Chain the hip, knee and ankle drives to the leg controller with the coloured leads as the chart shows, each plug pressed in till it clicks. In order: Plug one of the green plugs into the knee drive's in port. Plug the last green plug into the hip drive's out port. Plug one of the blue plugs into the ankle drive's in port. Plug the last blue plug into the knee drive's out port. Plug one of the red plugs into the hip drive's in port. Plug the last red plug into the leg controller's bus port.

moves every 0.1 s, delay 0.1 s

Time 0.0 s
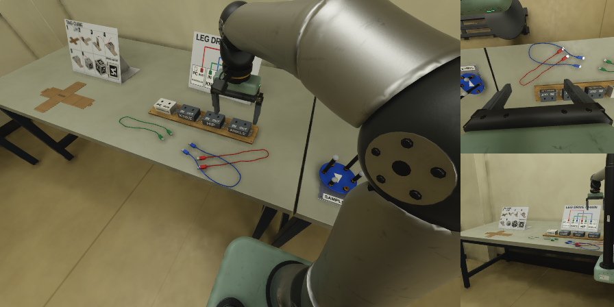C554 R503594353500600500406500535110e534522269

hold
B500500503
B500500511
B500501523
B500502534
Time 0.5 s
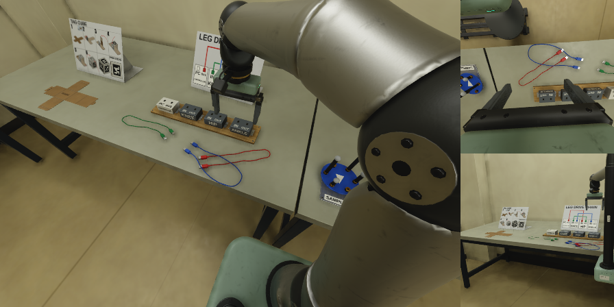C554 R503594353500600500406500535110e534522269

B500502544
B500502553
B500503560
B501503567
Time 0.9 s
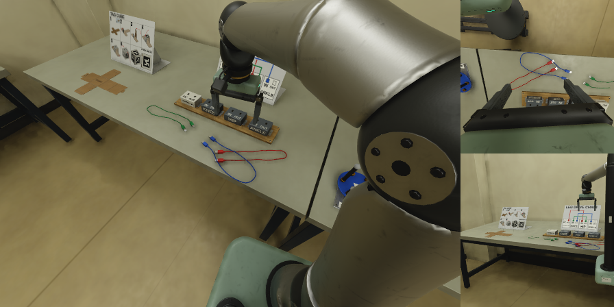C554 R503594353501600500406501535110e534522269

B501503572
B500503575
B501503576
B502503576
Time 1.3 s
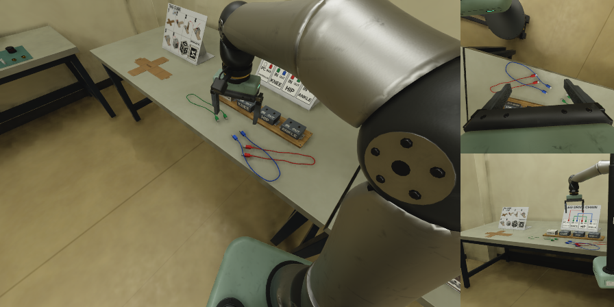C553 R503594353501600500406501535110e535522269

B502503575
B501503571
B501503566
B502502559
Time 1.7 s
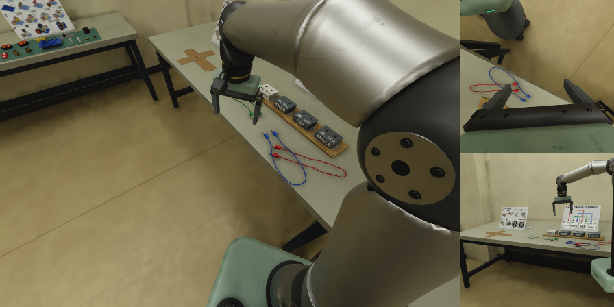C554 R503594353501600500406501535110e534522269

B502502551
B501502542
B501501533
B501500522
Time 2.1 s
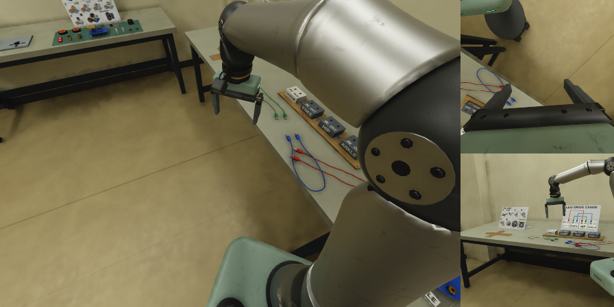C554 R503594353501600500406501535110e534522269

B500500510
hold
hold
hold
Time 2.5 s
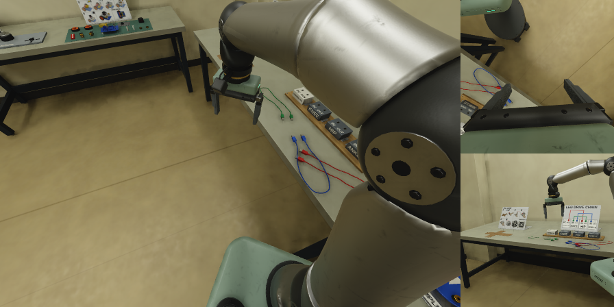C554 R503594353501600500406501535110e533522269

hold
R503502503500504500460
R507504507501509500460
R514508514501517500460
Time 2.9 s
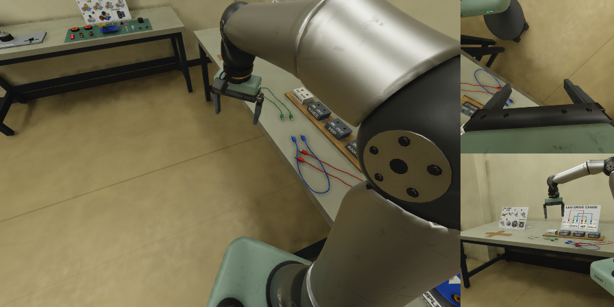C554 R504594354501600500408500539095e533522269

R520512520502525500460
R525515526503531500462
R528517528503534501500
R530517530503536502500
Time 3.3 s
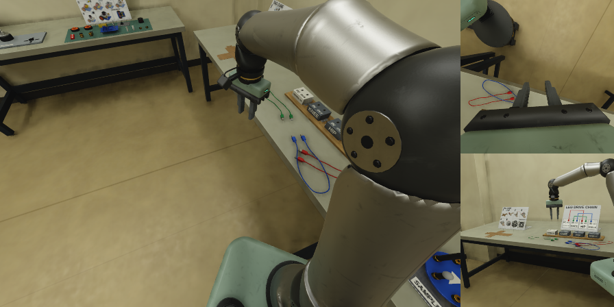C554 R513600363501600503431498572032e533524274

R530518530503536502500
R529518529503536502500
R529518530503536502500
R530518530503536502500
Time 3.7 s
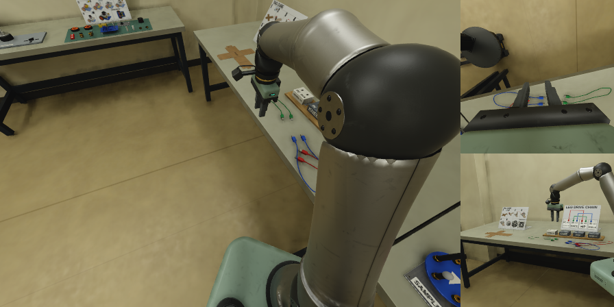C554 R524607375501600506473494596032e532528283

R530519530503535503500
R530520530504535503500
R530520530504535503500
R530519530504535504500
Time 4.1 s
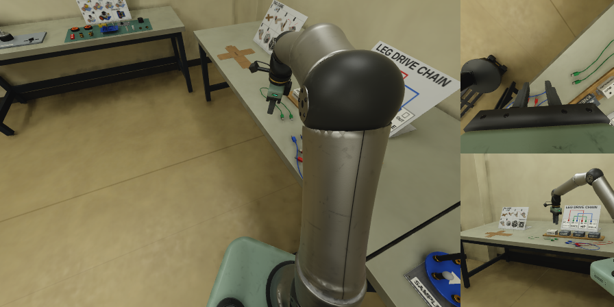C554 R539616390501599511534489593032e532534295

R530520531503535504500
R531521531503535504500
R530523531504534505500
R531523531504534505500
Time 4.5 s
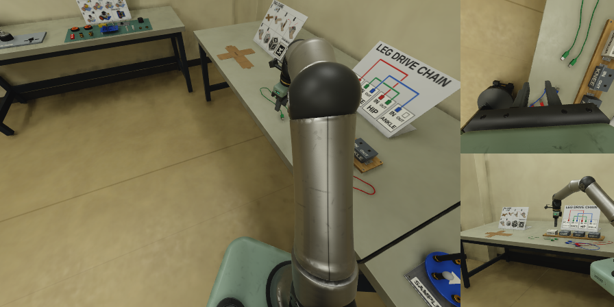C554 R553626403502599514578490562032e533543308

R531524531504533505500
R531525531504532505500
R531527531503531506500
R528528529503526505500
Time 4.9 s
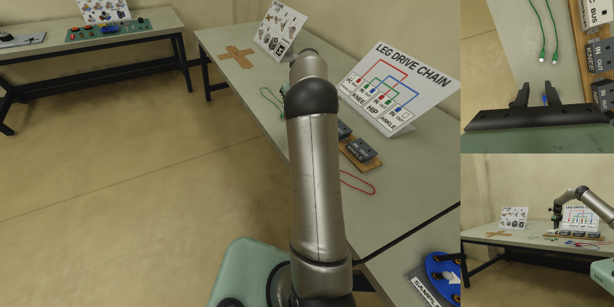C554 R566636417502598519599495515032e537557321

R525526525503519504500
R517519517502511502500
R509513510501505501500
R503506504
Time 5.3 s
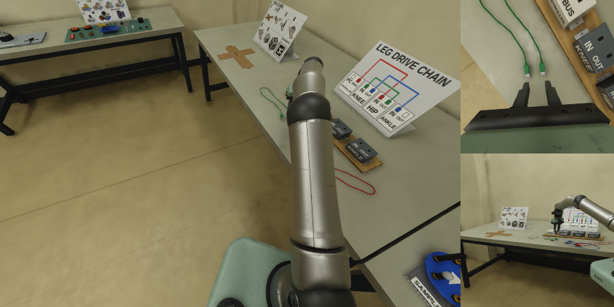C554 R576647427502598520599500490032e544572330

hold
hold
hold
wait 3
R501504502
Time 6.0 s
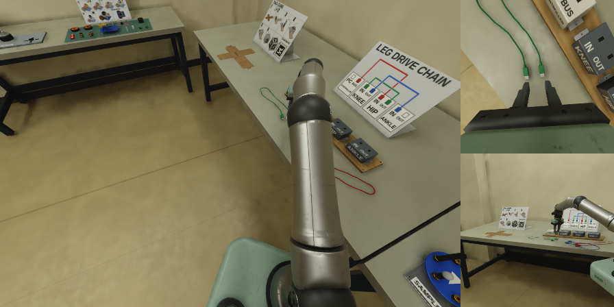C554 R576648427502598521599500489032e545574331

R503508504500499500500
R505515506500498500500
R506520508500497500500
R507523510500496500500
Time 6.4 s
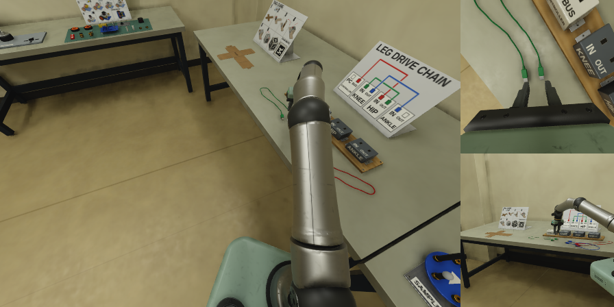C554 R577651429502598521600500491032e546577333

R507524510500497500500
R505524509500498500500
R502523508
R501517505
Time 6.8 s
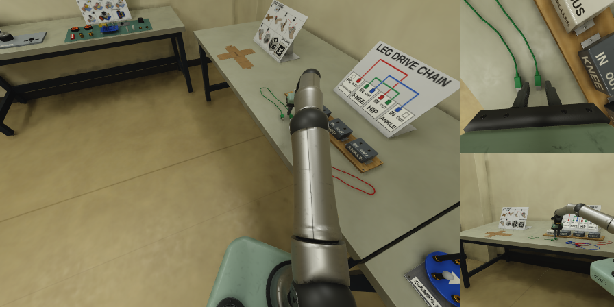C554 R580660433501598520600500495032e551588337

R501511503
R500505501
hold
hold
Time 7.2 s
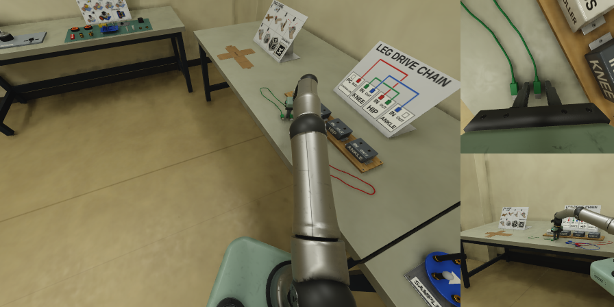C554 R580667435501598520600500495032e553593338

hold
R500500500500500500468
hold
hold
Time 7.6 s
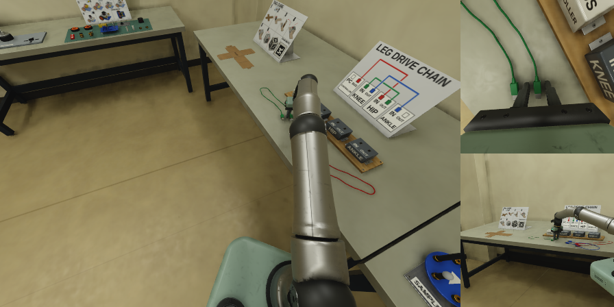C554 R580667435501598521600500496017e553593338

hold
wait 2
R501496497500499500500
R504491492500497500500
R509487481500495500500
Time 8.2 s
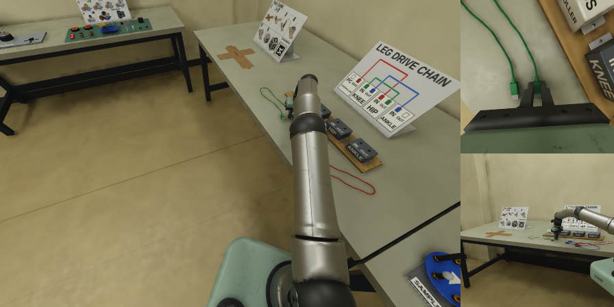C554 R581667434501598521600500496014e552592337

R514487470500492500500
R518489462500490500500
R520494458499489500500
R520498456499488500500
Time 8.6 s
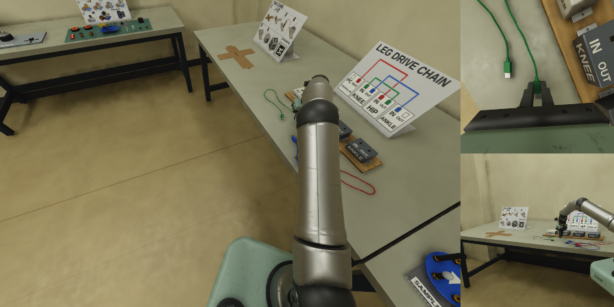C554 R586661422499598521600500508014e552575332

R521499456499488500500
R521501457499488500500
R520504458500489500500
R518509461500490500500
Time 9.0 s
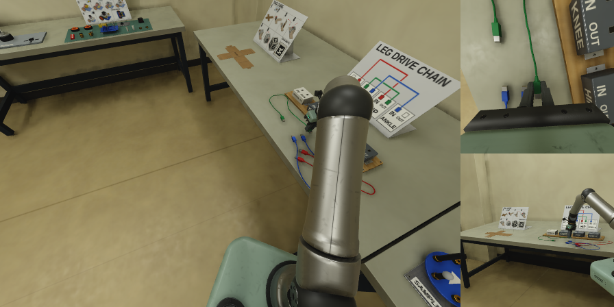C554 R595661403495598520597500526014e557561323

R516512466500491500500e512490490
R511512477499494500500e508496495
R505510488499497500500
R502506496
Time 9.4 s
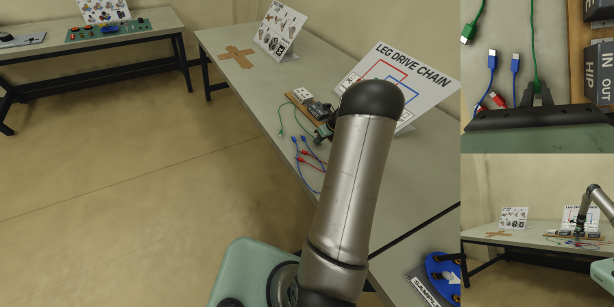C554 R602666389492598519592500538014e563556318

R501502499500500500515
R500500500500500500512
hold
R500500500
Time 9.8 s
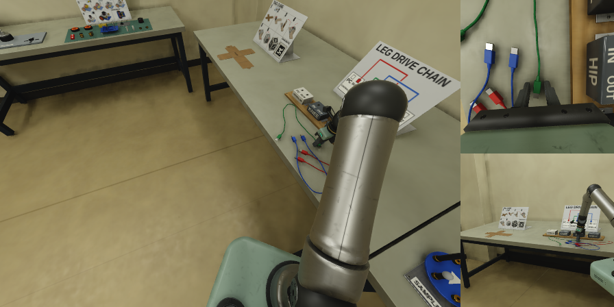C554 R603667387492598519592500539026e564556318

hold
hold
R500500500496500498500
R500500500491500496500
R499500500483499493500
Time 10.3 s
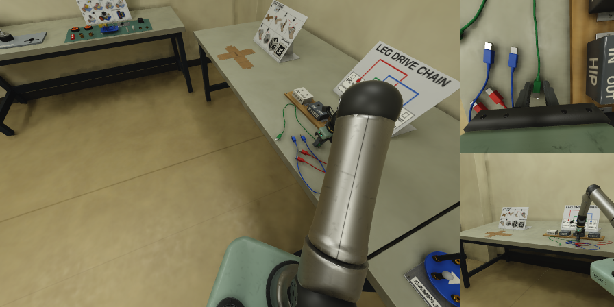C554 R603667387494599515592500539026e563557319

R500499500476500490500
R499499500472500488500
R500500499470500487500
R501500499470500487500
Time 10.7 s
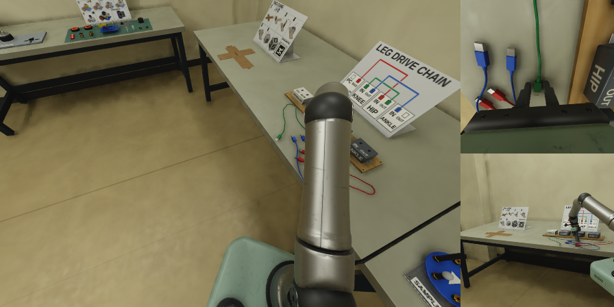C554 R603667387509597478592500540026e554570329

R500500500473500488500
R500500499480500491500
R500500499487500495500
R500500499493500498500
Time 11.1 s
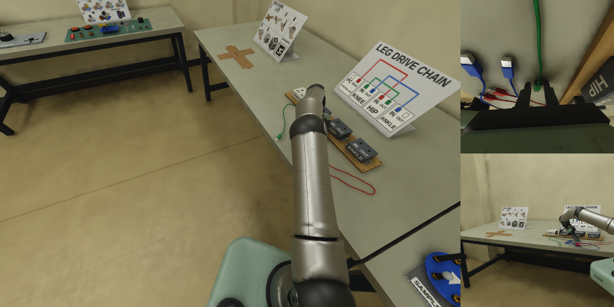C554 R603666387523581447592499540026e553594338

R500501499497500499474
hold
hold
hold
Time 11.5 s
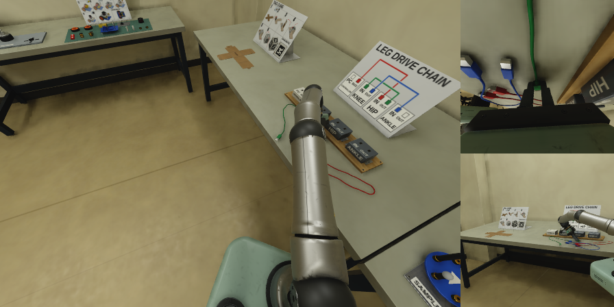C554 R603666387525579443592500539014e555599339

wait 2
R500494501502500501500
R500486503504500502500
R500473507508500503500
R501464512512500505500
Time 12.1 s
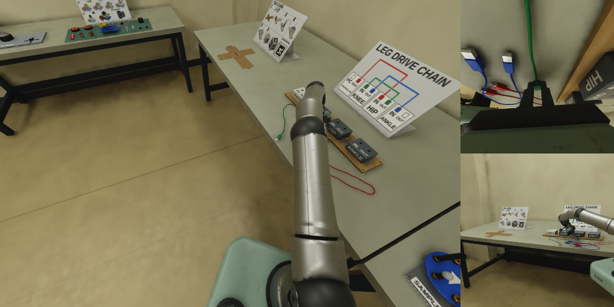C554 R603663388524581446592500540014e554596338

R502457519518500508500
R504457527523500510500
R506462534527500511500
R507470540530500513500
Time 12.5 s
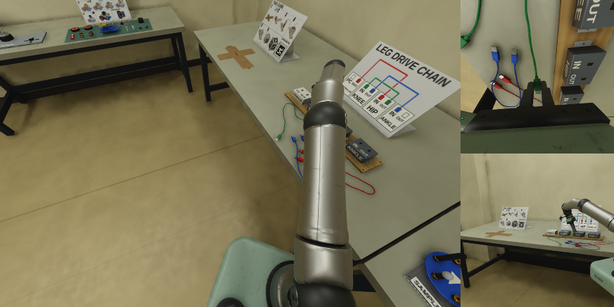C554 R604644398512596474592500540014e557580333

R509479543531500514500
R510486546532500514500
R510492547533500513500
R510496548533500513500
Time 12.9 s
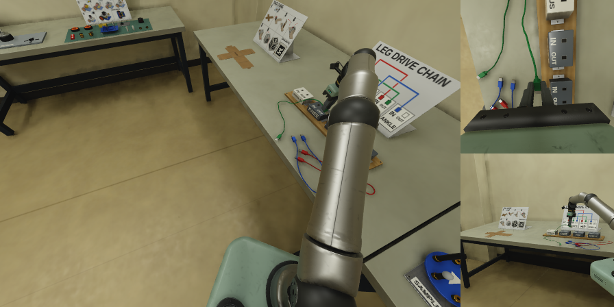C554 R607636414493599514592501540014e568572327

R512500549533500514500
R514505547531500513500
R514512541527501511500
R513517533522501509500
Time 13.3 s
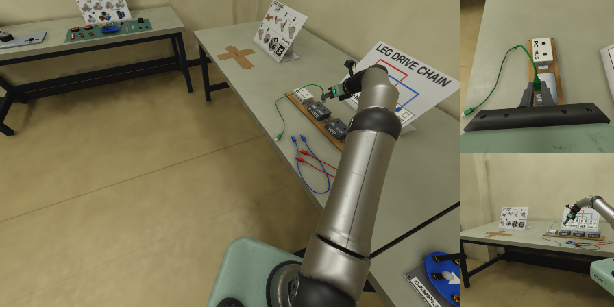C554 R612636437474575560592500540014e581577324

R511517521513500506500
R508514510506500503500
R503509503
hold
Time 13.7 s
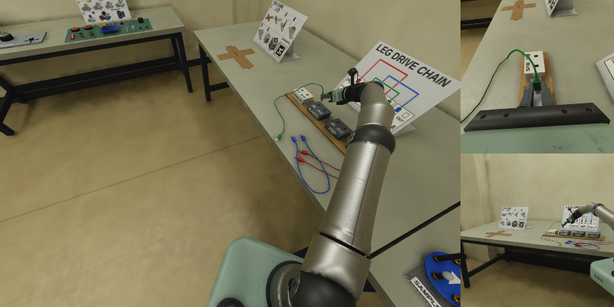C554 R617642445469562572592500540014e590592325

hold
hold
hold
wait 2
R500501500502500501500
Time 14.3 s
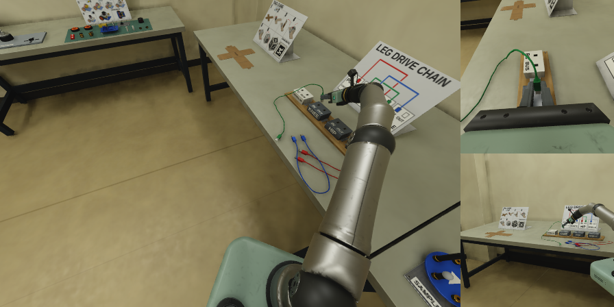C554 R616642445469562572592500540014e590592326

R500503500505500502500
R500504499509500503500
R500504498511500504500
R500503498509500504500
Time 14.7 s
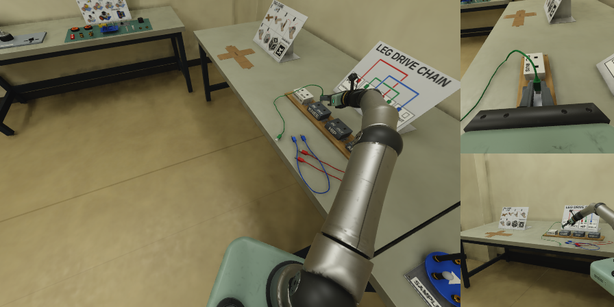C554 R616644445467553578592499540014e592590324

R499504499506500503500
R499506499503500502500
R501509499
R500509500
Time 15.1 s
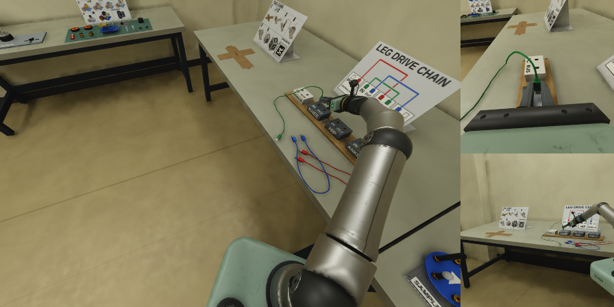C554 R616646444465545582592500540014e596590321

R500507501
R500506500
R500507500
R500511500
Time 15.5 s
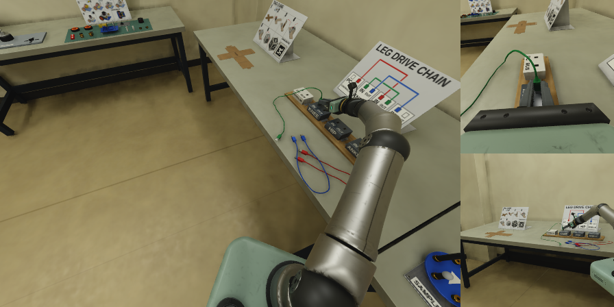C553 R616648445465545582592500540014e596592322

R500515500
R500520500
R500524499
R500525499
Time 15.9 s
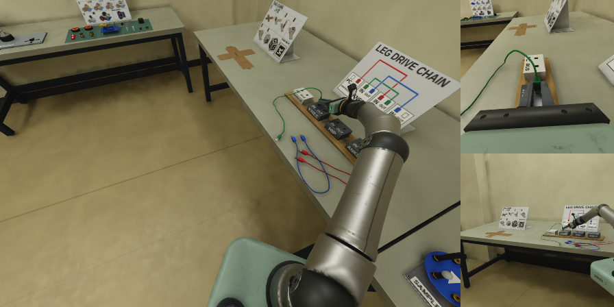C553 R616649446464542583592500540014e597594322

R501518498
R500511498
R500507498
R500506498
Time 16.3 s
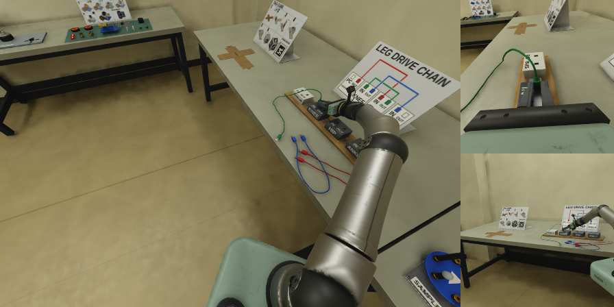C553 R616651445464543583592500540014e597595322

R501506498497500499500
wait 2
R501503498
R501501498498500499514
R501500498498500499510
hold
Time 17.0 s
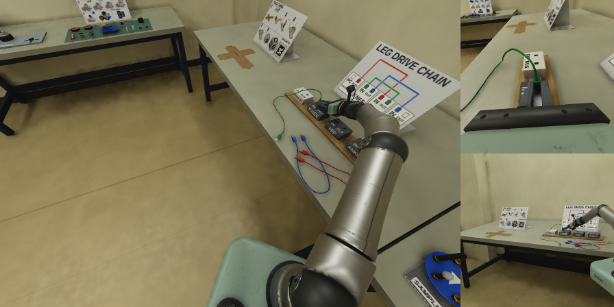C554 R616651445465544583592500540026e597594321

R499500500
R499500500
R500498500
R500496500
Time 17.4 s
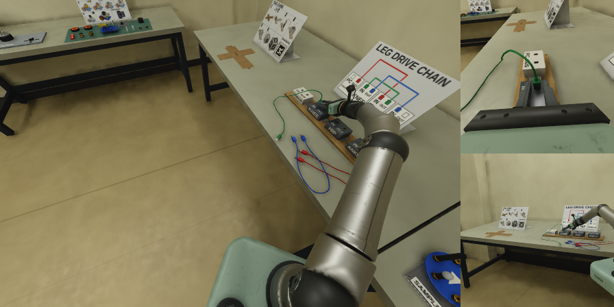C554 R616651444465545582592500540024e597593321

R500497500
hold
hold
R500500500500500500476
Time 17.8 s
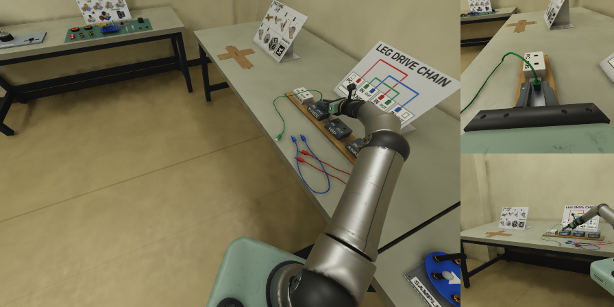C554 R616650444465545582592500540024e596592321

hold
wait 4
R500503500
R500506500
R500509500
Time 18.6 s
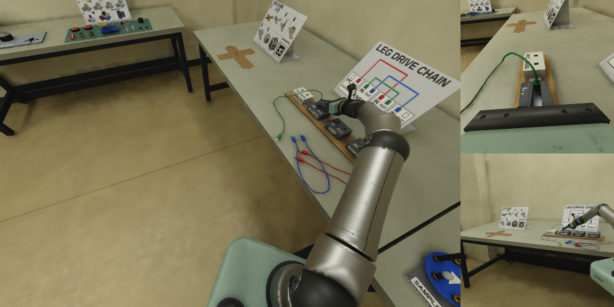C553 R616650445465545582592500539014e596593322

R500511500
hold
hold
R500505500
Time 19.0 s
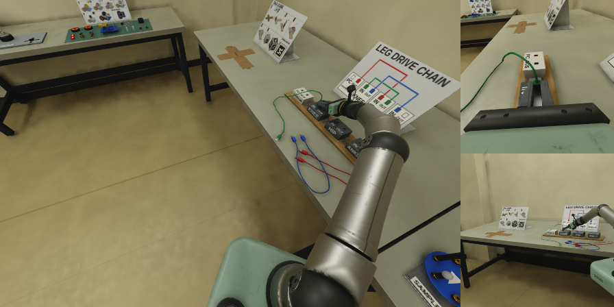C553 R616651445465544583592499540014e597594322

R500502500
hold
R500501500
hold
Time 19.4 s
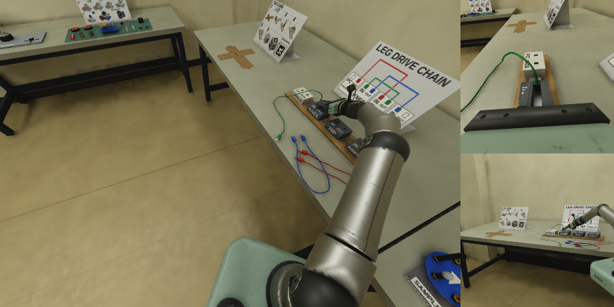C554 R616650444465545582592500540014e597593321

hold
R500501500499500500518
hold
hold
hold
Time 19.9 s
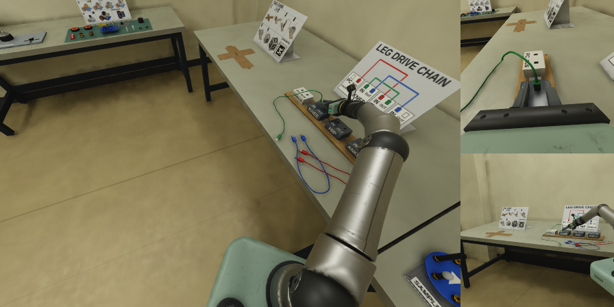C554 R616651444465545582592500540032e597593321

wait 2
R502497495
R505491489
R509481479e504471487
R510473473500499499500
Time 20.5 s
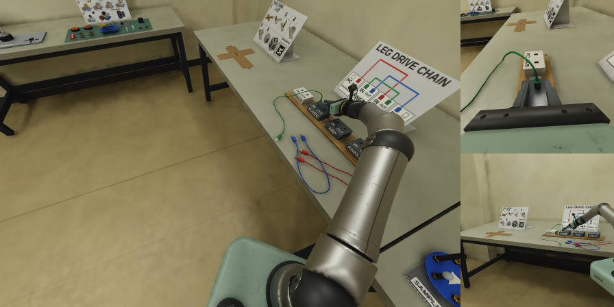C554 R617649442465545582592500539032e597590320

R505470475501494491500
R497473482502487481500
R489482488503481474500
R485491490503477470500
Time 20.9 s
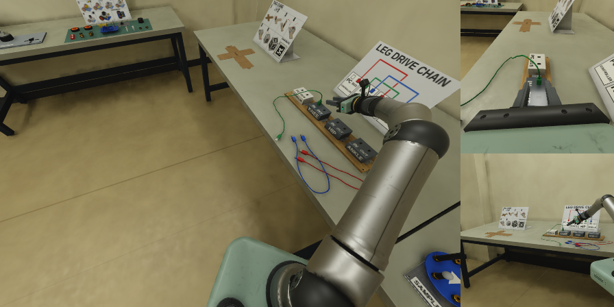C554 R619638433464548580589490545032e597574313

R484497491504474469500
R483497491505472470500
R484499492505472472500
R483499492505471473500
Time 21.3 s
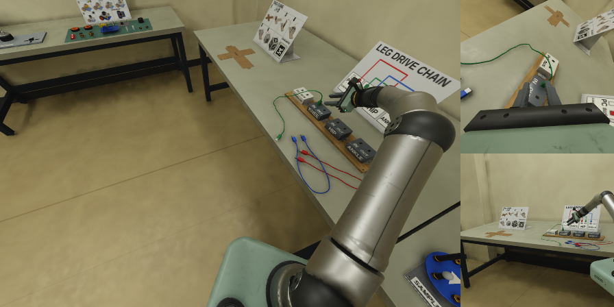C554 R612634428461561569547449572032e593569313

R484499491505469474500
R484499491505468476500
R483500492506467478500
R484501492506467479500
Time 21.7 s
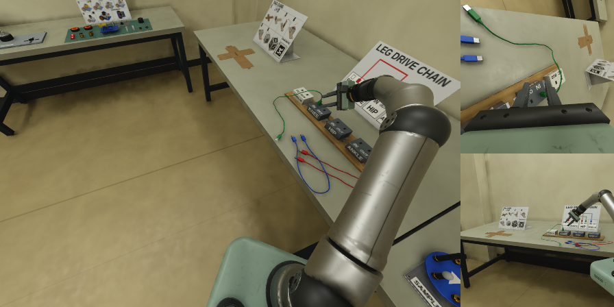C554 R605634424458572555488435575032e589567314

R485501492506466480500
R483500492507464482500
R483501491507463484500
R484501491507463485500
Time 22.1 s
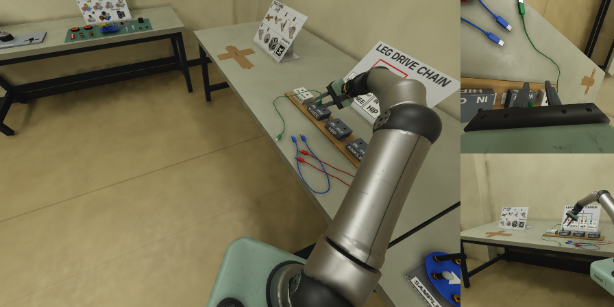C554 R598634420456580540435441547032e587567316

R483501492507463487500
R483501492507462489500
R483502492508461491500
R484503491508461493500
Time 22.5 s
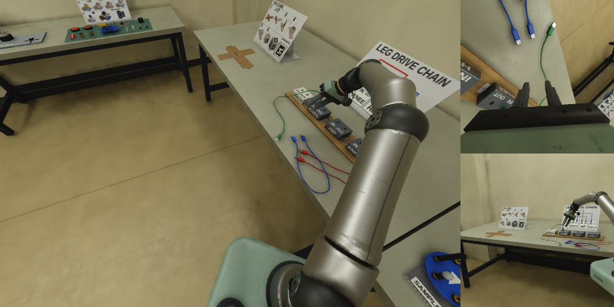C554 R591634416454586524411454494032e585570319

R483502491508461495500
R483503491508461496500
R482504491509461498500
R482505491509461500500
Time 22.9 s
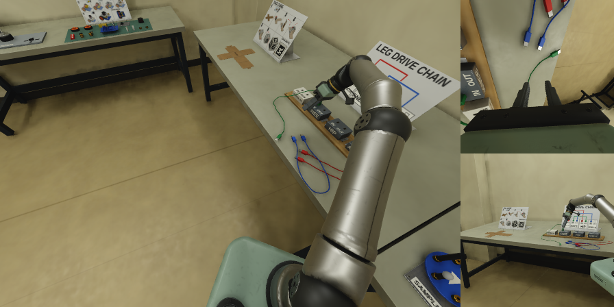C554 R583635412453588506428466439032e583575323

R482506490509461501500
R480507488508461503500
R480508487509461505500
R480512487509461507500
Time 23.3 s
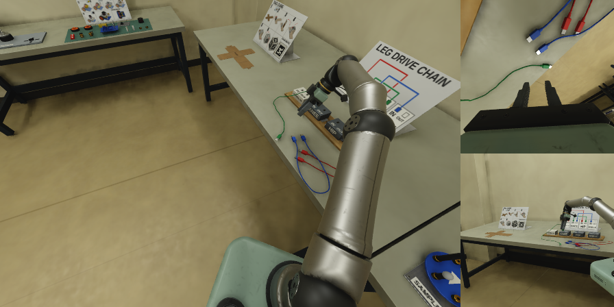C554 R575638408452587489477476406032e580581326

R479514487509461509500
R478517489508463510500
R480522491507469510500
R482526494506476509500
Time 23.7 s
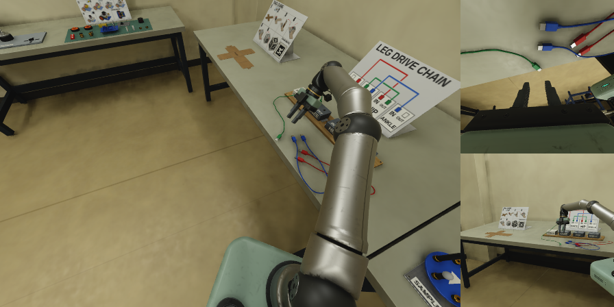C554 R566644402452584472537490407032e578586330

R488522496504486506500
R493516498501494502500
R498508499
R499503500500500500500
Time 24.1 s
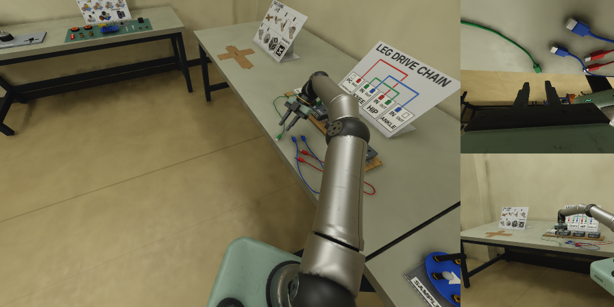C553 R560653400452581465558500419032e576592332

hold
hold
hold
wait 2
R500502500501498499500
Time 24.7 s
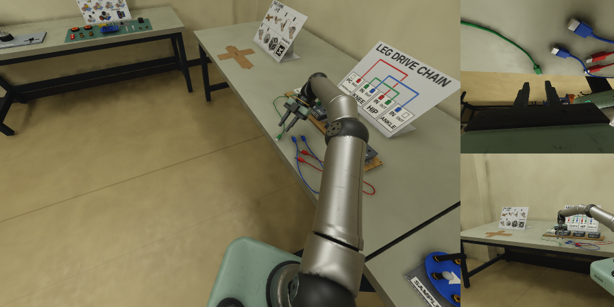C554 R560654400452581465559500419032e576592332

R499506499502494499500
R498511498502489498500
R498515498503485496500
R496520497503487497500
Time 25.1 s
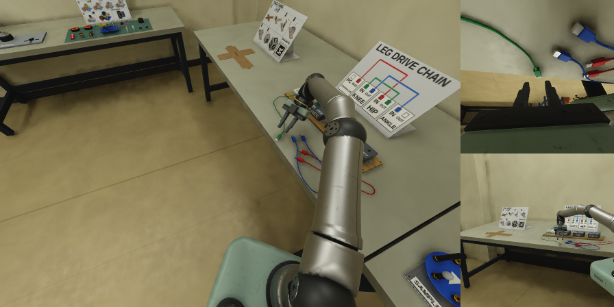C554 R560656400456582464564501423032e575593333

R496522495501491498500
R497519496500495499500
R497512498
R499506499
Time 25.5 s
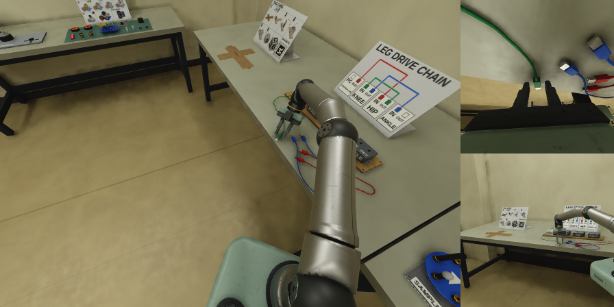C554 R559664398466585459576500435032e572595334

hold
hold
R500500500500500500468
hold
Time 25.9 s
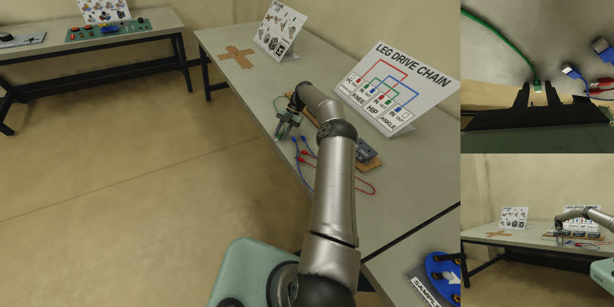C554 R558667398466585459576500435032e572595334

hold
hold
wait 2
R501494501501502499500
R502486501501505498500
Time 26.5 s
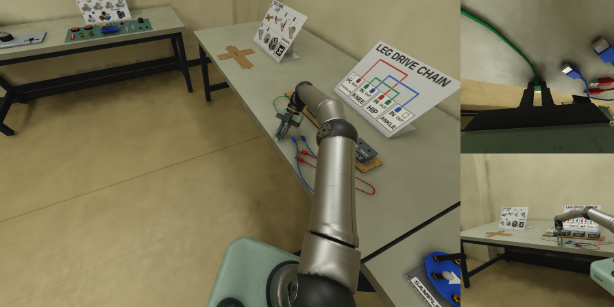C554 R558667398466585459576500435014e572595334

R505473501502510496500
R509463502502517494500
R514459501501525492500
R516462502500531492500
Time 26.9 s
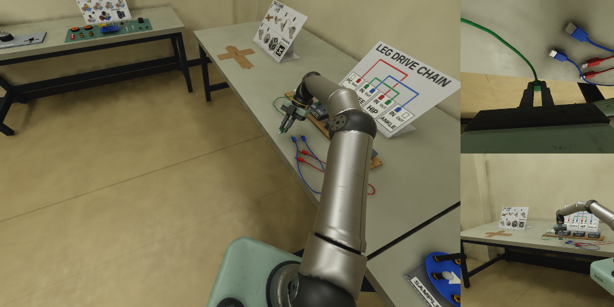C554 R560656398465588467565497424014e575583330

R518468502499535492500
R519474501497536493500
R519478501496537495500
R519482501497538496500e499475483
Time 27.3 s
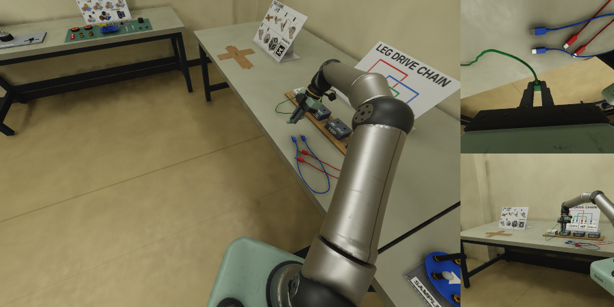C554 R569640399464592486511489401014e578567321

R520485500496538497500e498477484
R519487501496537499500
R519489501496537501500
R519491500495538502500
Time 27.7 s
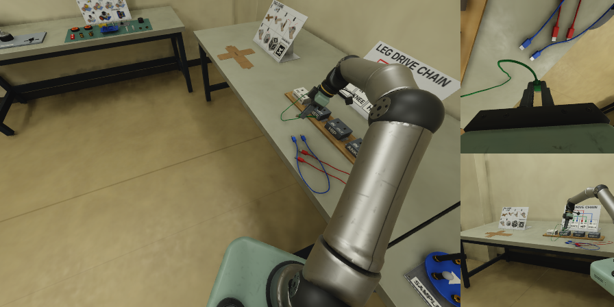C554 R576634399463593500461485409014e578558314

R520492500495537504500
R520493501495537505500
R519494500495537506500
R518496500495537508500
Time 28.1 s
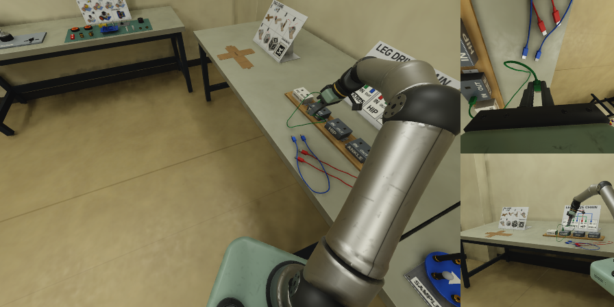C554 R586630400463591517416475453014e579552308

R520496500495537509500
R520497500494536511500
R519498500495535512500
R519498501495535513500
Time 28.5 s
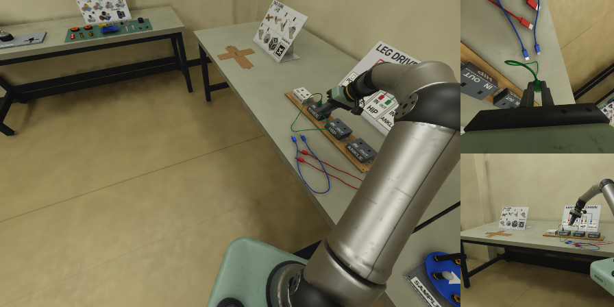C554 R595629400463588530409459507014e580549305

R519498500495535514500
R520499500495534516500
R520500500495534517500
R520500500495533518500
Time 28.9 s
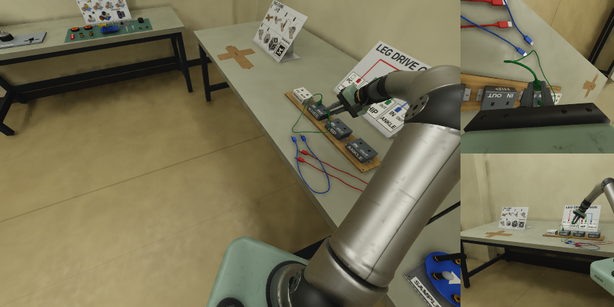C554 R603628400463582543437444554014e581548302

R519500500495532519500
R520501500495532520500
R520502501495531522500
R520502500495530523500
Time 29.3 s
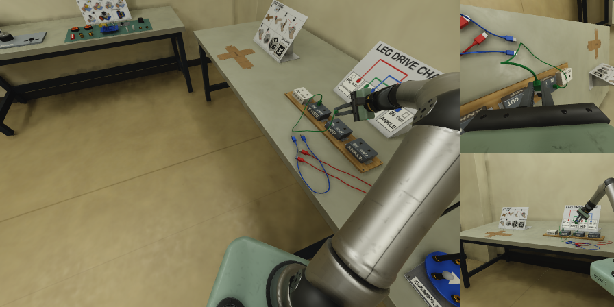C554 R611629400464576554482438576014e584548300

R520503501495529524500
R520503501496528524500
R521505501496528525500
R521507500495527527500
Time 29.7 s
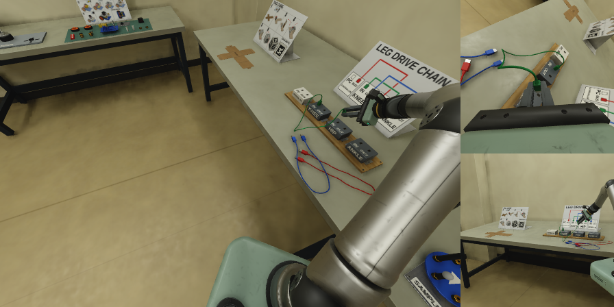C554 R621630401465567566545451574014e589551300

R521509501496526528500
R522512501496524527500
R521517501497521525500
R518521502497517521500
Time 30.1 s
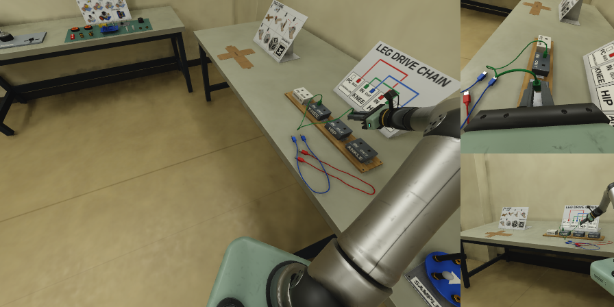C554 R630635401466557574584484551014e595556300

R513519502498510513500e509516506
R507514502500504505500
R503508501500502502500
hold
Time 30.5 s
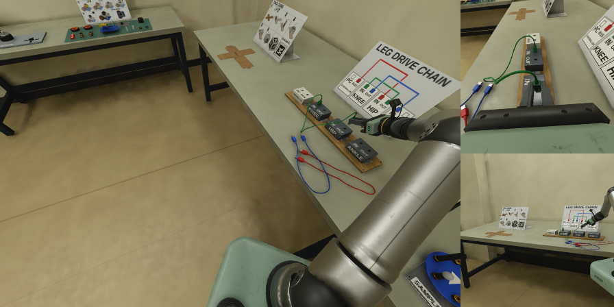C554 R635642402467553578592500540014e600563302

hold
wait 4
R498504500
R497507499
R497509499
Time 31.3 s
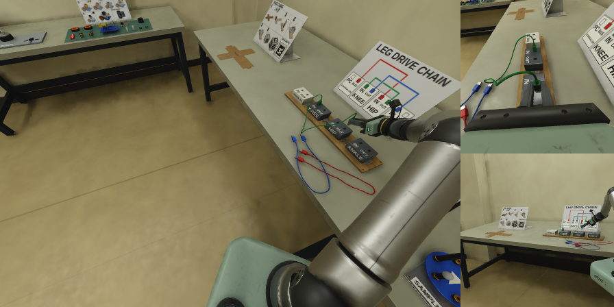C554 R635643402467553578592500539014e600563302

R499509500
R500509500
R500507500
R500506500
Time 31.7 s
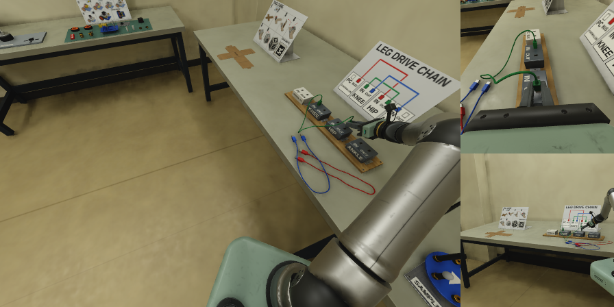C554 R634647401467553578592500539014e601565303

R500507500
R500508500
R500510499
R500512499
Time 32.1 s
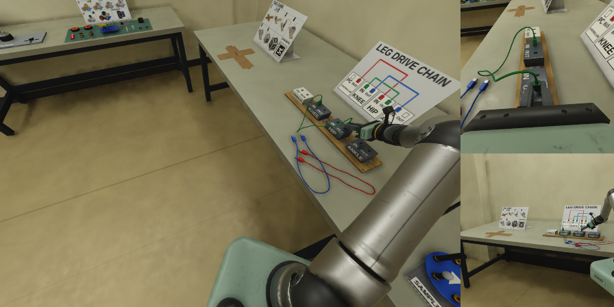C554 R634650402467553578592500539014e602566303

R500514499
hold
hold
R500505500498500499500
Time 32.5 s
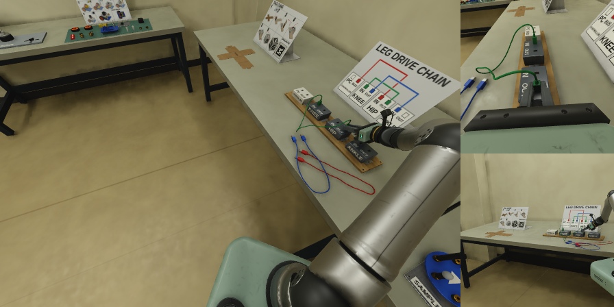C553 R634652402466552579592500539014e603568304

R500502500
R500501500
hold
hold
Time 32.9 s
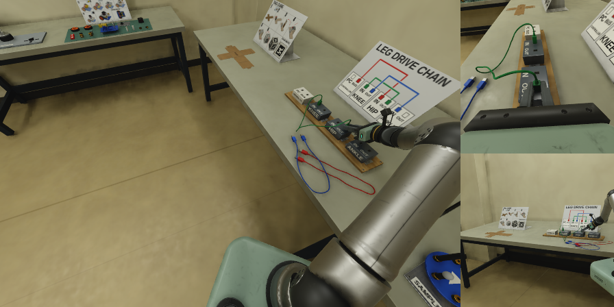C554 R634652402467553578592500539014e603567303

R500501499499500500518
hold
hold
hold
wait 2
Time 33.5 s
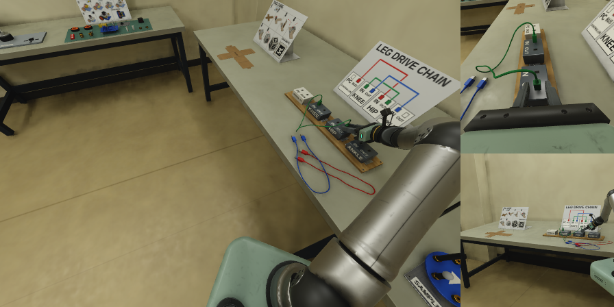C554 R634652401467554578592500539032e603567304

R502496496
R505490490
R508481481
R509472476501499499500
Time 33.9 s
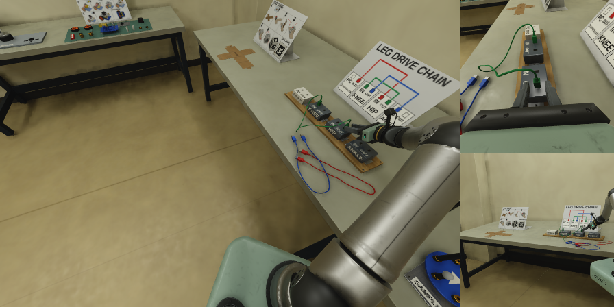C554 R636649398467554578592500539032e603566302

R504467479503495492500
R496469486505491484500
R487478494508486477500
R482489498509482471500
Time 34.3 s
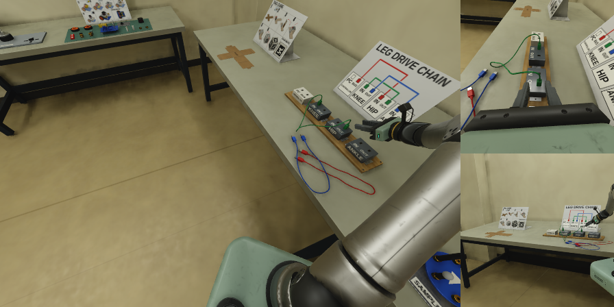C554 R637637391468554578588487545032e599555295

R480497500509481469500
R479498501510480468500
R480499501509480468500
R480499500508480468500
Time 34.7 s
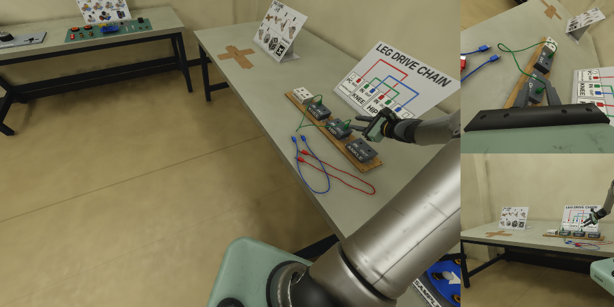C554 R627634390472557578550440562032e594548291

R479500500508480468500
R480501501508480469500
R480501501508479469500
R479502500507479468500
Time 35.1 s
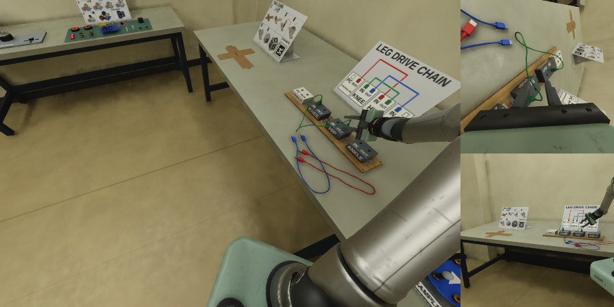C554 R618634391476559577496420560032e590543289

R479502500507479468500e488492498
R479503501506479469500e489493499
R479504501506479469500
R478505500506478468500
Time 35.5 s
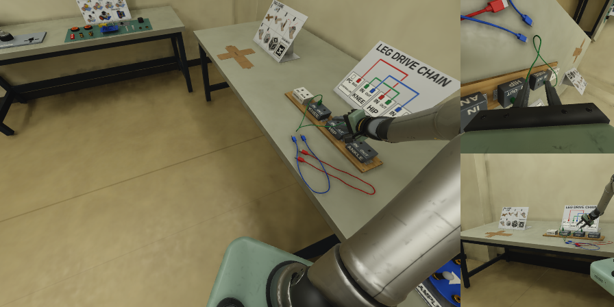C554 R609635391481561577442430541032e586540287

R478508500505478468500
R477510501504478469500
R476515501504478469500
R475520501504479470500
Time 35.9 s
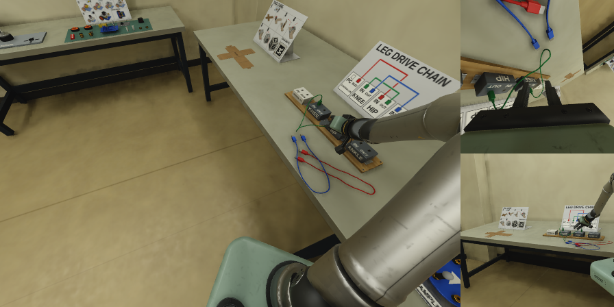C554 R599639391485563576407465510032e583538287

R477526501503482475500
R480529500502486481500
R487524500501492489500
R492516500
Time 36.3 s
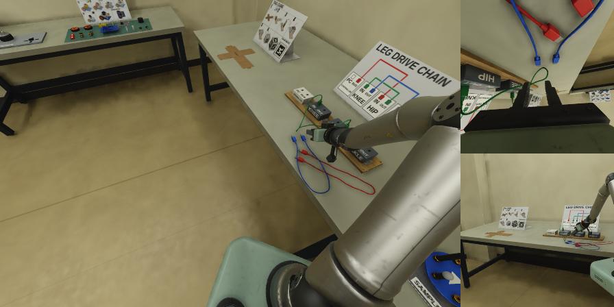C554 R589650391488564576401498486032e580540293

R497508500500499499500
hold
hold
hold
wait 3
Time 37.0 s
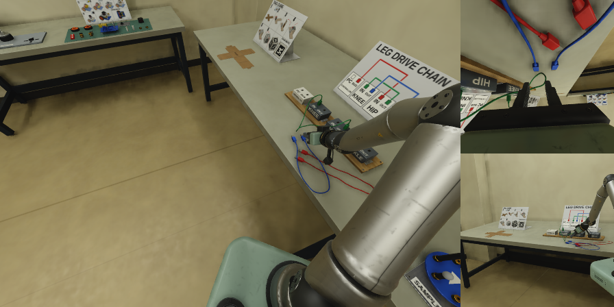C554 R588653391488564576401500484032e579542296

R500503502
R500507504500501500500
R499513508
R498517510500501500500
R499521510500501500500
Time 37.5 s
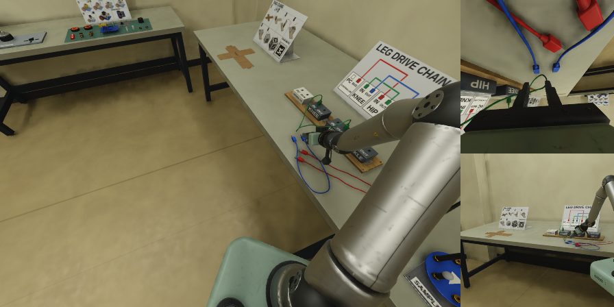C553 R588656393488564576401500485032e579544299

R499520507
R499516505e495510514
R500509503e493506511
R500504501
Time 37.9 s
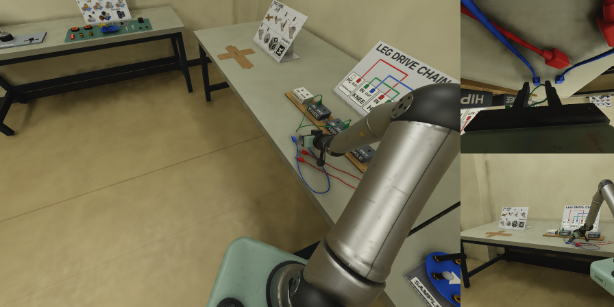C554 R587665397489564576401500486032e578550306

hold
hold
R500500500500500500468
hold
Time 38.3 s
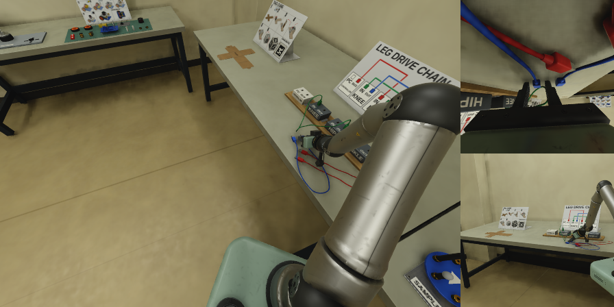C554 R587666397489564576401500486032e578551308

hold
hold
hold
hold
R501494499500501501500
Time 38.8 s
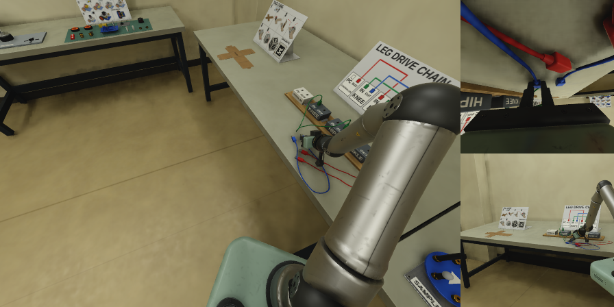C554 R587666397489564576401500486014e578551308

R502485498499502502500
R504471496498504506500
R506461495497507510500
R510460494496511514500e515481464
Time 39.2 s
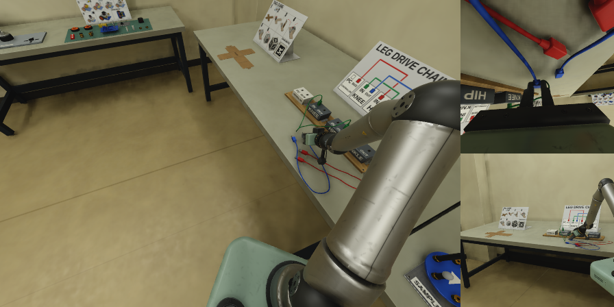C554 R588659396489565575401495489014e578547303

R513464494496513517500e518486466
R516467494496514518500e511489472
R515472494495516520500e499490482
R517477494494518522500
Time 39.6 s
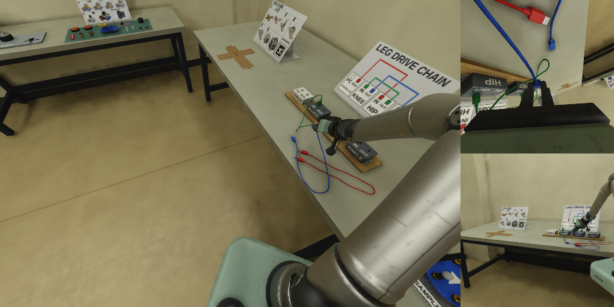C554 R593644394487566574403475506014e583539289

R519480494493520524500
R521483493492523527500
R523486492492525528500
R524489493492525528500
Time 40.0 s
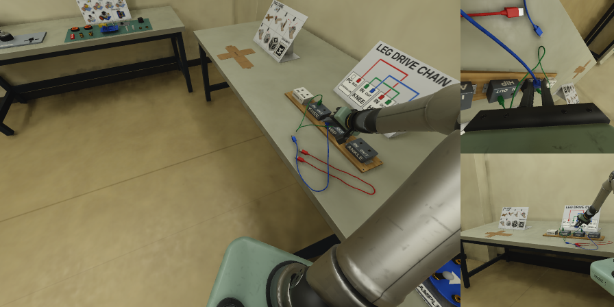C554 R602633390485569570428443540014e579536286

R524492494491526528500
R524495494491526528500
R524496493491526527500
R525498493491527527500
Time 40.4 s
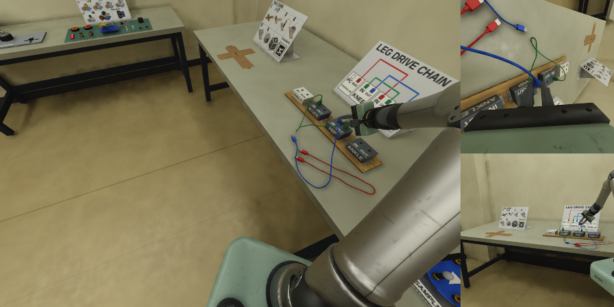C554 R613629387482572567477430568014e579536288

R525499494490527526500
R525500494490527526500
R525502494490527526500
R525504494490527526500
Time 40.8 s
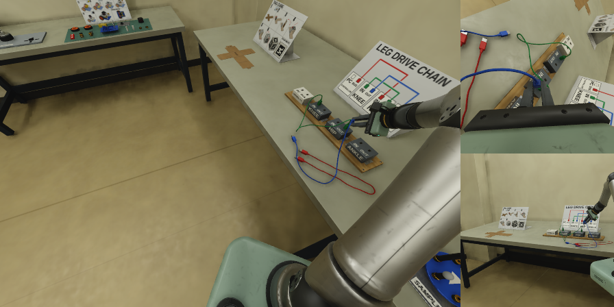C554 R624629384479574564534444576014e581540291

R526508494490527525500
R527511494489528525500
R526517496490525522500
R523524498492521518500
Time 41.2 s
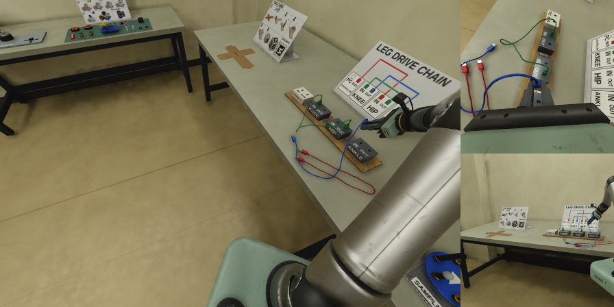C554 R636632382476576561579479558014e586546296

R518525499494514512500
R510519500497507506500
R504511501
hold
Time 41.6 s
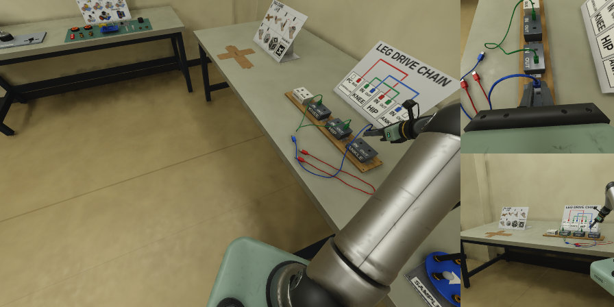C554 R643642381474577559592500540014e593554300

R500501500
hold
hold
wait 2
R501504496
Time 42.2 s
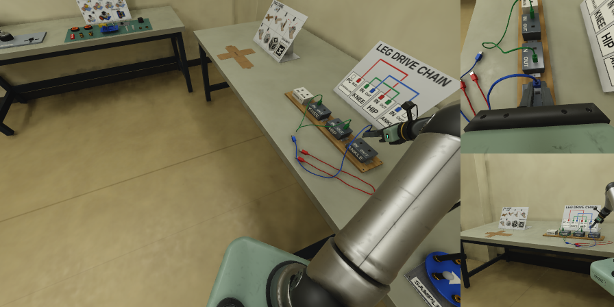C554 R644643381475577559592500540014e593555301

R501508492
R501510493
R501510496
R500509498
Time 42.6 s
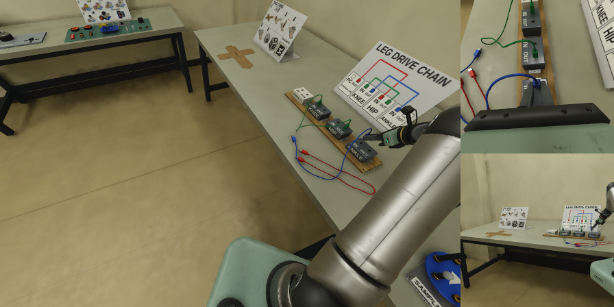C554 R644646379475577559592500540014e594555300

R500507499
R500505500500501500500
R500506500
R500508500
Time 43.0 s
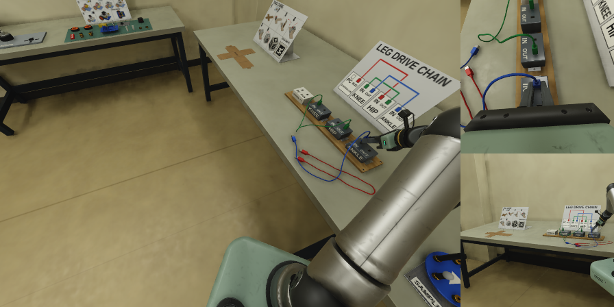C554 R644649378475577559592500539014e595556301

R500510500
R500512499
R500513499
R500512499
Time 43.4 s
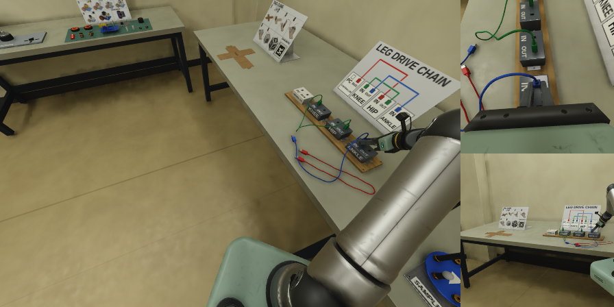C553 R644652379475576560592499539014e596557301

hold
R500505500
R500501500
hold
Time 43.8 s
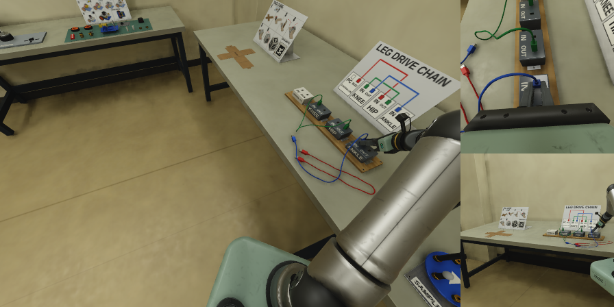C554 R644653379475576560592500539014e597558301

hold
R500500499499500500518
hold
R500500500
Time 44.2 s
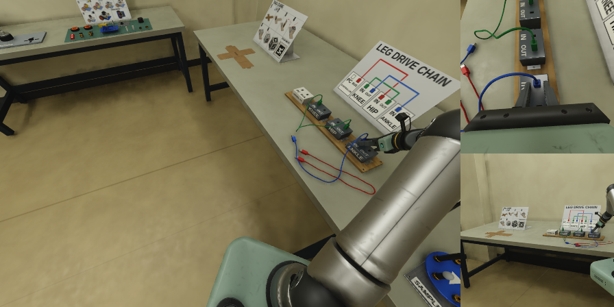C554 R644653378475577559592500539032e596558301

hold
hold
hold
R501495497
R503488492
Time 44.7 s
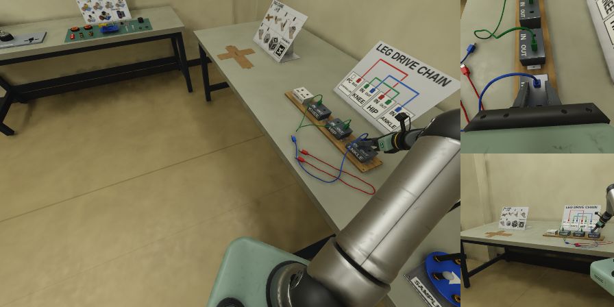C554 R644653378475577559592500539032e596558301

R506476486
R507467482501499499500
R500462486503494495500
R491464493504488490500
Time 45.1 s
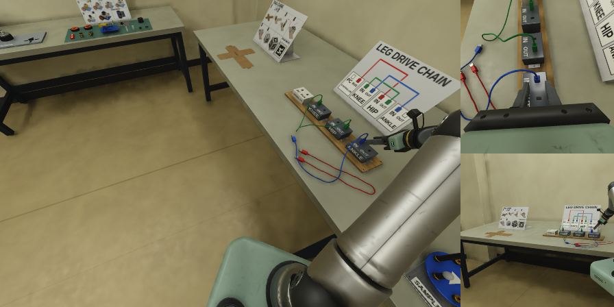C554 R646643373475577559592499539032e594552297

R481475501506482483500
R474488506508476477500e479481493
R471495509509474475500
R470498510509474474500
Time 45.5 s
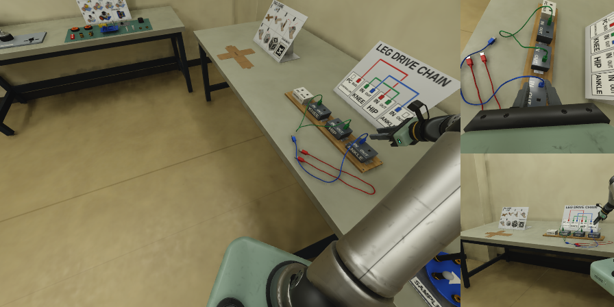C554 R639632372478577561575473561032e587543291

R470499509508474474500
R470499509507474474500
R471500509507474474500
R470501509506473474500
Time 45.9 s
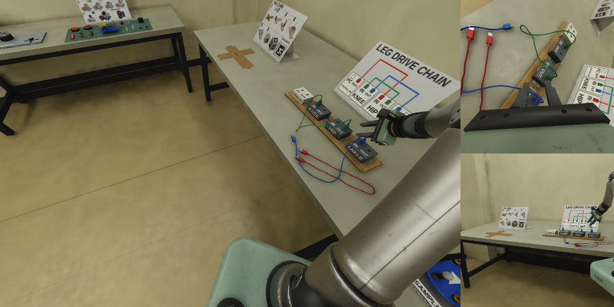C554 R626631376484576563529443576032e580537288

R470501509506473473500
R469501510506474473500
R470502510505475473500
R469504510504474473500
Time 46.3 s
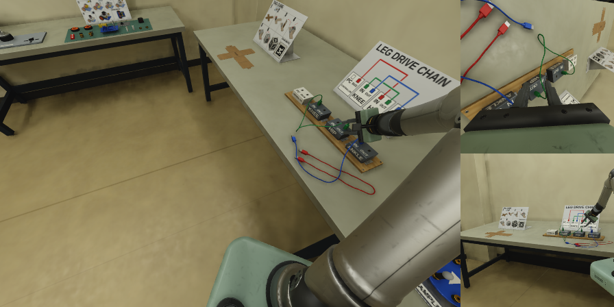C554 R612631381489575565473435571032e575533284

R469506509504474473500
R469507510504475473500
R468510510503475473500
R468513510503476474500
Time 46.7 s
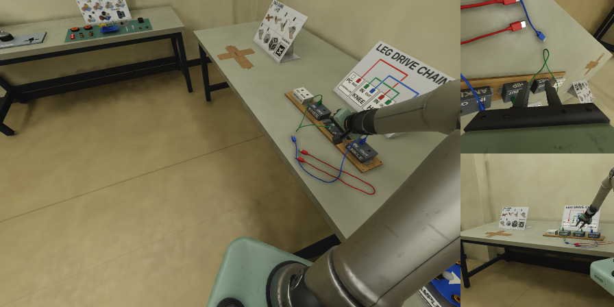C554 R598634385494574567425452546032e573532283

R475513507502482480500
R483511504501488487500e506504504
R485510504501490490500
R485510505501491490500
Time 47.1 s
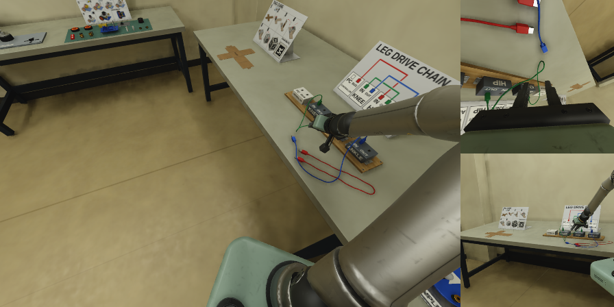C553 R587639388498573568405478521032e577534284

R486511505501491490500e476501517
R482519506501491489500e473505524
R480528506500491489500e467509531
R484525506500494492500
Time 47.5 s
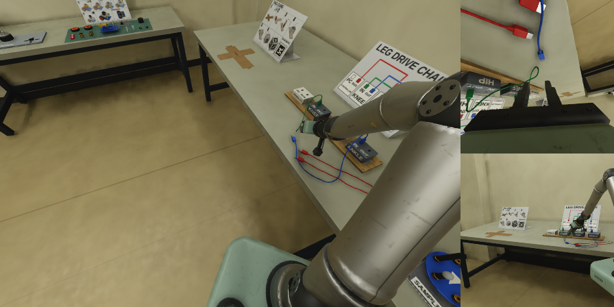C553 R580645390499572569400493507032e567535292

R492516503
R498508501500499499500
hold
hold
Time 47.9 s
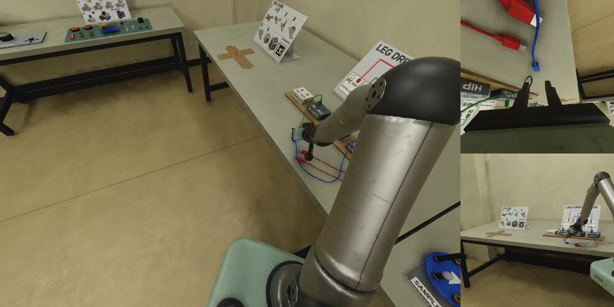C554 R575653392500572569400500500032e559538300

hold
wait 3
R500503500502499500500e494503505
R500507501504498500500e492506510
R499513503506496500500e493511516
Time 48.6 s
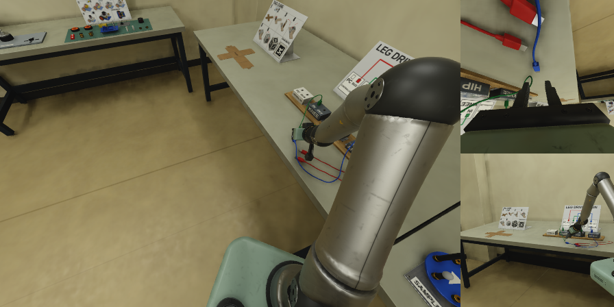C553 R576654392500571570400500500032e558538301

R500516504507494500500e497516520
R500520505505496500500
R500520505503498500500e496518520
R500516504e493514516
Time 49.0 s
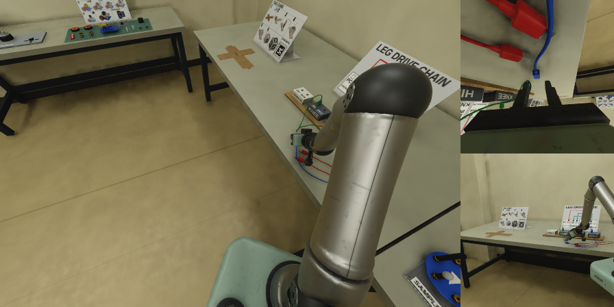C554 R576660393495566575400500494032e556545309

R500510502e493509510
R500505501
hold
hold
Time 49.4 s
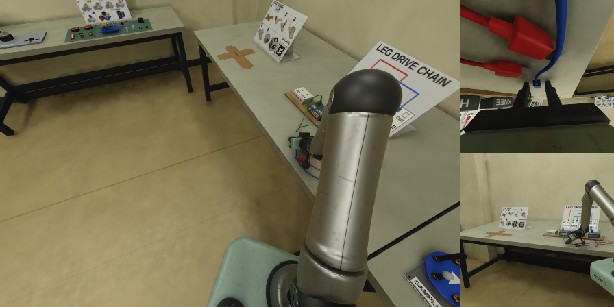C554 R575666395494564576400500492032e554549314

R500499500500500500468
hold
hold
hold
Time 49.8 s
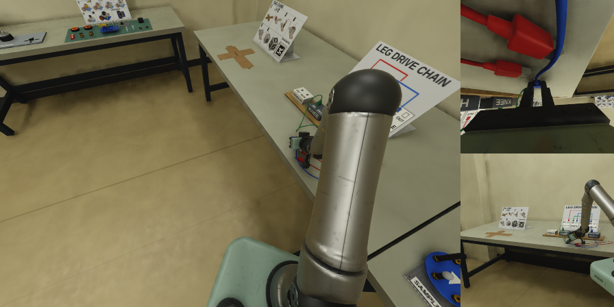C554 R575666395494564576400500492014e554549314

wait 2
R501493500500501501500
R501485500500502503500
R503472500499504506500
R505461502497507510500
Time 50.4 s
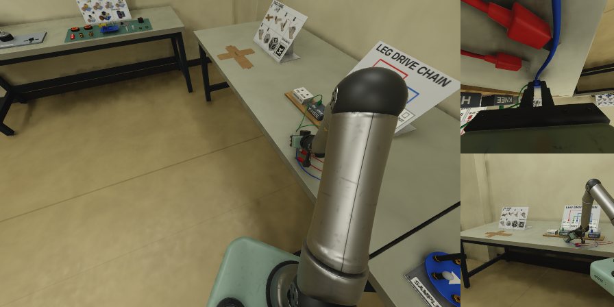C554 R576664395494564576400499494014e554547312

R509456505496511517500
R512457509495515521500e530483467
R515464511495517522500
R515472512496517522500
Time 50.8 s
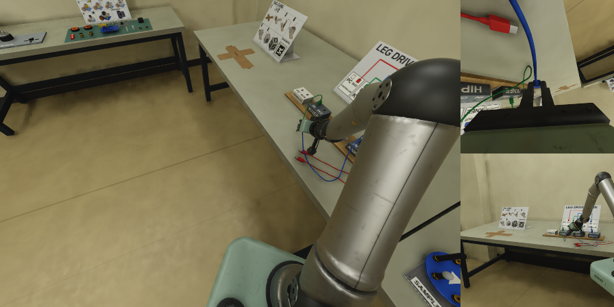C554 R578647397492566574403479508014e563537298

R513479513496517522500
R514483514495519523500
R515486516494521525500
R517488518493523527500
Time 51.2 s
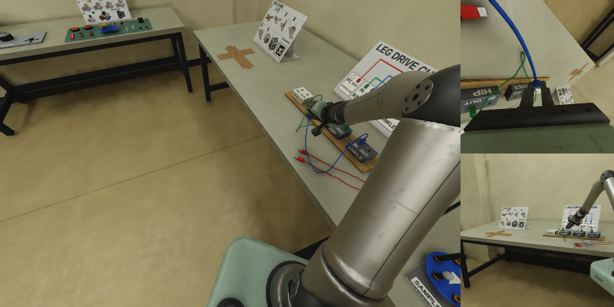C554 R586634403488569572424448538014e567537295

R518490518493524528500
R519493519493525528500
R520495520492526528500
R519496520492526527500
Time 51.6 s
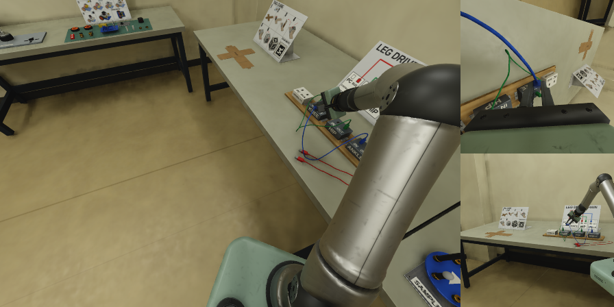C554 R594630411484571568469431565014e566541302

R519497521492526527500
R519499521491526527500
R519501520491526527500
R520503520491527526500
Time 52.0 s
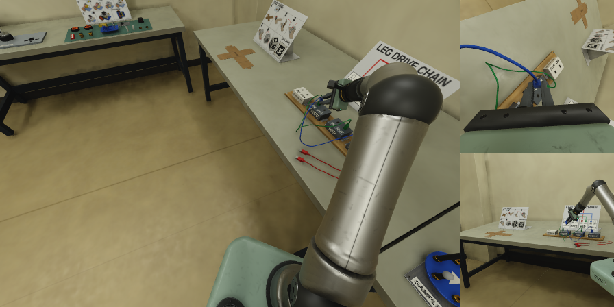C554 R602629420481574565525440576014e567551312

R521504521490527526500
R521508521490527525500
R522512521490527525500
R521518520491524522500
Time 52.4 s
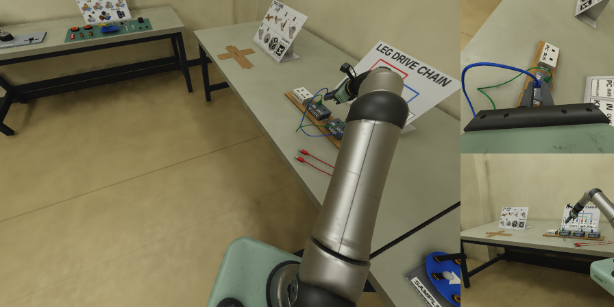C554 R611631429477576561572471563014e573566322

R519525517493519517500
R513523511496512511500
R508517506499506505500
R503509502
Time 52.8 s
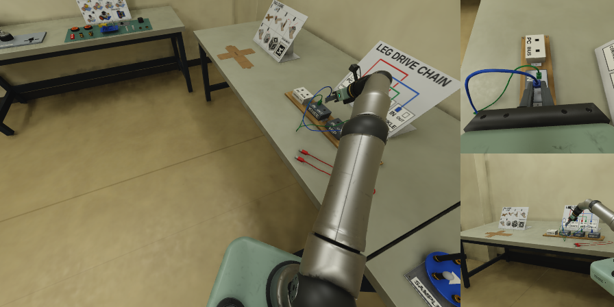C554 R619640436475577559591499541014e582586327

hold
hold
hold
hold
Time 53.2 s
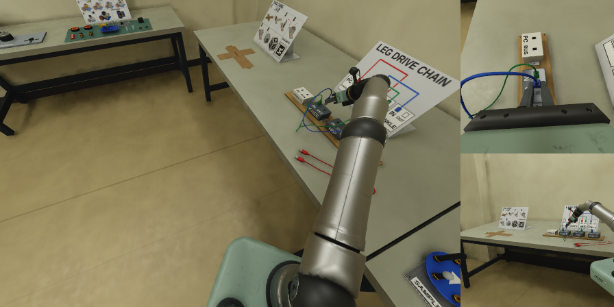C554 R620643437475576560592500539014e583588328

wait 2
R501504496
R502508492
R501509493
R500510496499500500500
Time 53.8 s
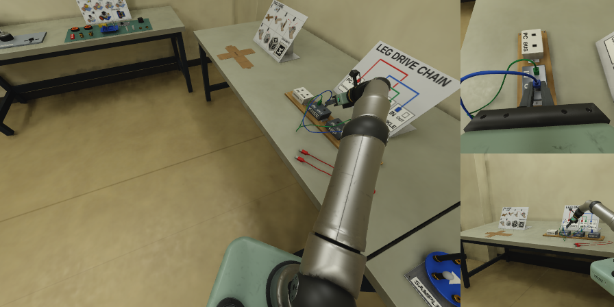C554 R620645434475576560592500539014e583586327

R500508498
R500507499
R500506500
R500507500
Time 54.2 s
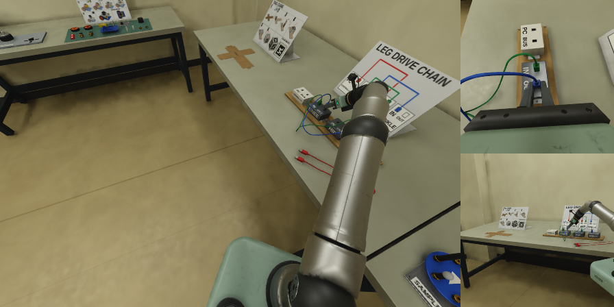C554 R620648434475577559592500539014e582586327

R500508500
R500510500
R500513500
R500514500
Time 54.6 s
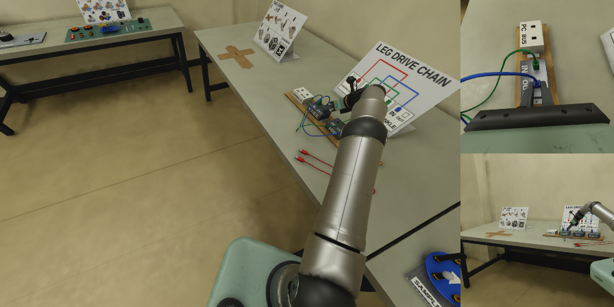C553 R621651434475576560592500539014e583587328

hold
hold
R500505500
R500501500
hold
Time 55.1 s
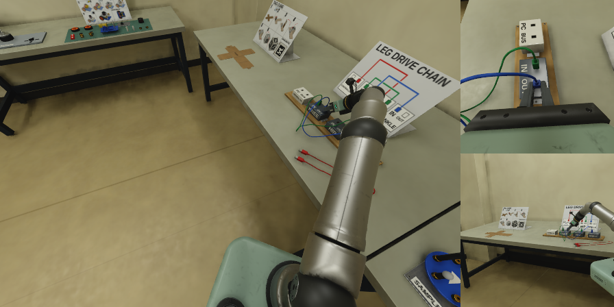C553 R621652434475576560592500539014e583588328

hold
R499500500500500500518
hold
R500500500
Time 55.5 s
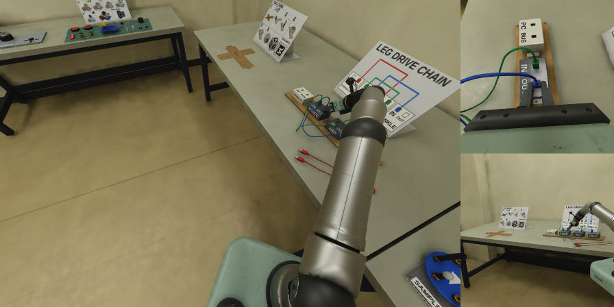C554 R620653434475577559592500539029e583588328

hold
hold
hold
R501494497
R503487492
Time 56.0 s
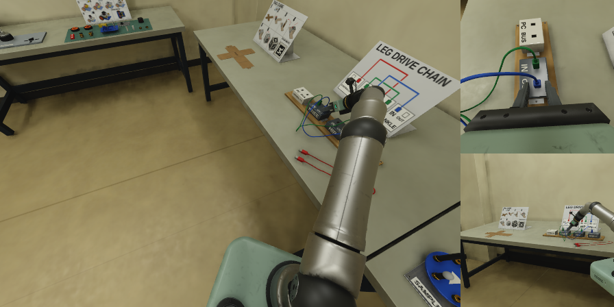C554 R620652433475577559592500539032e583588328

R506476486
R508468481500499500500e496472491
R504462479502493496500
R497464480504485491500
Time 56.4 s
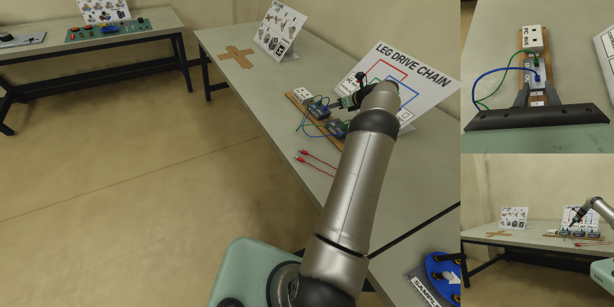C554 R623641427475576559591499541032e582578325

R492476479506477486500
R488489478508471483500
R485496478510469482500
R485497478511468481500
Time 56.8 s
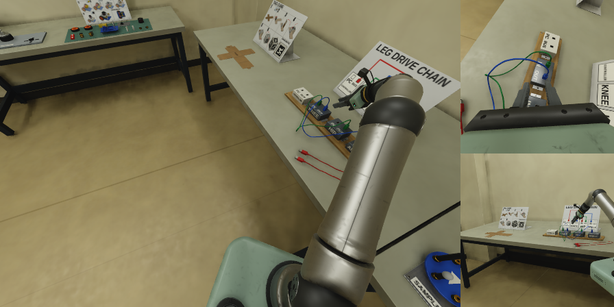C554 R619632417470576558568474569032e580565318

R485498479512468481500
R485499479512468482500
R485500478512468482500
R485500478513468482500
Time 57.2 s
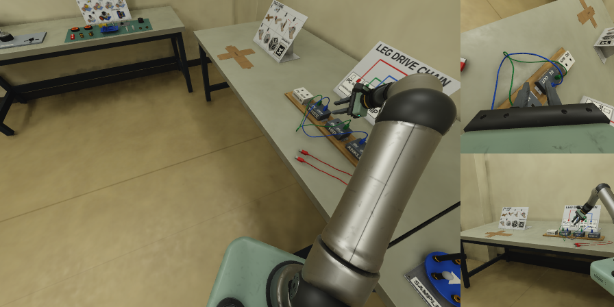C554 R613631409464575556525450583032e579556312

R485500479514469482500e498486487
R485500479515469483500
R484501479516469483500
R486501478516469483500
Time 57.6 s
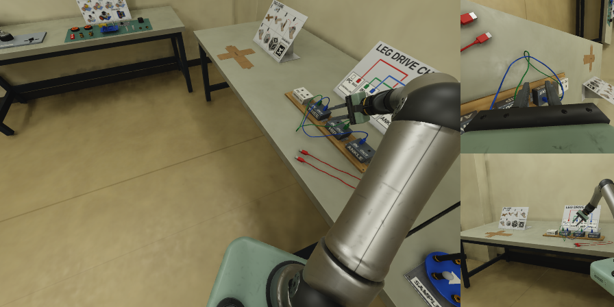C554 R605631398457573553465432564032e579549305

R485502478516469483500
R485503478517470483500
R485504478518470484500
R484504478519470484500
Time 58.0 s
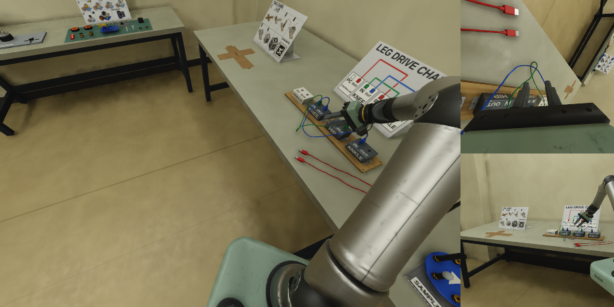C554 R599632388451571551427435520032e580544298

R484506478519470484500
R484507477519471484500
R484510476520471485500
R483513475521471485500
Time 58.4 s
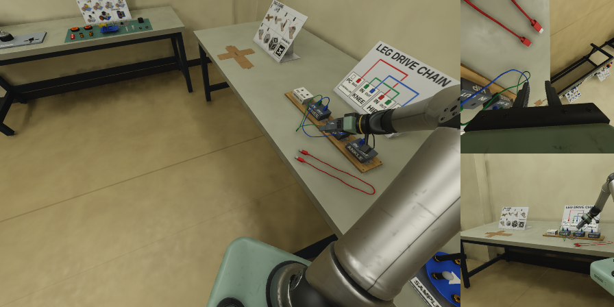C554 R592635378445568549416457467032e582540292

R482518474521473486500e505498492
R481523474520474487500
R483528477517479489500
R486530480512485492500
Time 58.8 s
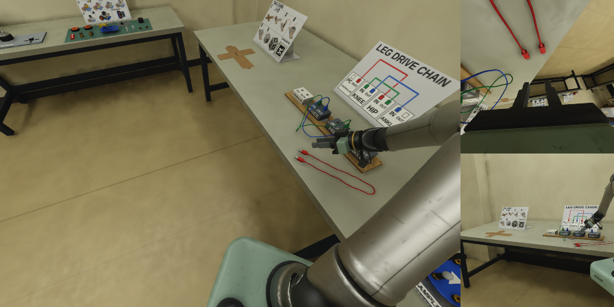C554 R584644367440565546433490427032e585540288

R490525486506492496500
R495517493502497498500
R498508497
hold
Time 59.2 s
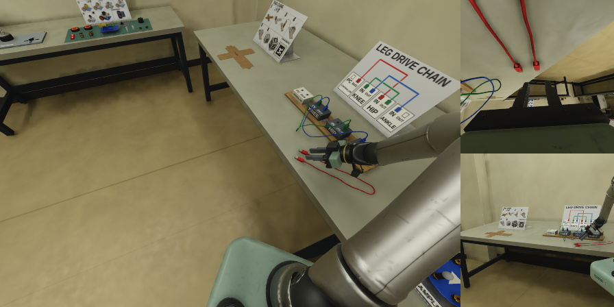C554 R580653362438564545441500420032e589543288

hold
R500500500
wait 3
R499503501500499500500
R497507502
R495513504501498500500
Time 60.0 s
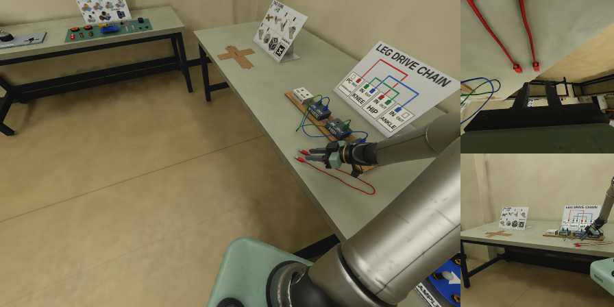C554 R580654362438565545441500419032e590543289

R494518504501497500500
R494521504500497500500
R494520504
R496516503
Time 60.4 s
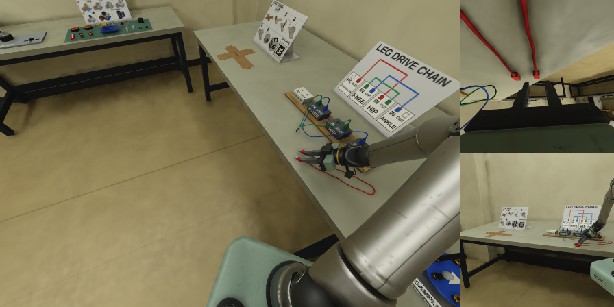C554 R578660363437564544444501417032e593548293

R499510501
R500504500
hold
hold
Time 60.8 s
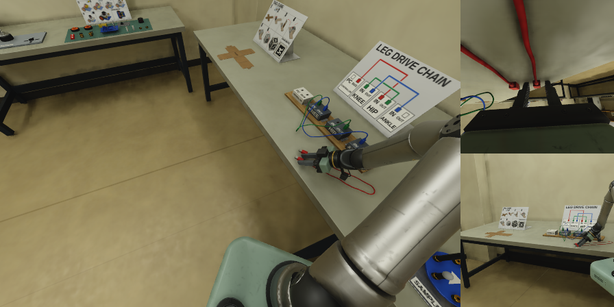C554 R576666364436564543444500417032e595551295

R500500500500500500468
hold
hold
hold
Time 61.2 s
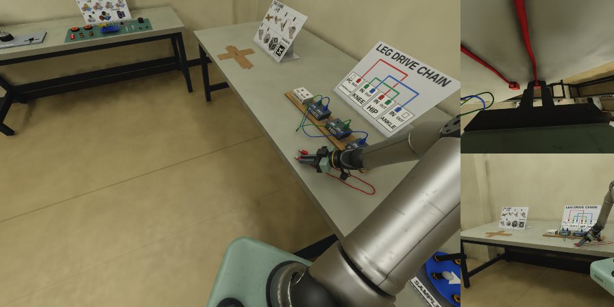C554 R576666364436564543444500417014e595551295

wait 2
R501494500499501501500
R504486499497503502500
R512478498493508504500
R520473497488514506500
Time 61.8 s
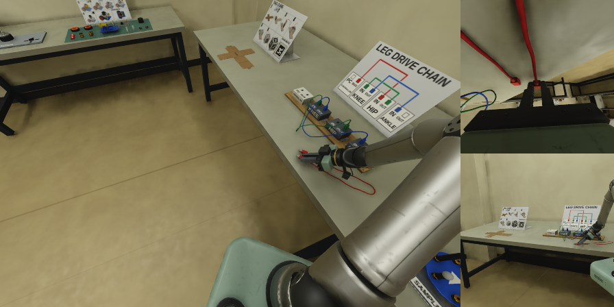C554 R578662364437564543441496419014e594550294

R526470495484519509500
R530470495482523511500
R533472494481524512500
R533474495481525513500
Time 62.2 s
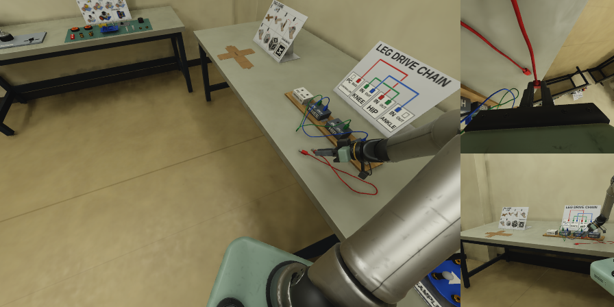C554 R590649362441567546422469445014e588542289

R533476496481526513500
R532477497482526513500
R529479500482526513500
R527481503482527514500
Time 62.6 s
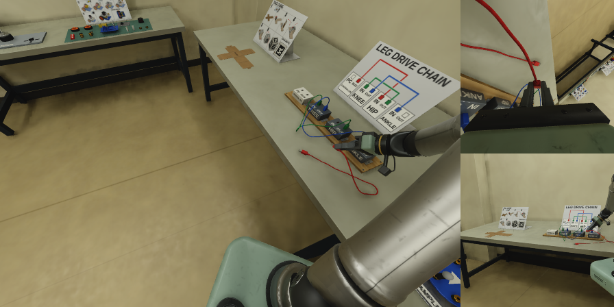C554 R605638360447570548418444491014e585539286

R524484508482528515500
R521487512483529515500
R516490517484529515500e495504512
R513493521484529515500
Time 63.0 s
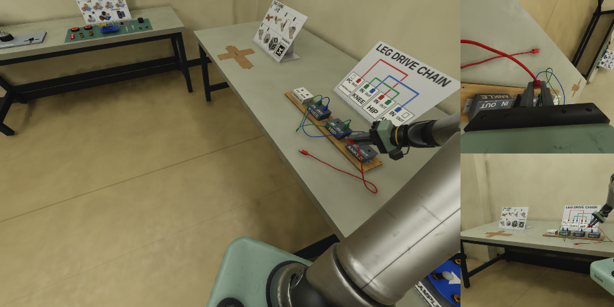C554 R615631365452572551439432540014e584539287

R508497527484528515500
R505500531485529515500
R503502534486529515500
R503502534487529515500
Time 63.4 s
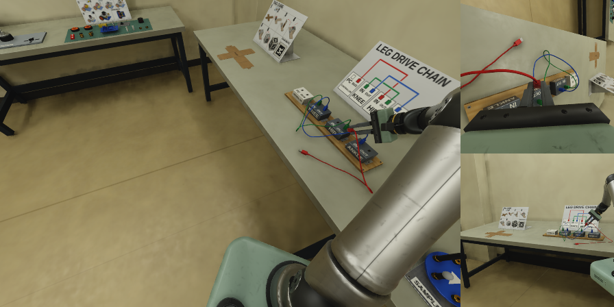C554 R618630377458574552480436574014e582542294

R504500533487530516500
R504499532488530516500
R505499531489530516500
R507497531489530517500
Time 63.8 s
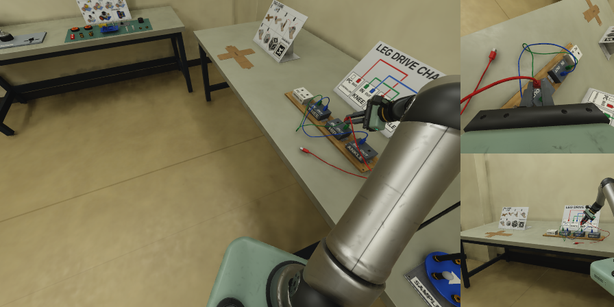C554 R619630391465576555530454583014e580547303

R508496530489530517500
R509497529490530517500
R511503528491530517500
R514511528492529517500
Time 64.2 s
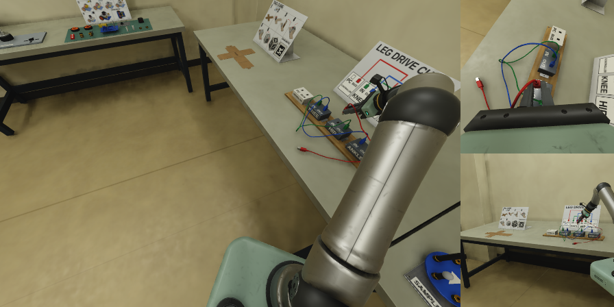C554 R623629405470577557574480565014e579554310

R514522523494523513500
R513530516496515508500
R509527509498508504500
R505518504500503502500
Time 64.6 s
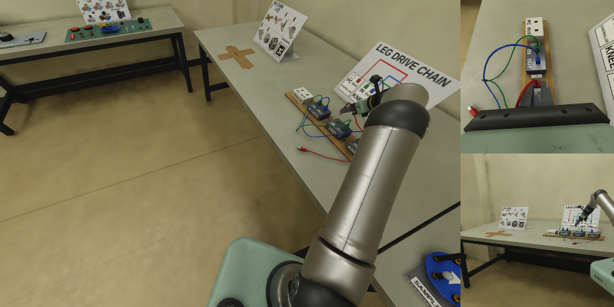C554 R629640414474577558591500541014e582566318

R502508501
hold
hold
hold
hold
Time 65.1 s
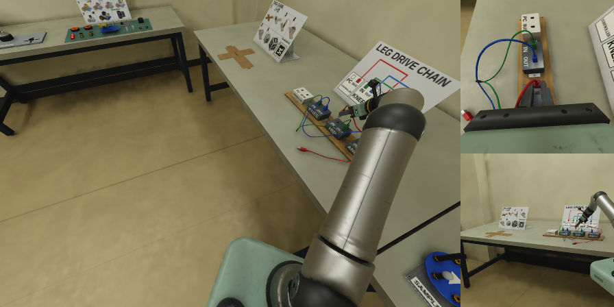C554 R630643414475577559592500539014e584569319

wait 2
R500503495
R501507492e496498500
R501509493500501500500e497499501
R500510496
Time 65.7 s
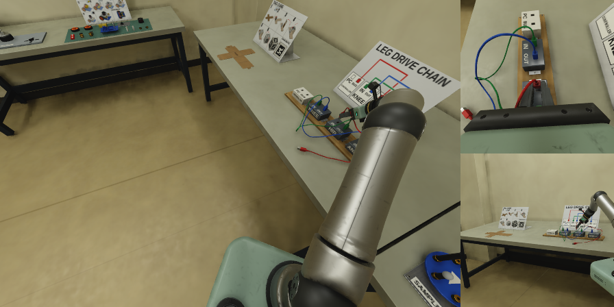C554 R630645412475577559592500539014e583569319

R501509497
R501507499
R500506500
R500507500
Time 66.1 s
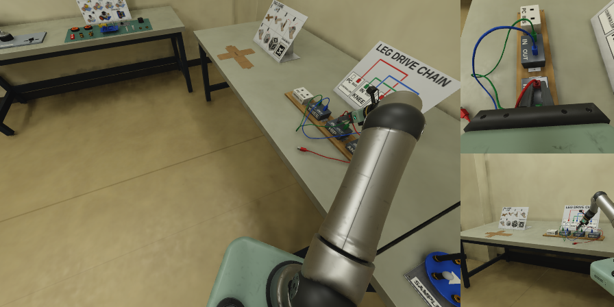C554 R630648411475577559592500539014e584569319

R500509500
R500510500
R500513500
R500514500
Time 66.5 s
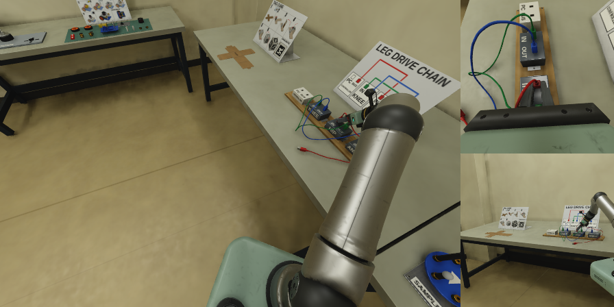C553 R630651411475576559592500539014e584570320

R500513500
hold
R500506500
R500502500
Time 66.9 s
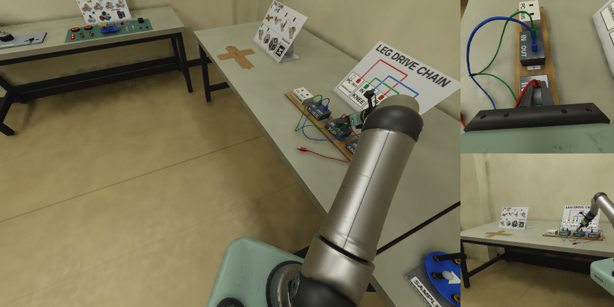C553 R630652412475576560592500539014e585571320

R500501500
hold
hold
R500501500500500500518
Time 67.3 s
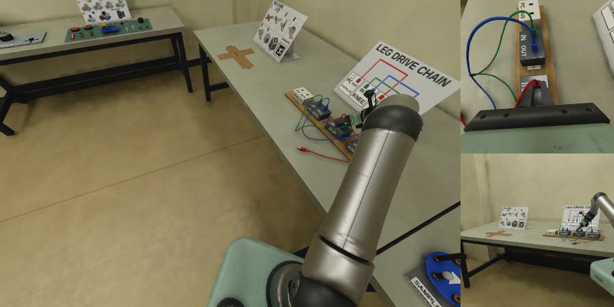C554 R630652411475577559592500539014e584571320

hold
hold
hold
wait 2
R501495496
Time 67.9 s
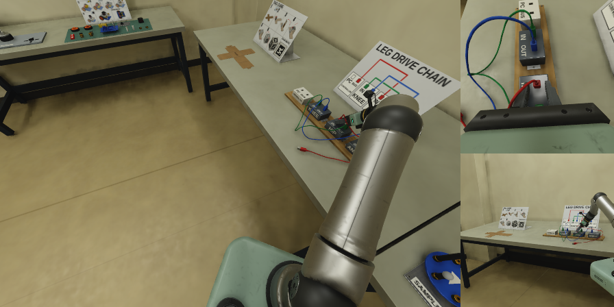C554 R630653411475577559592500539032e584571320

R503487492
R506474485
R507465481500498499500
R503461482501491494500
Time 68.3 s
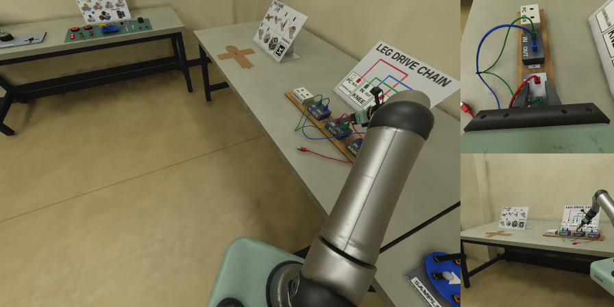C554 R632644407475577559592500539032e584566317

R496466486502482488500
R488478489504473483500
R484489490505468480500
R484496491506466478500
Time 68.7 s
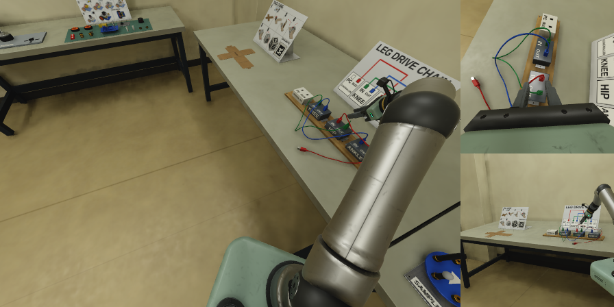C554 R629632401473579555573480565032e582557311

R483498492507464479500e492491496
R483499492507464480500
R483499492507464481500
R483499492507463481500
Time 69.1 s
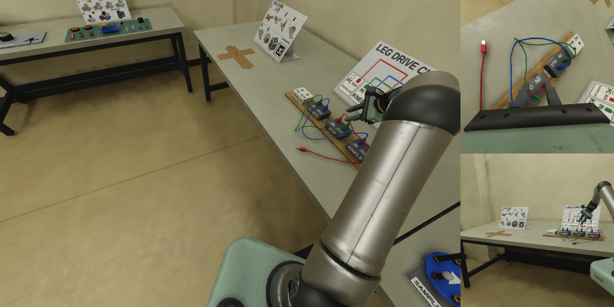C554 R622631397471582549520455587032e578552309

R483500492507463482500
R483500492508463483500
R483501492508462484500
R483501492508462485500
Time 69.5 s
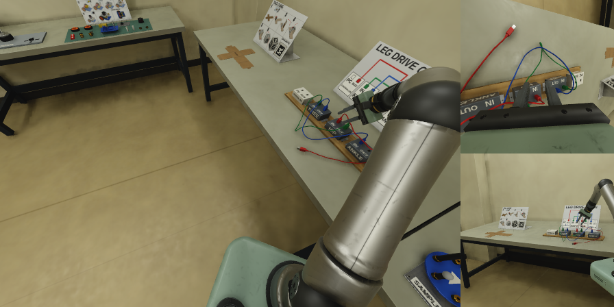C554 R614631393468585541458448574032e577549306

R483501491509462485500
R483502491509462486500
R482502492509462487500
R482504492510461488500
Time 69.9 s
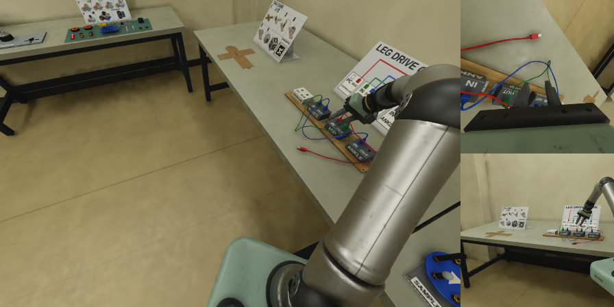C554 R607632389465588533415455529032e577546303

R482504491510461489500e498497497
R482505491510461490500
R481507492511461490500
R482510491511461491500
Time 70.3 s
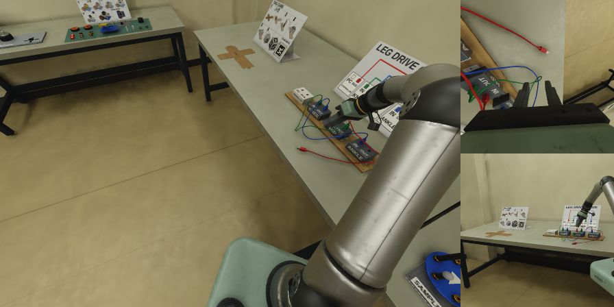C554 R598634385462589526410470468032e576544301

R480513490511461492500
R480518490512461493500
R479522490511463494500
R480529490509469496500
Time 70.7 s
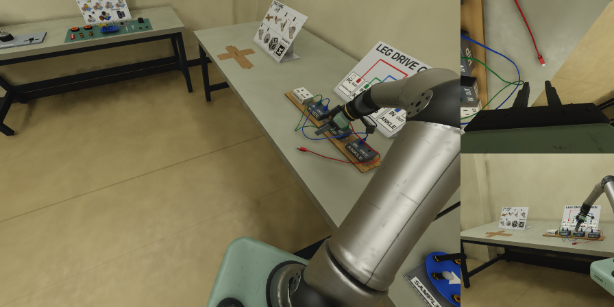C554 R590640381459590518443490419032e578544300

R482533492507476497500
R488527495504487498500
R494518497502495499500
R498509498
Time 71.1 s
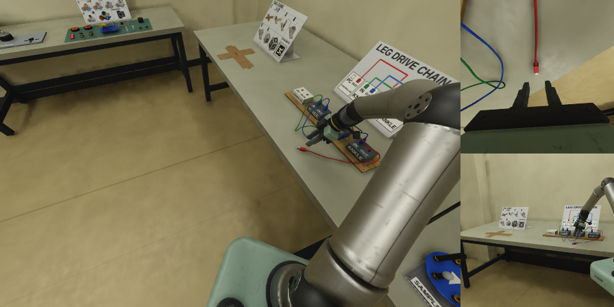C554 R583653378458590513469499405032e581547302

hold
hold
hold
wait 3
R502505500500502500500
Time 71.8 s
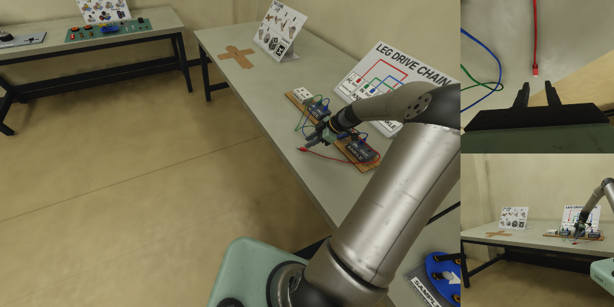C554 R583654378458590513469500405032e581548302

R504512500500503500500
R504521500500503500500
R501527501500503500500e504511510
R499523501500503500500
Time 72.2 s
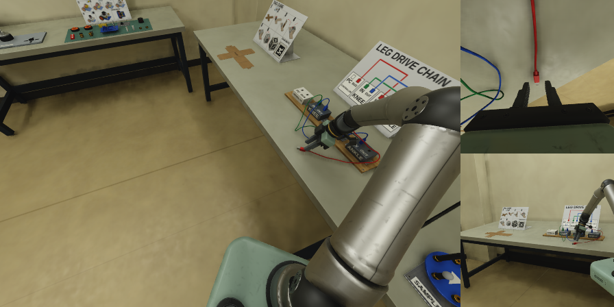C554 R584661378459590515466500406032e583550303

R498515501
R499507500
hold
hold
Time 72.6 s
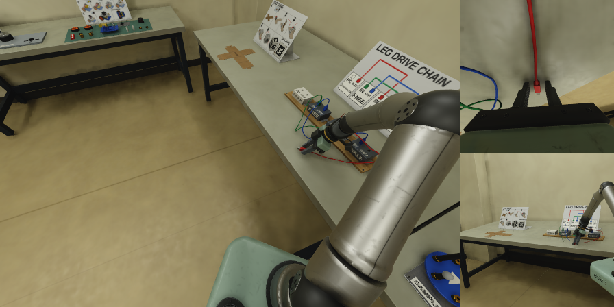C554 R583667378459590516464500407032e584553306

R500500500500500500468
hold
hold
hold
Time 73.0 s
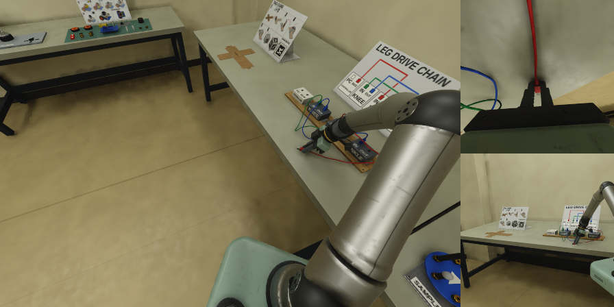C554 R583667378459590516464500407012e584553306

hold
hold
R501493500500500499500
R502485500501499497500
R505472499502499493500
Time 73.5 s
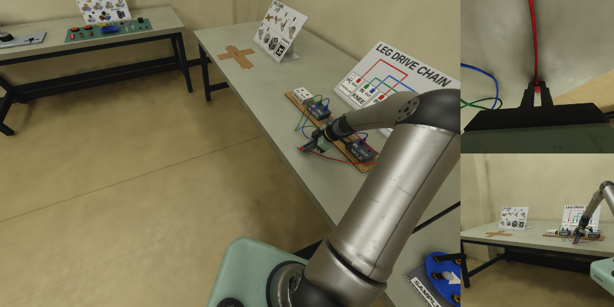C554 R584665378460590516464500407012e583552306

R509461498503499489500
R515452496504497484500
R523449495504494480500
R530453494505492475500
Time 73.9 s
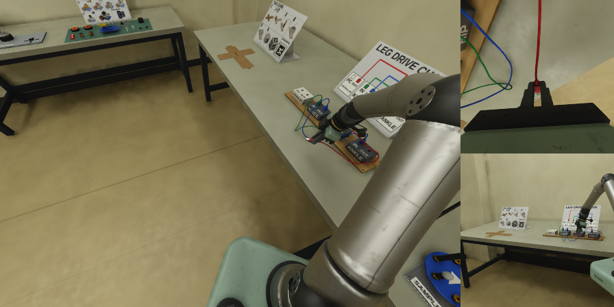C554 R589647377478595520469513406012e575541298

R536461493505491471500
R541471492504490468500
R545479491503489467500
R547487491501488466500
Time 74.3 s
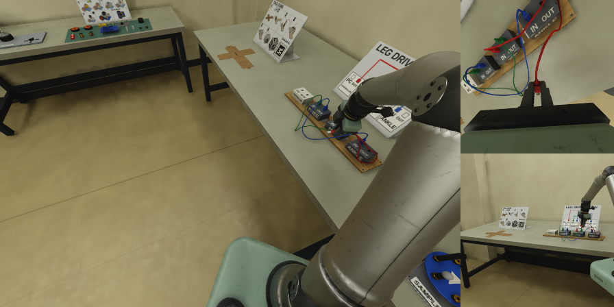C554 R606631374517595527493528404012e563531288

R547493491500489466500
R541498493499491470500
R535501494498492474500
R533504495497494477500
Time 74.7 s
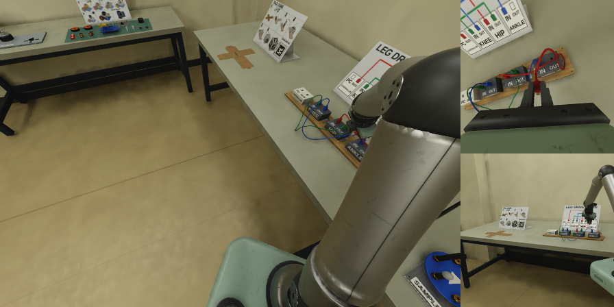C553 R625628370553578533521525405012e553530289

R529506495497495480500
R526508496497496482500
R524508497497497483500
R523508498497497483500e445574557
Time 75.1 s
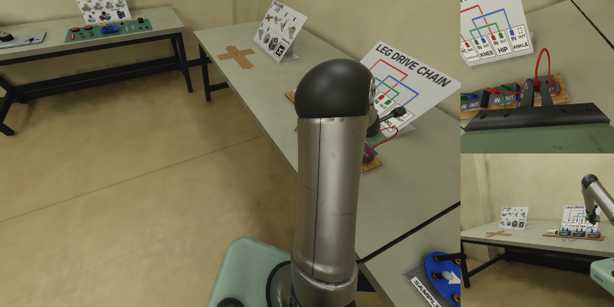C554 R637631368571562534533513407012e535541306

R524514499497497483500e460583552
R525522500497497484500e477585545
R518522500498498490500e490563529
R510517500500500496500e498536515
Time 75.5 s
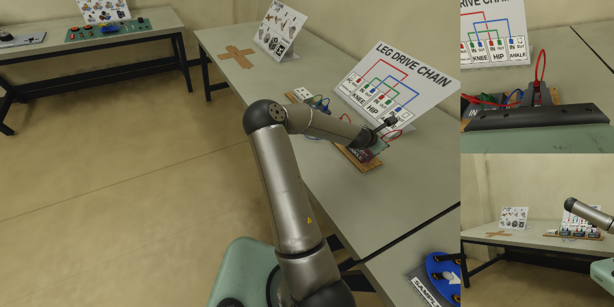C554 R648638368582546535539501408012e518574327

R504509500e500515506
R501504500500500499500e500505502
hold
hold
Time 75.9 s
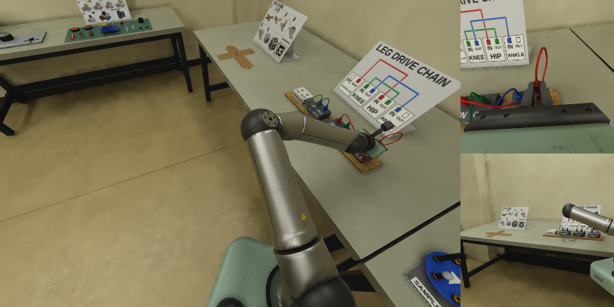C554 R649642368583544535539500408012e518584332

hold
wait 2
R499502502500500501500
R498505503
R499508503499500501500
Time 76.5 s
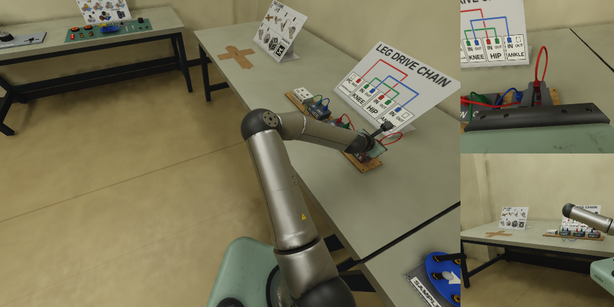C554 R649642368582544535539500408012e518583331

R499510503
R500509501
R500508500
R501505498
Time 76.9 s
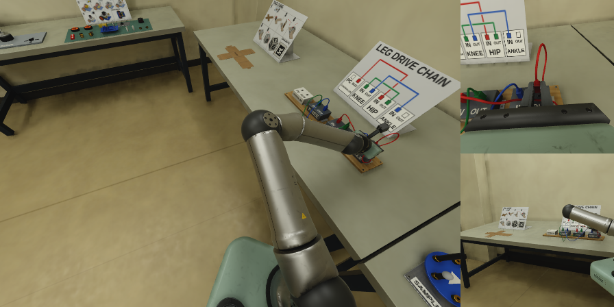C554 R649646369582545535539500408012e518586332

R501503498
R500503499
R500505500
R500507500
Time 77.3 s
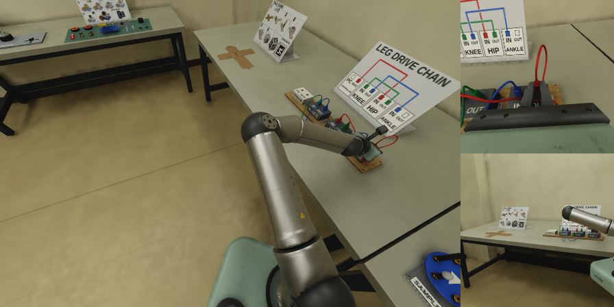C554 R649648369582545535539500408012e518588333

R500508500
R500509500
hold
R499506500
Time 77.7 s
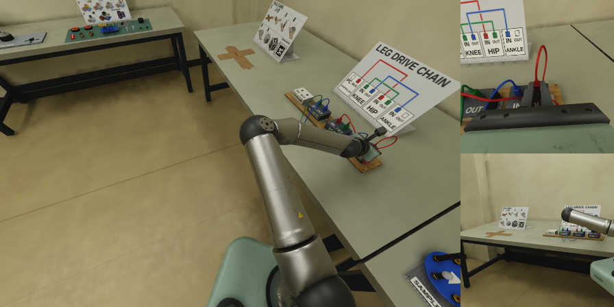C553 R649649369583544535539500408012e517591334

R499501500
hold
hold
R498500500500500501515
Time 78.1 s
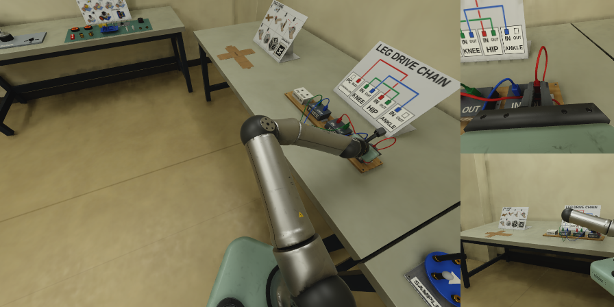C554 R649650369582545535539500408012e518591334

R498500500500500501514
hold
hold
hold
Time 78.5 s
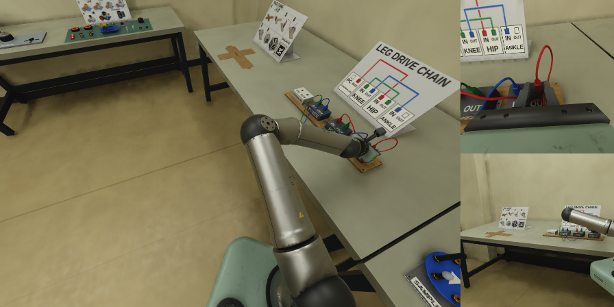C554 R649650369582545535539500408027e518590334

hold
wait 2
R500500500499498501500
R500500500498494502500
R501500500496487504500
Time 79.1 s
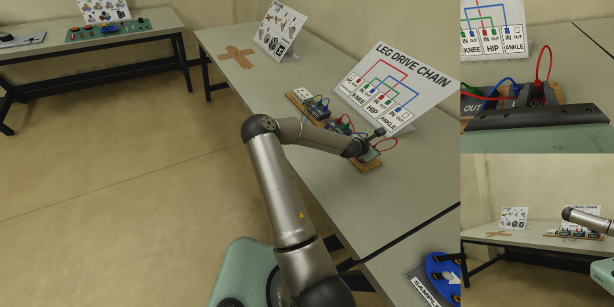C554 R649650369581546535540500408026e518589333

R501499501495478506500
R500498501495472507500
R500499501496469505500
R500499501498468503500
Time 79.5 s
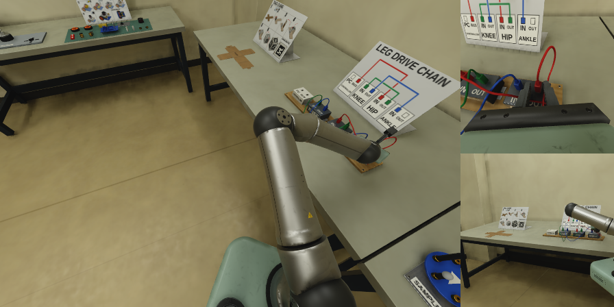C554 R649650369564555554566498424026e528582334

R500499501500469502500
R500500501502474501500
R500501501502481500500e530506501
R500500501501489500500
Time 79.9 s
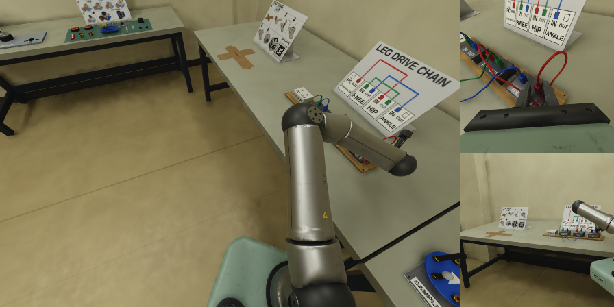C554 R649650369533557575591500460026e546582335

hold
R500500500501499500490
R500501500500499500490
R500501500500500500481
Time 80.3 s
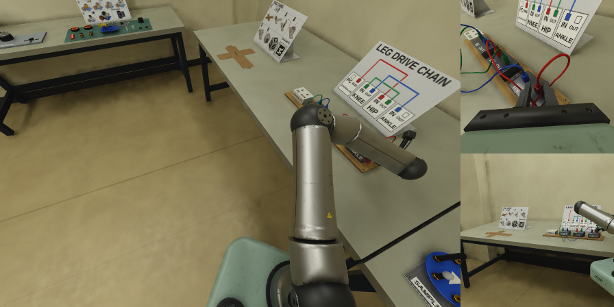C554 R649649370526556579595500469019e550583335

hold
hold
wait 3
R499494500
R498485500
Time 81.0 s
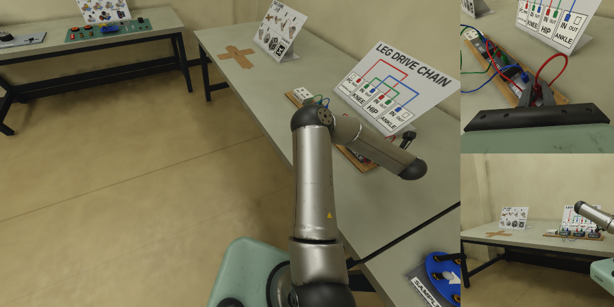C554 R649649370526556579595500469018e550583335

R495468498
R492457497e486474490
R487449496e479470487
R479445497e472467483
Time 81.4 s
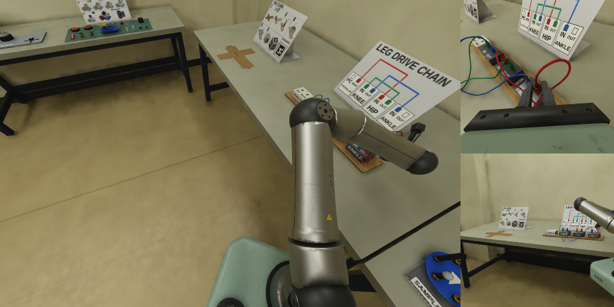C554 R647637369526556579595500469018e546575332

R467453505e461472482
R457465516e452481483
R450479526e449492486
R449490533e450500488
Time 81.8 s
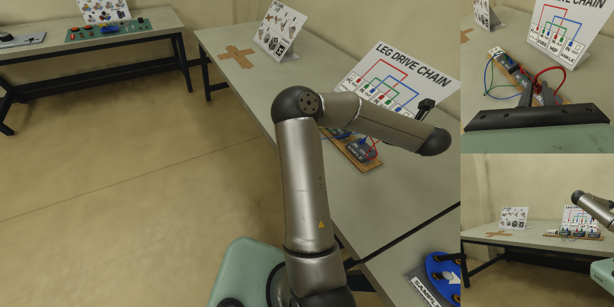C554 R633617371526556579595500469018e530563324

R452499540e456507490
R455501544e464511493
R460502548e473513496
R465503552e481514500
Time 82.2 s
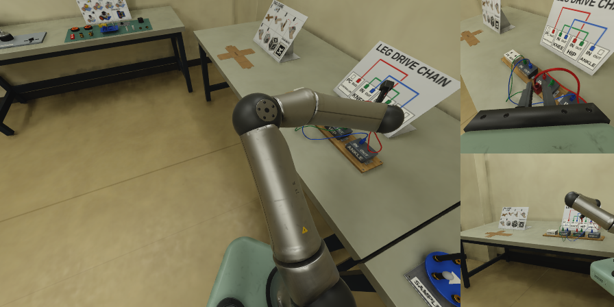C554 R614615385526556579595500469018e510565320

R471503555500500500500e490516505
R474504557e497517508
R478504559e504519512
R482505560e510520515
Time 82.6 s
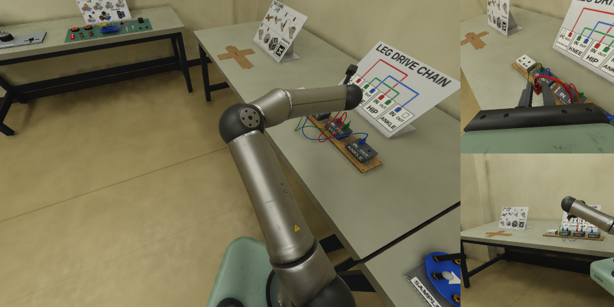C554 R598616412526556578595500469018e505572321

R486507560e517523519
R492508560e525525521
R501512560e537528524
R512515558e549533526
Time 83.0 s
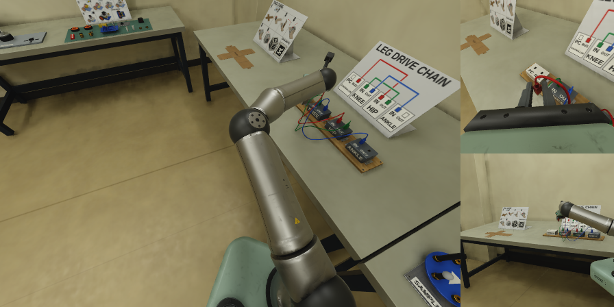C554 R591619439526556578595500469018e512582329

R523521551e558536523
R531526542e567537519
R531532532
R526535522
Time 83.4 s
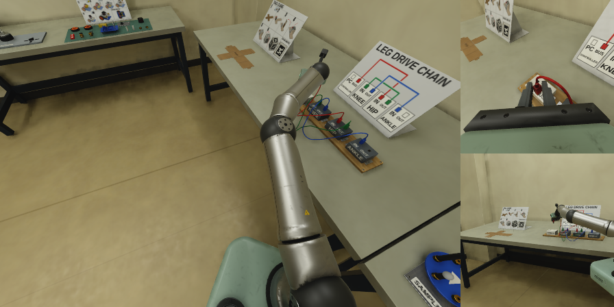C554 R599628462526556578595499468018e536597339

R517529512
R510520505
R504509501
hold
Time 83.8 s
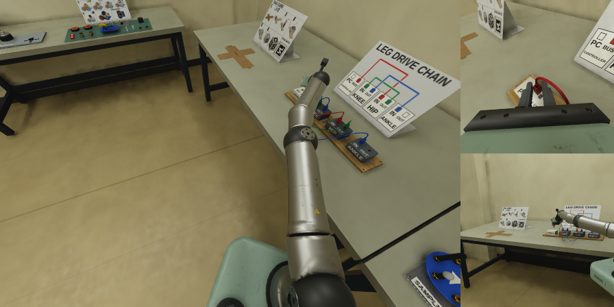C554 R606639468526556579595500469018e553608340

R501501499
R501501500499500500500
hold
hold
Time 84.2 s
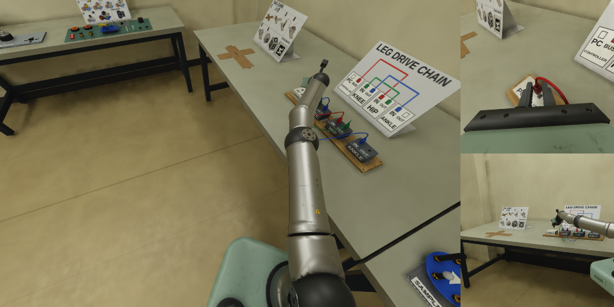C554 R606641468526556579595500469018e554608340

hold
hold
R501504500
R501507500
R501510500
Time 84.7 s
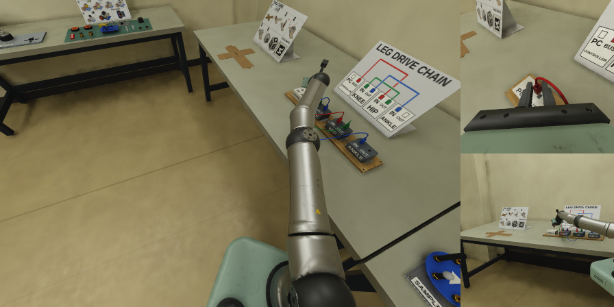C554 R607641468526556579595500469018e555609340

R500509500
R500508501
R500506501
R501506500
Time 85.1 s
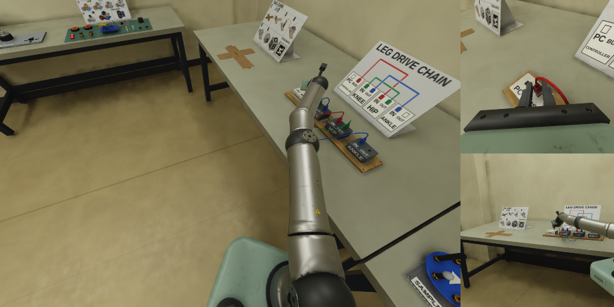C554 R607645469526556579595500469018e555611340

R500507500
R500509500
R500511499
R500513499500500501500
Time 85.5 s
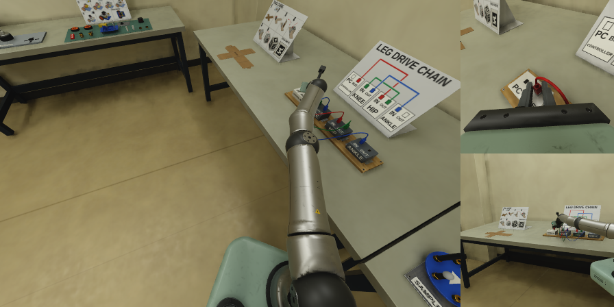C554 R607648469526556579595500469018e555612340

R500514500
R500513500
hold
R500506500
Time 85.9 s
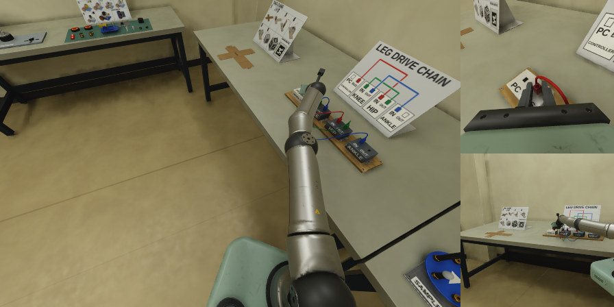C553 R607650469526555580595500469018e555614340

R500502500
hold
hold
R500501499499499500514
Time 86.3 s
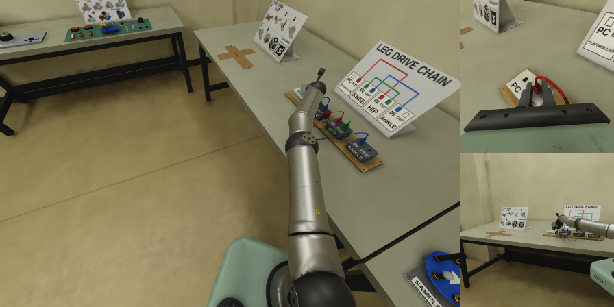C553 R607650469526556579595500469018e555613340

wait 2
R500500500
hold
R500500500
hold
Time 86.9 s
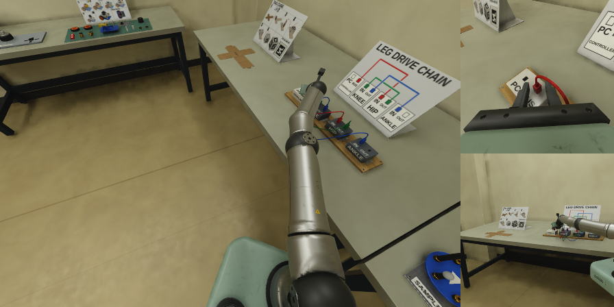C554 R607650468525556579595500470032e555613340

hold
R499496497
R497492491
R493484483
R491478475
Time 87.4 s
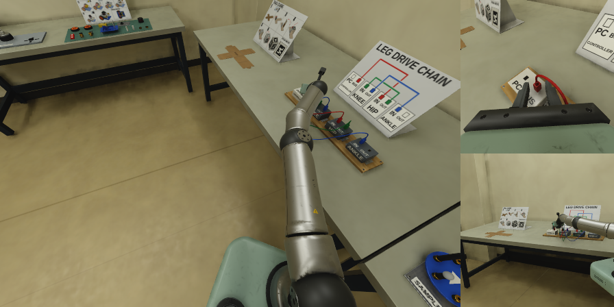C554 R606648466525556579595500470032e550610340

R489471468
R488468465500501500500e453466490
R488468463500505500500
R487472462499509500500
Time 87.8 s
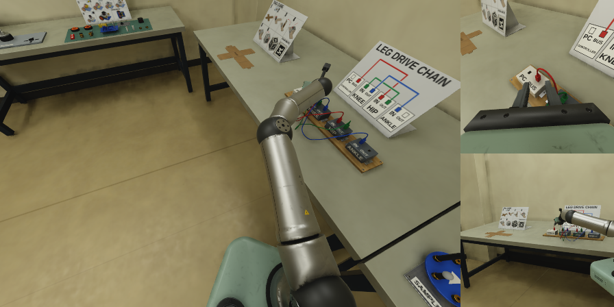C554 R601636451526556579595500468032e530596338

R485479460499514499500
R483485457500518498500e446490478
R482489456502520498500e445499476
R484491457503521497500e449505476
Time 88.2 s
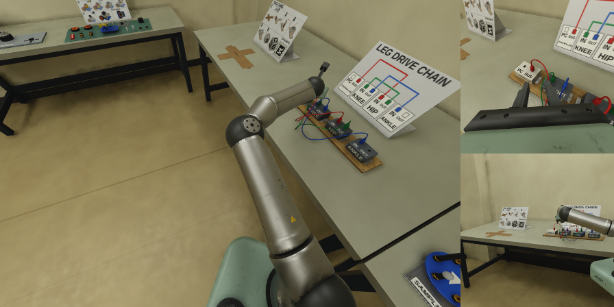C554 R594627433543555572586499449032e508587329

R486493461503519497500e455511477
R487495467504516497500e463518481
R491496476504512497500e473519486
R495497486502507498500e484515492
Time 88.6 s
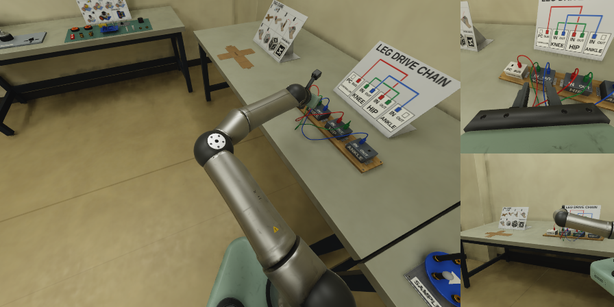C554 R588625417562549561570500429032e488590319

R498498494501504499500e493509497
Re497505499
R500500500
hold
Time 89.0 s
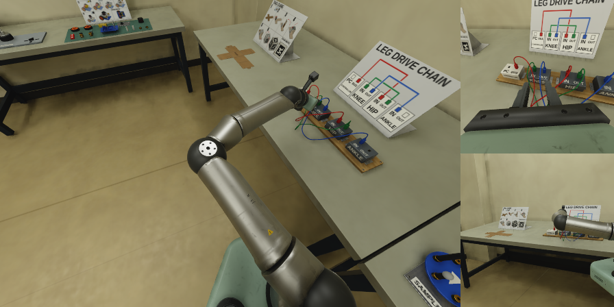C554 R587624415566547559566500425032e484595317

hold
hold
hold
hold
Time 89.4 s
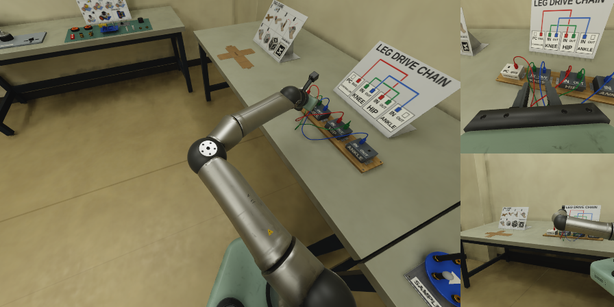C554 R587624415566547559566500425032e484595317

hold
hold
hold
hold
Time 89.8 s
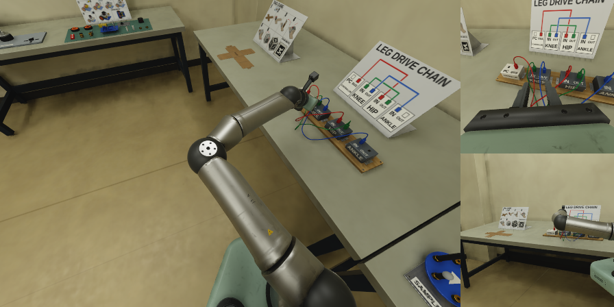C554 R587624415566547559566500425032e484595317

done
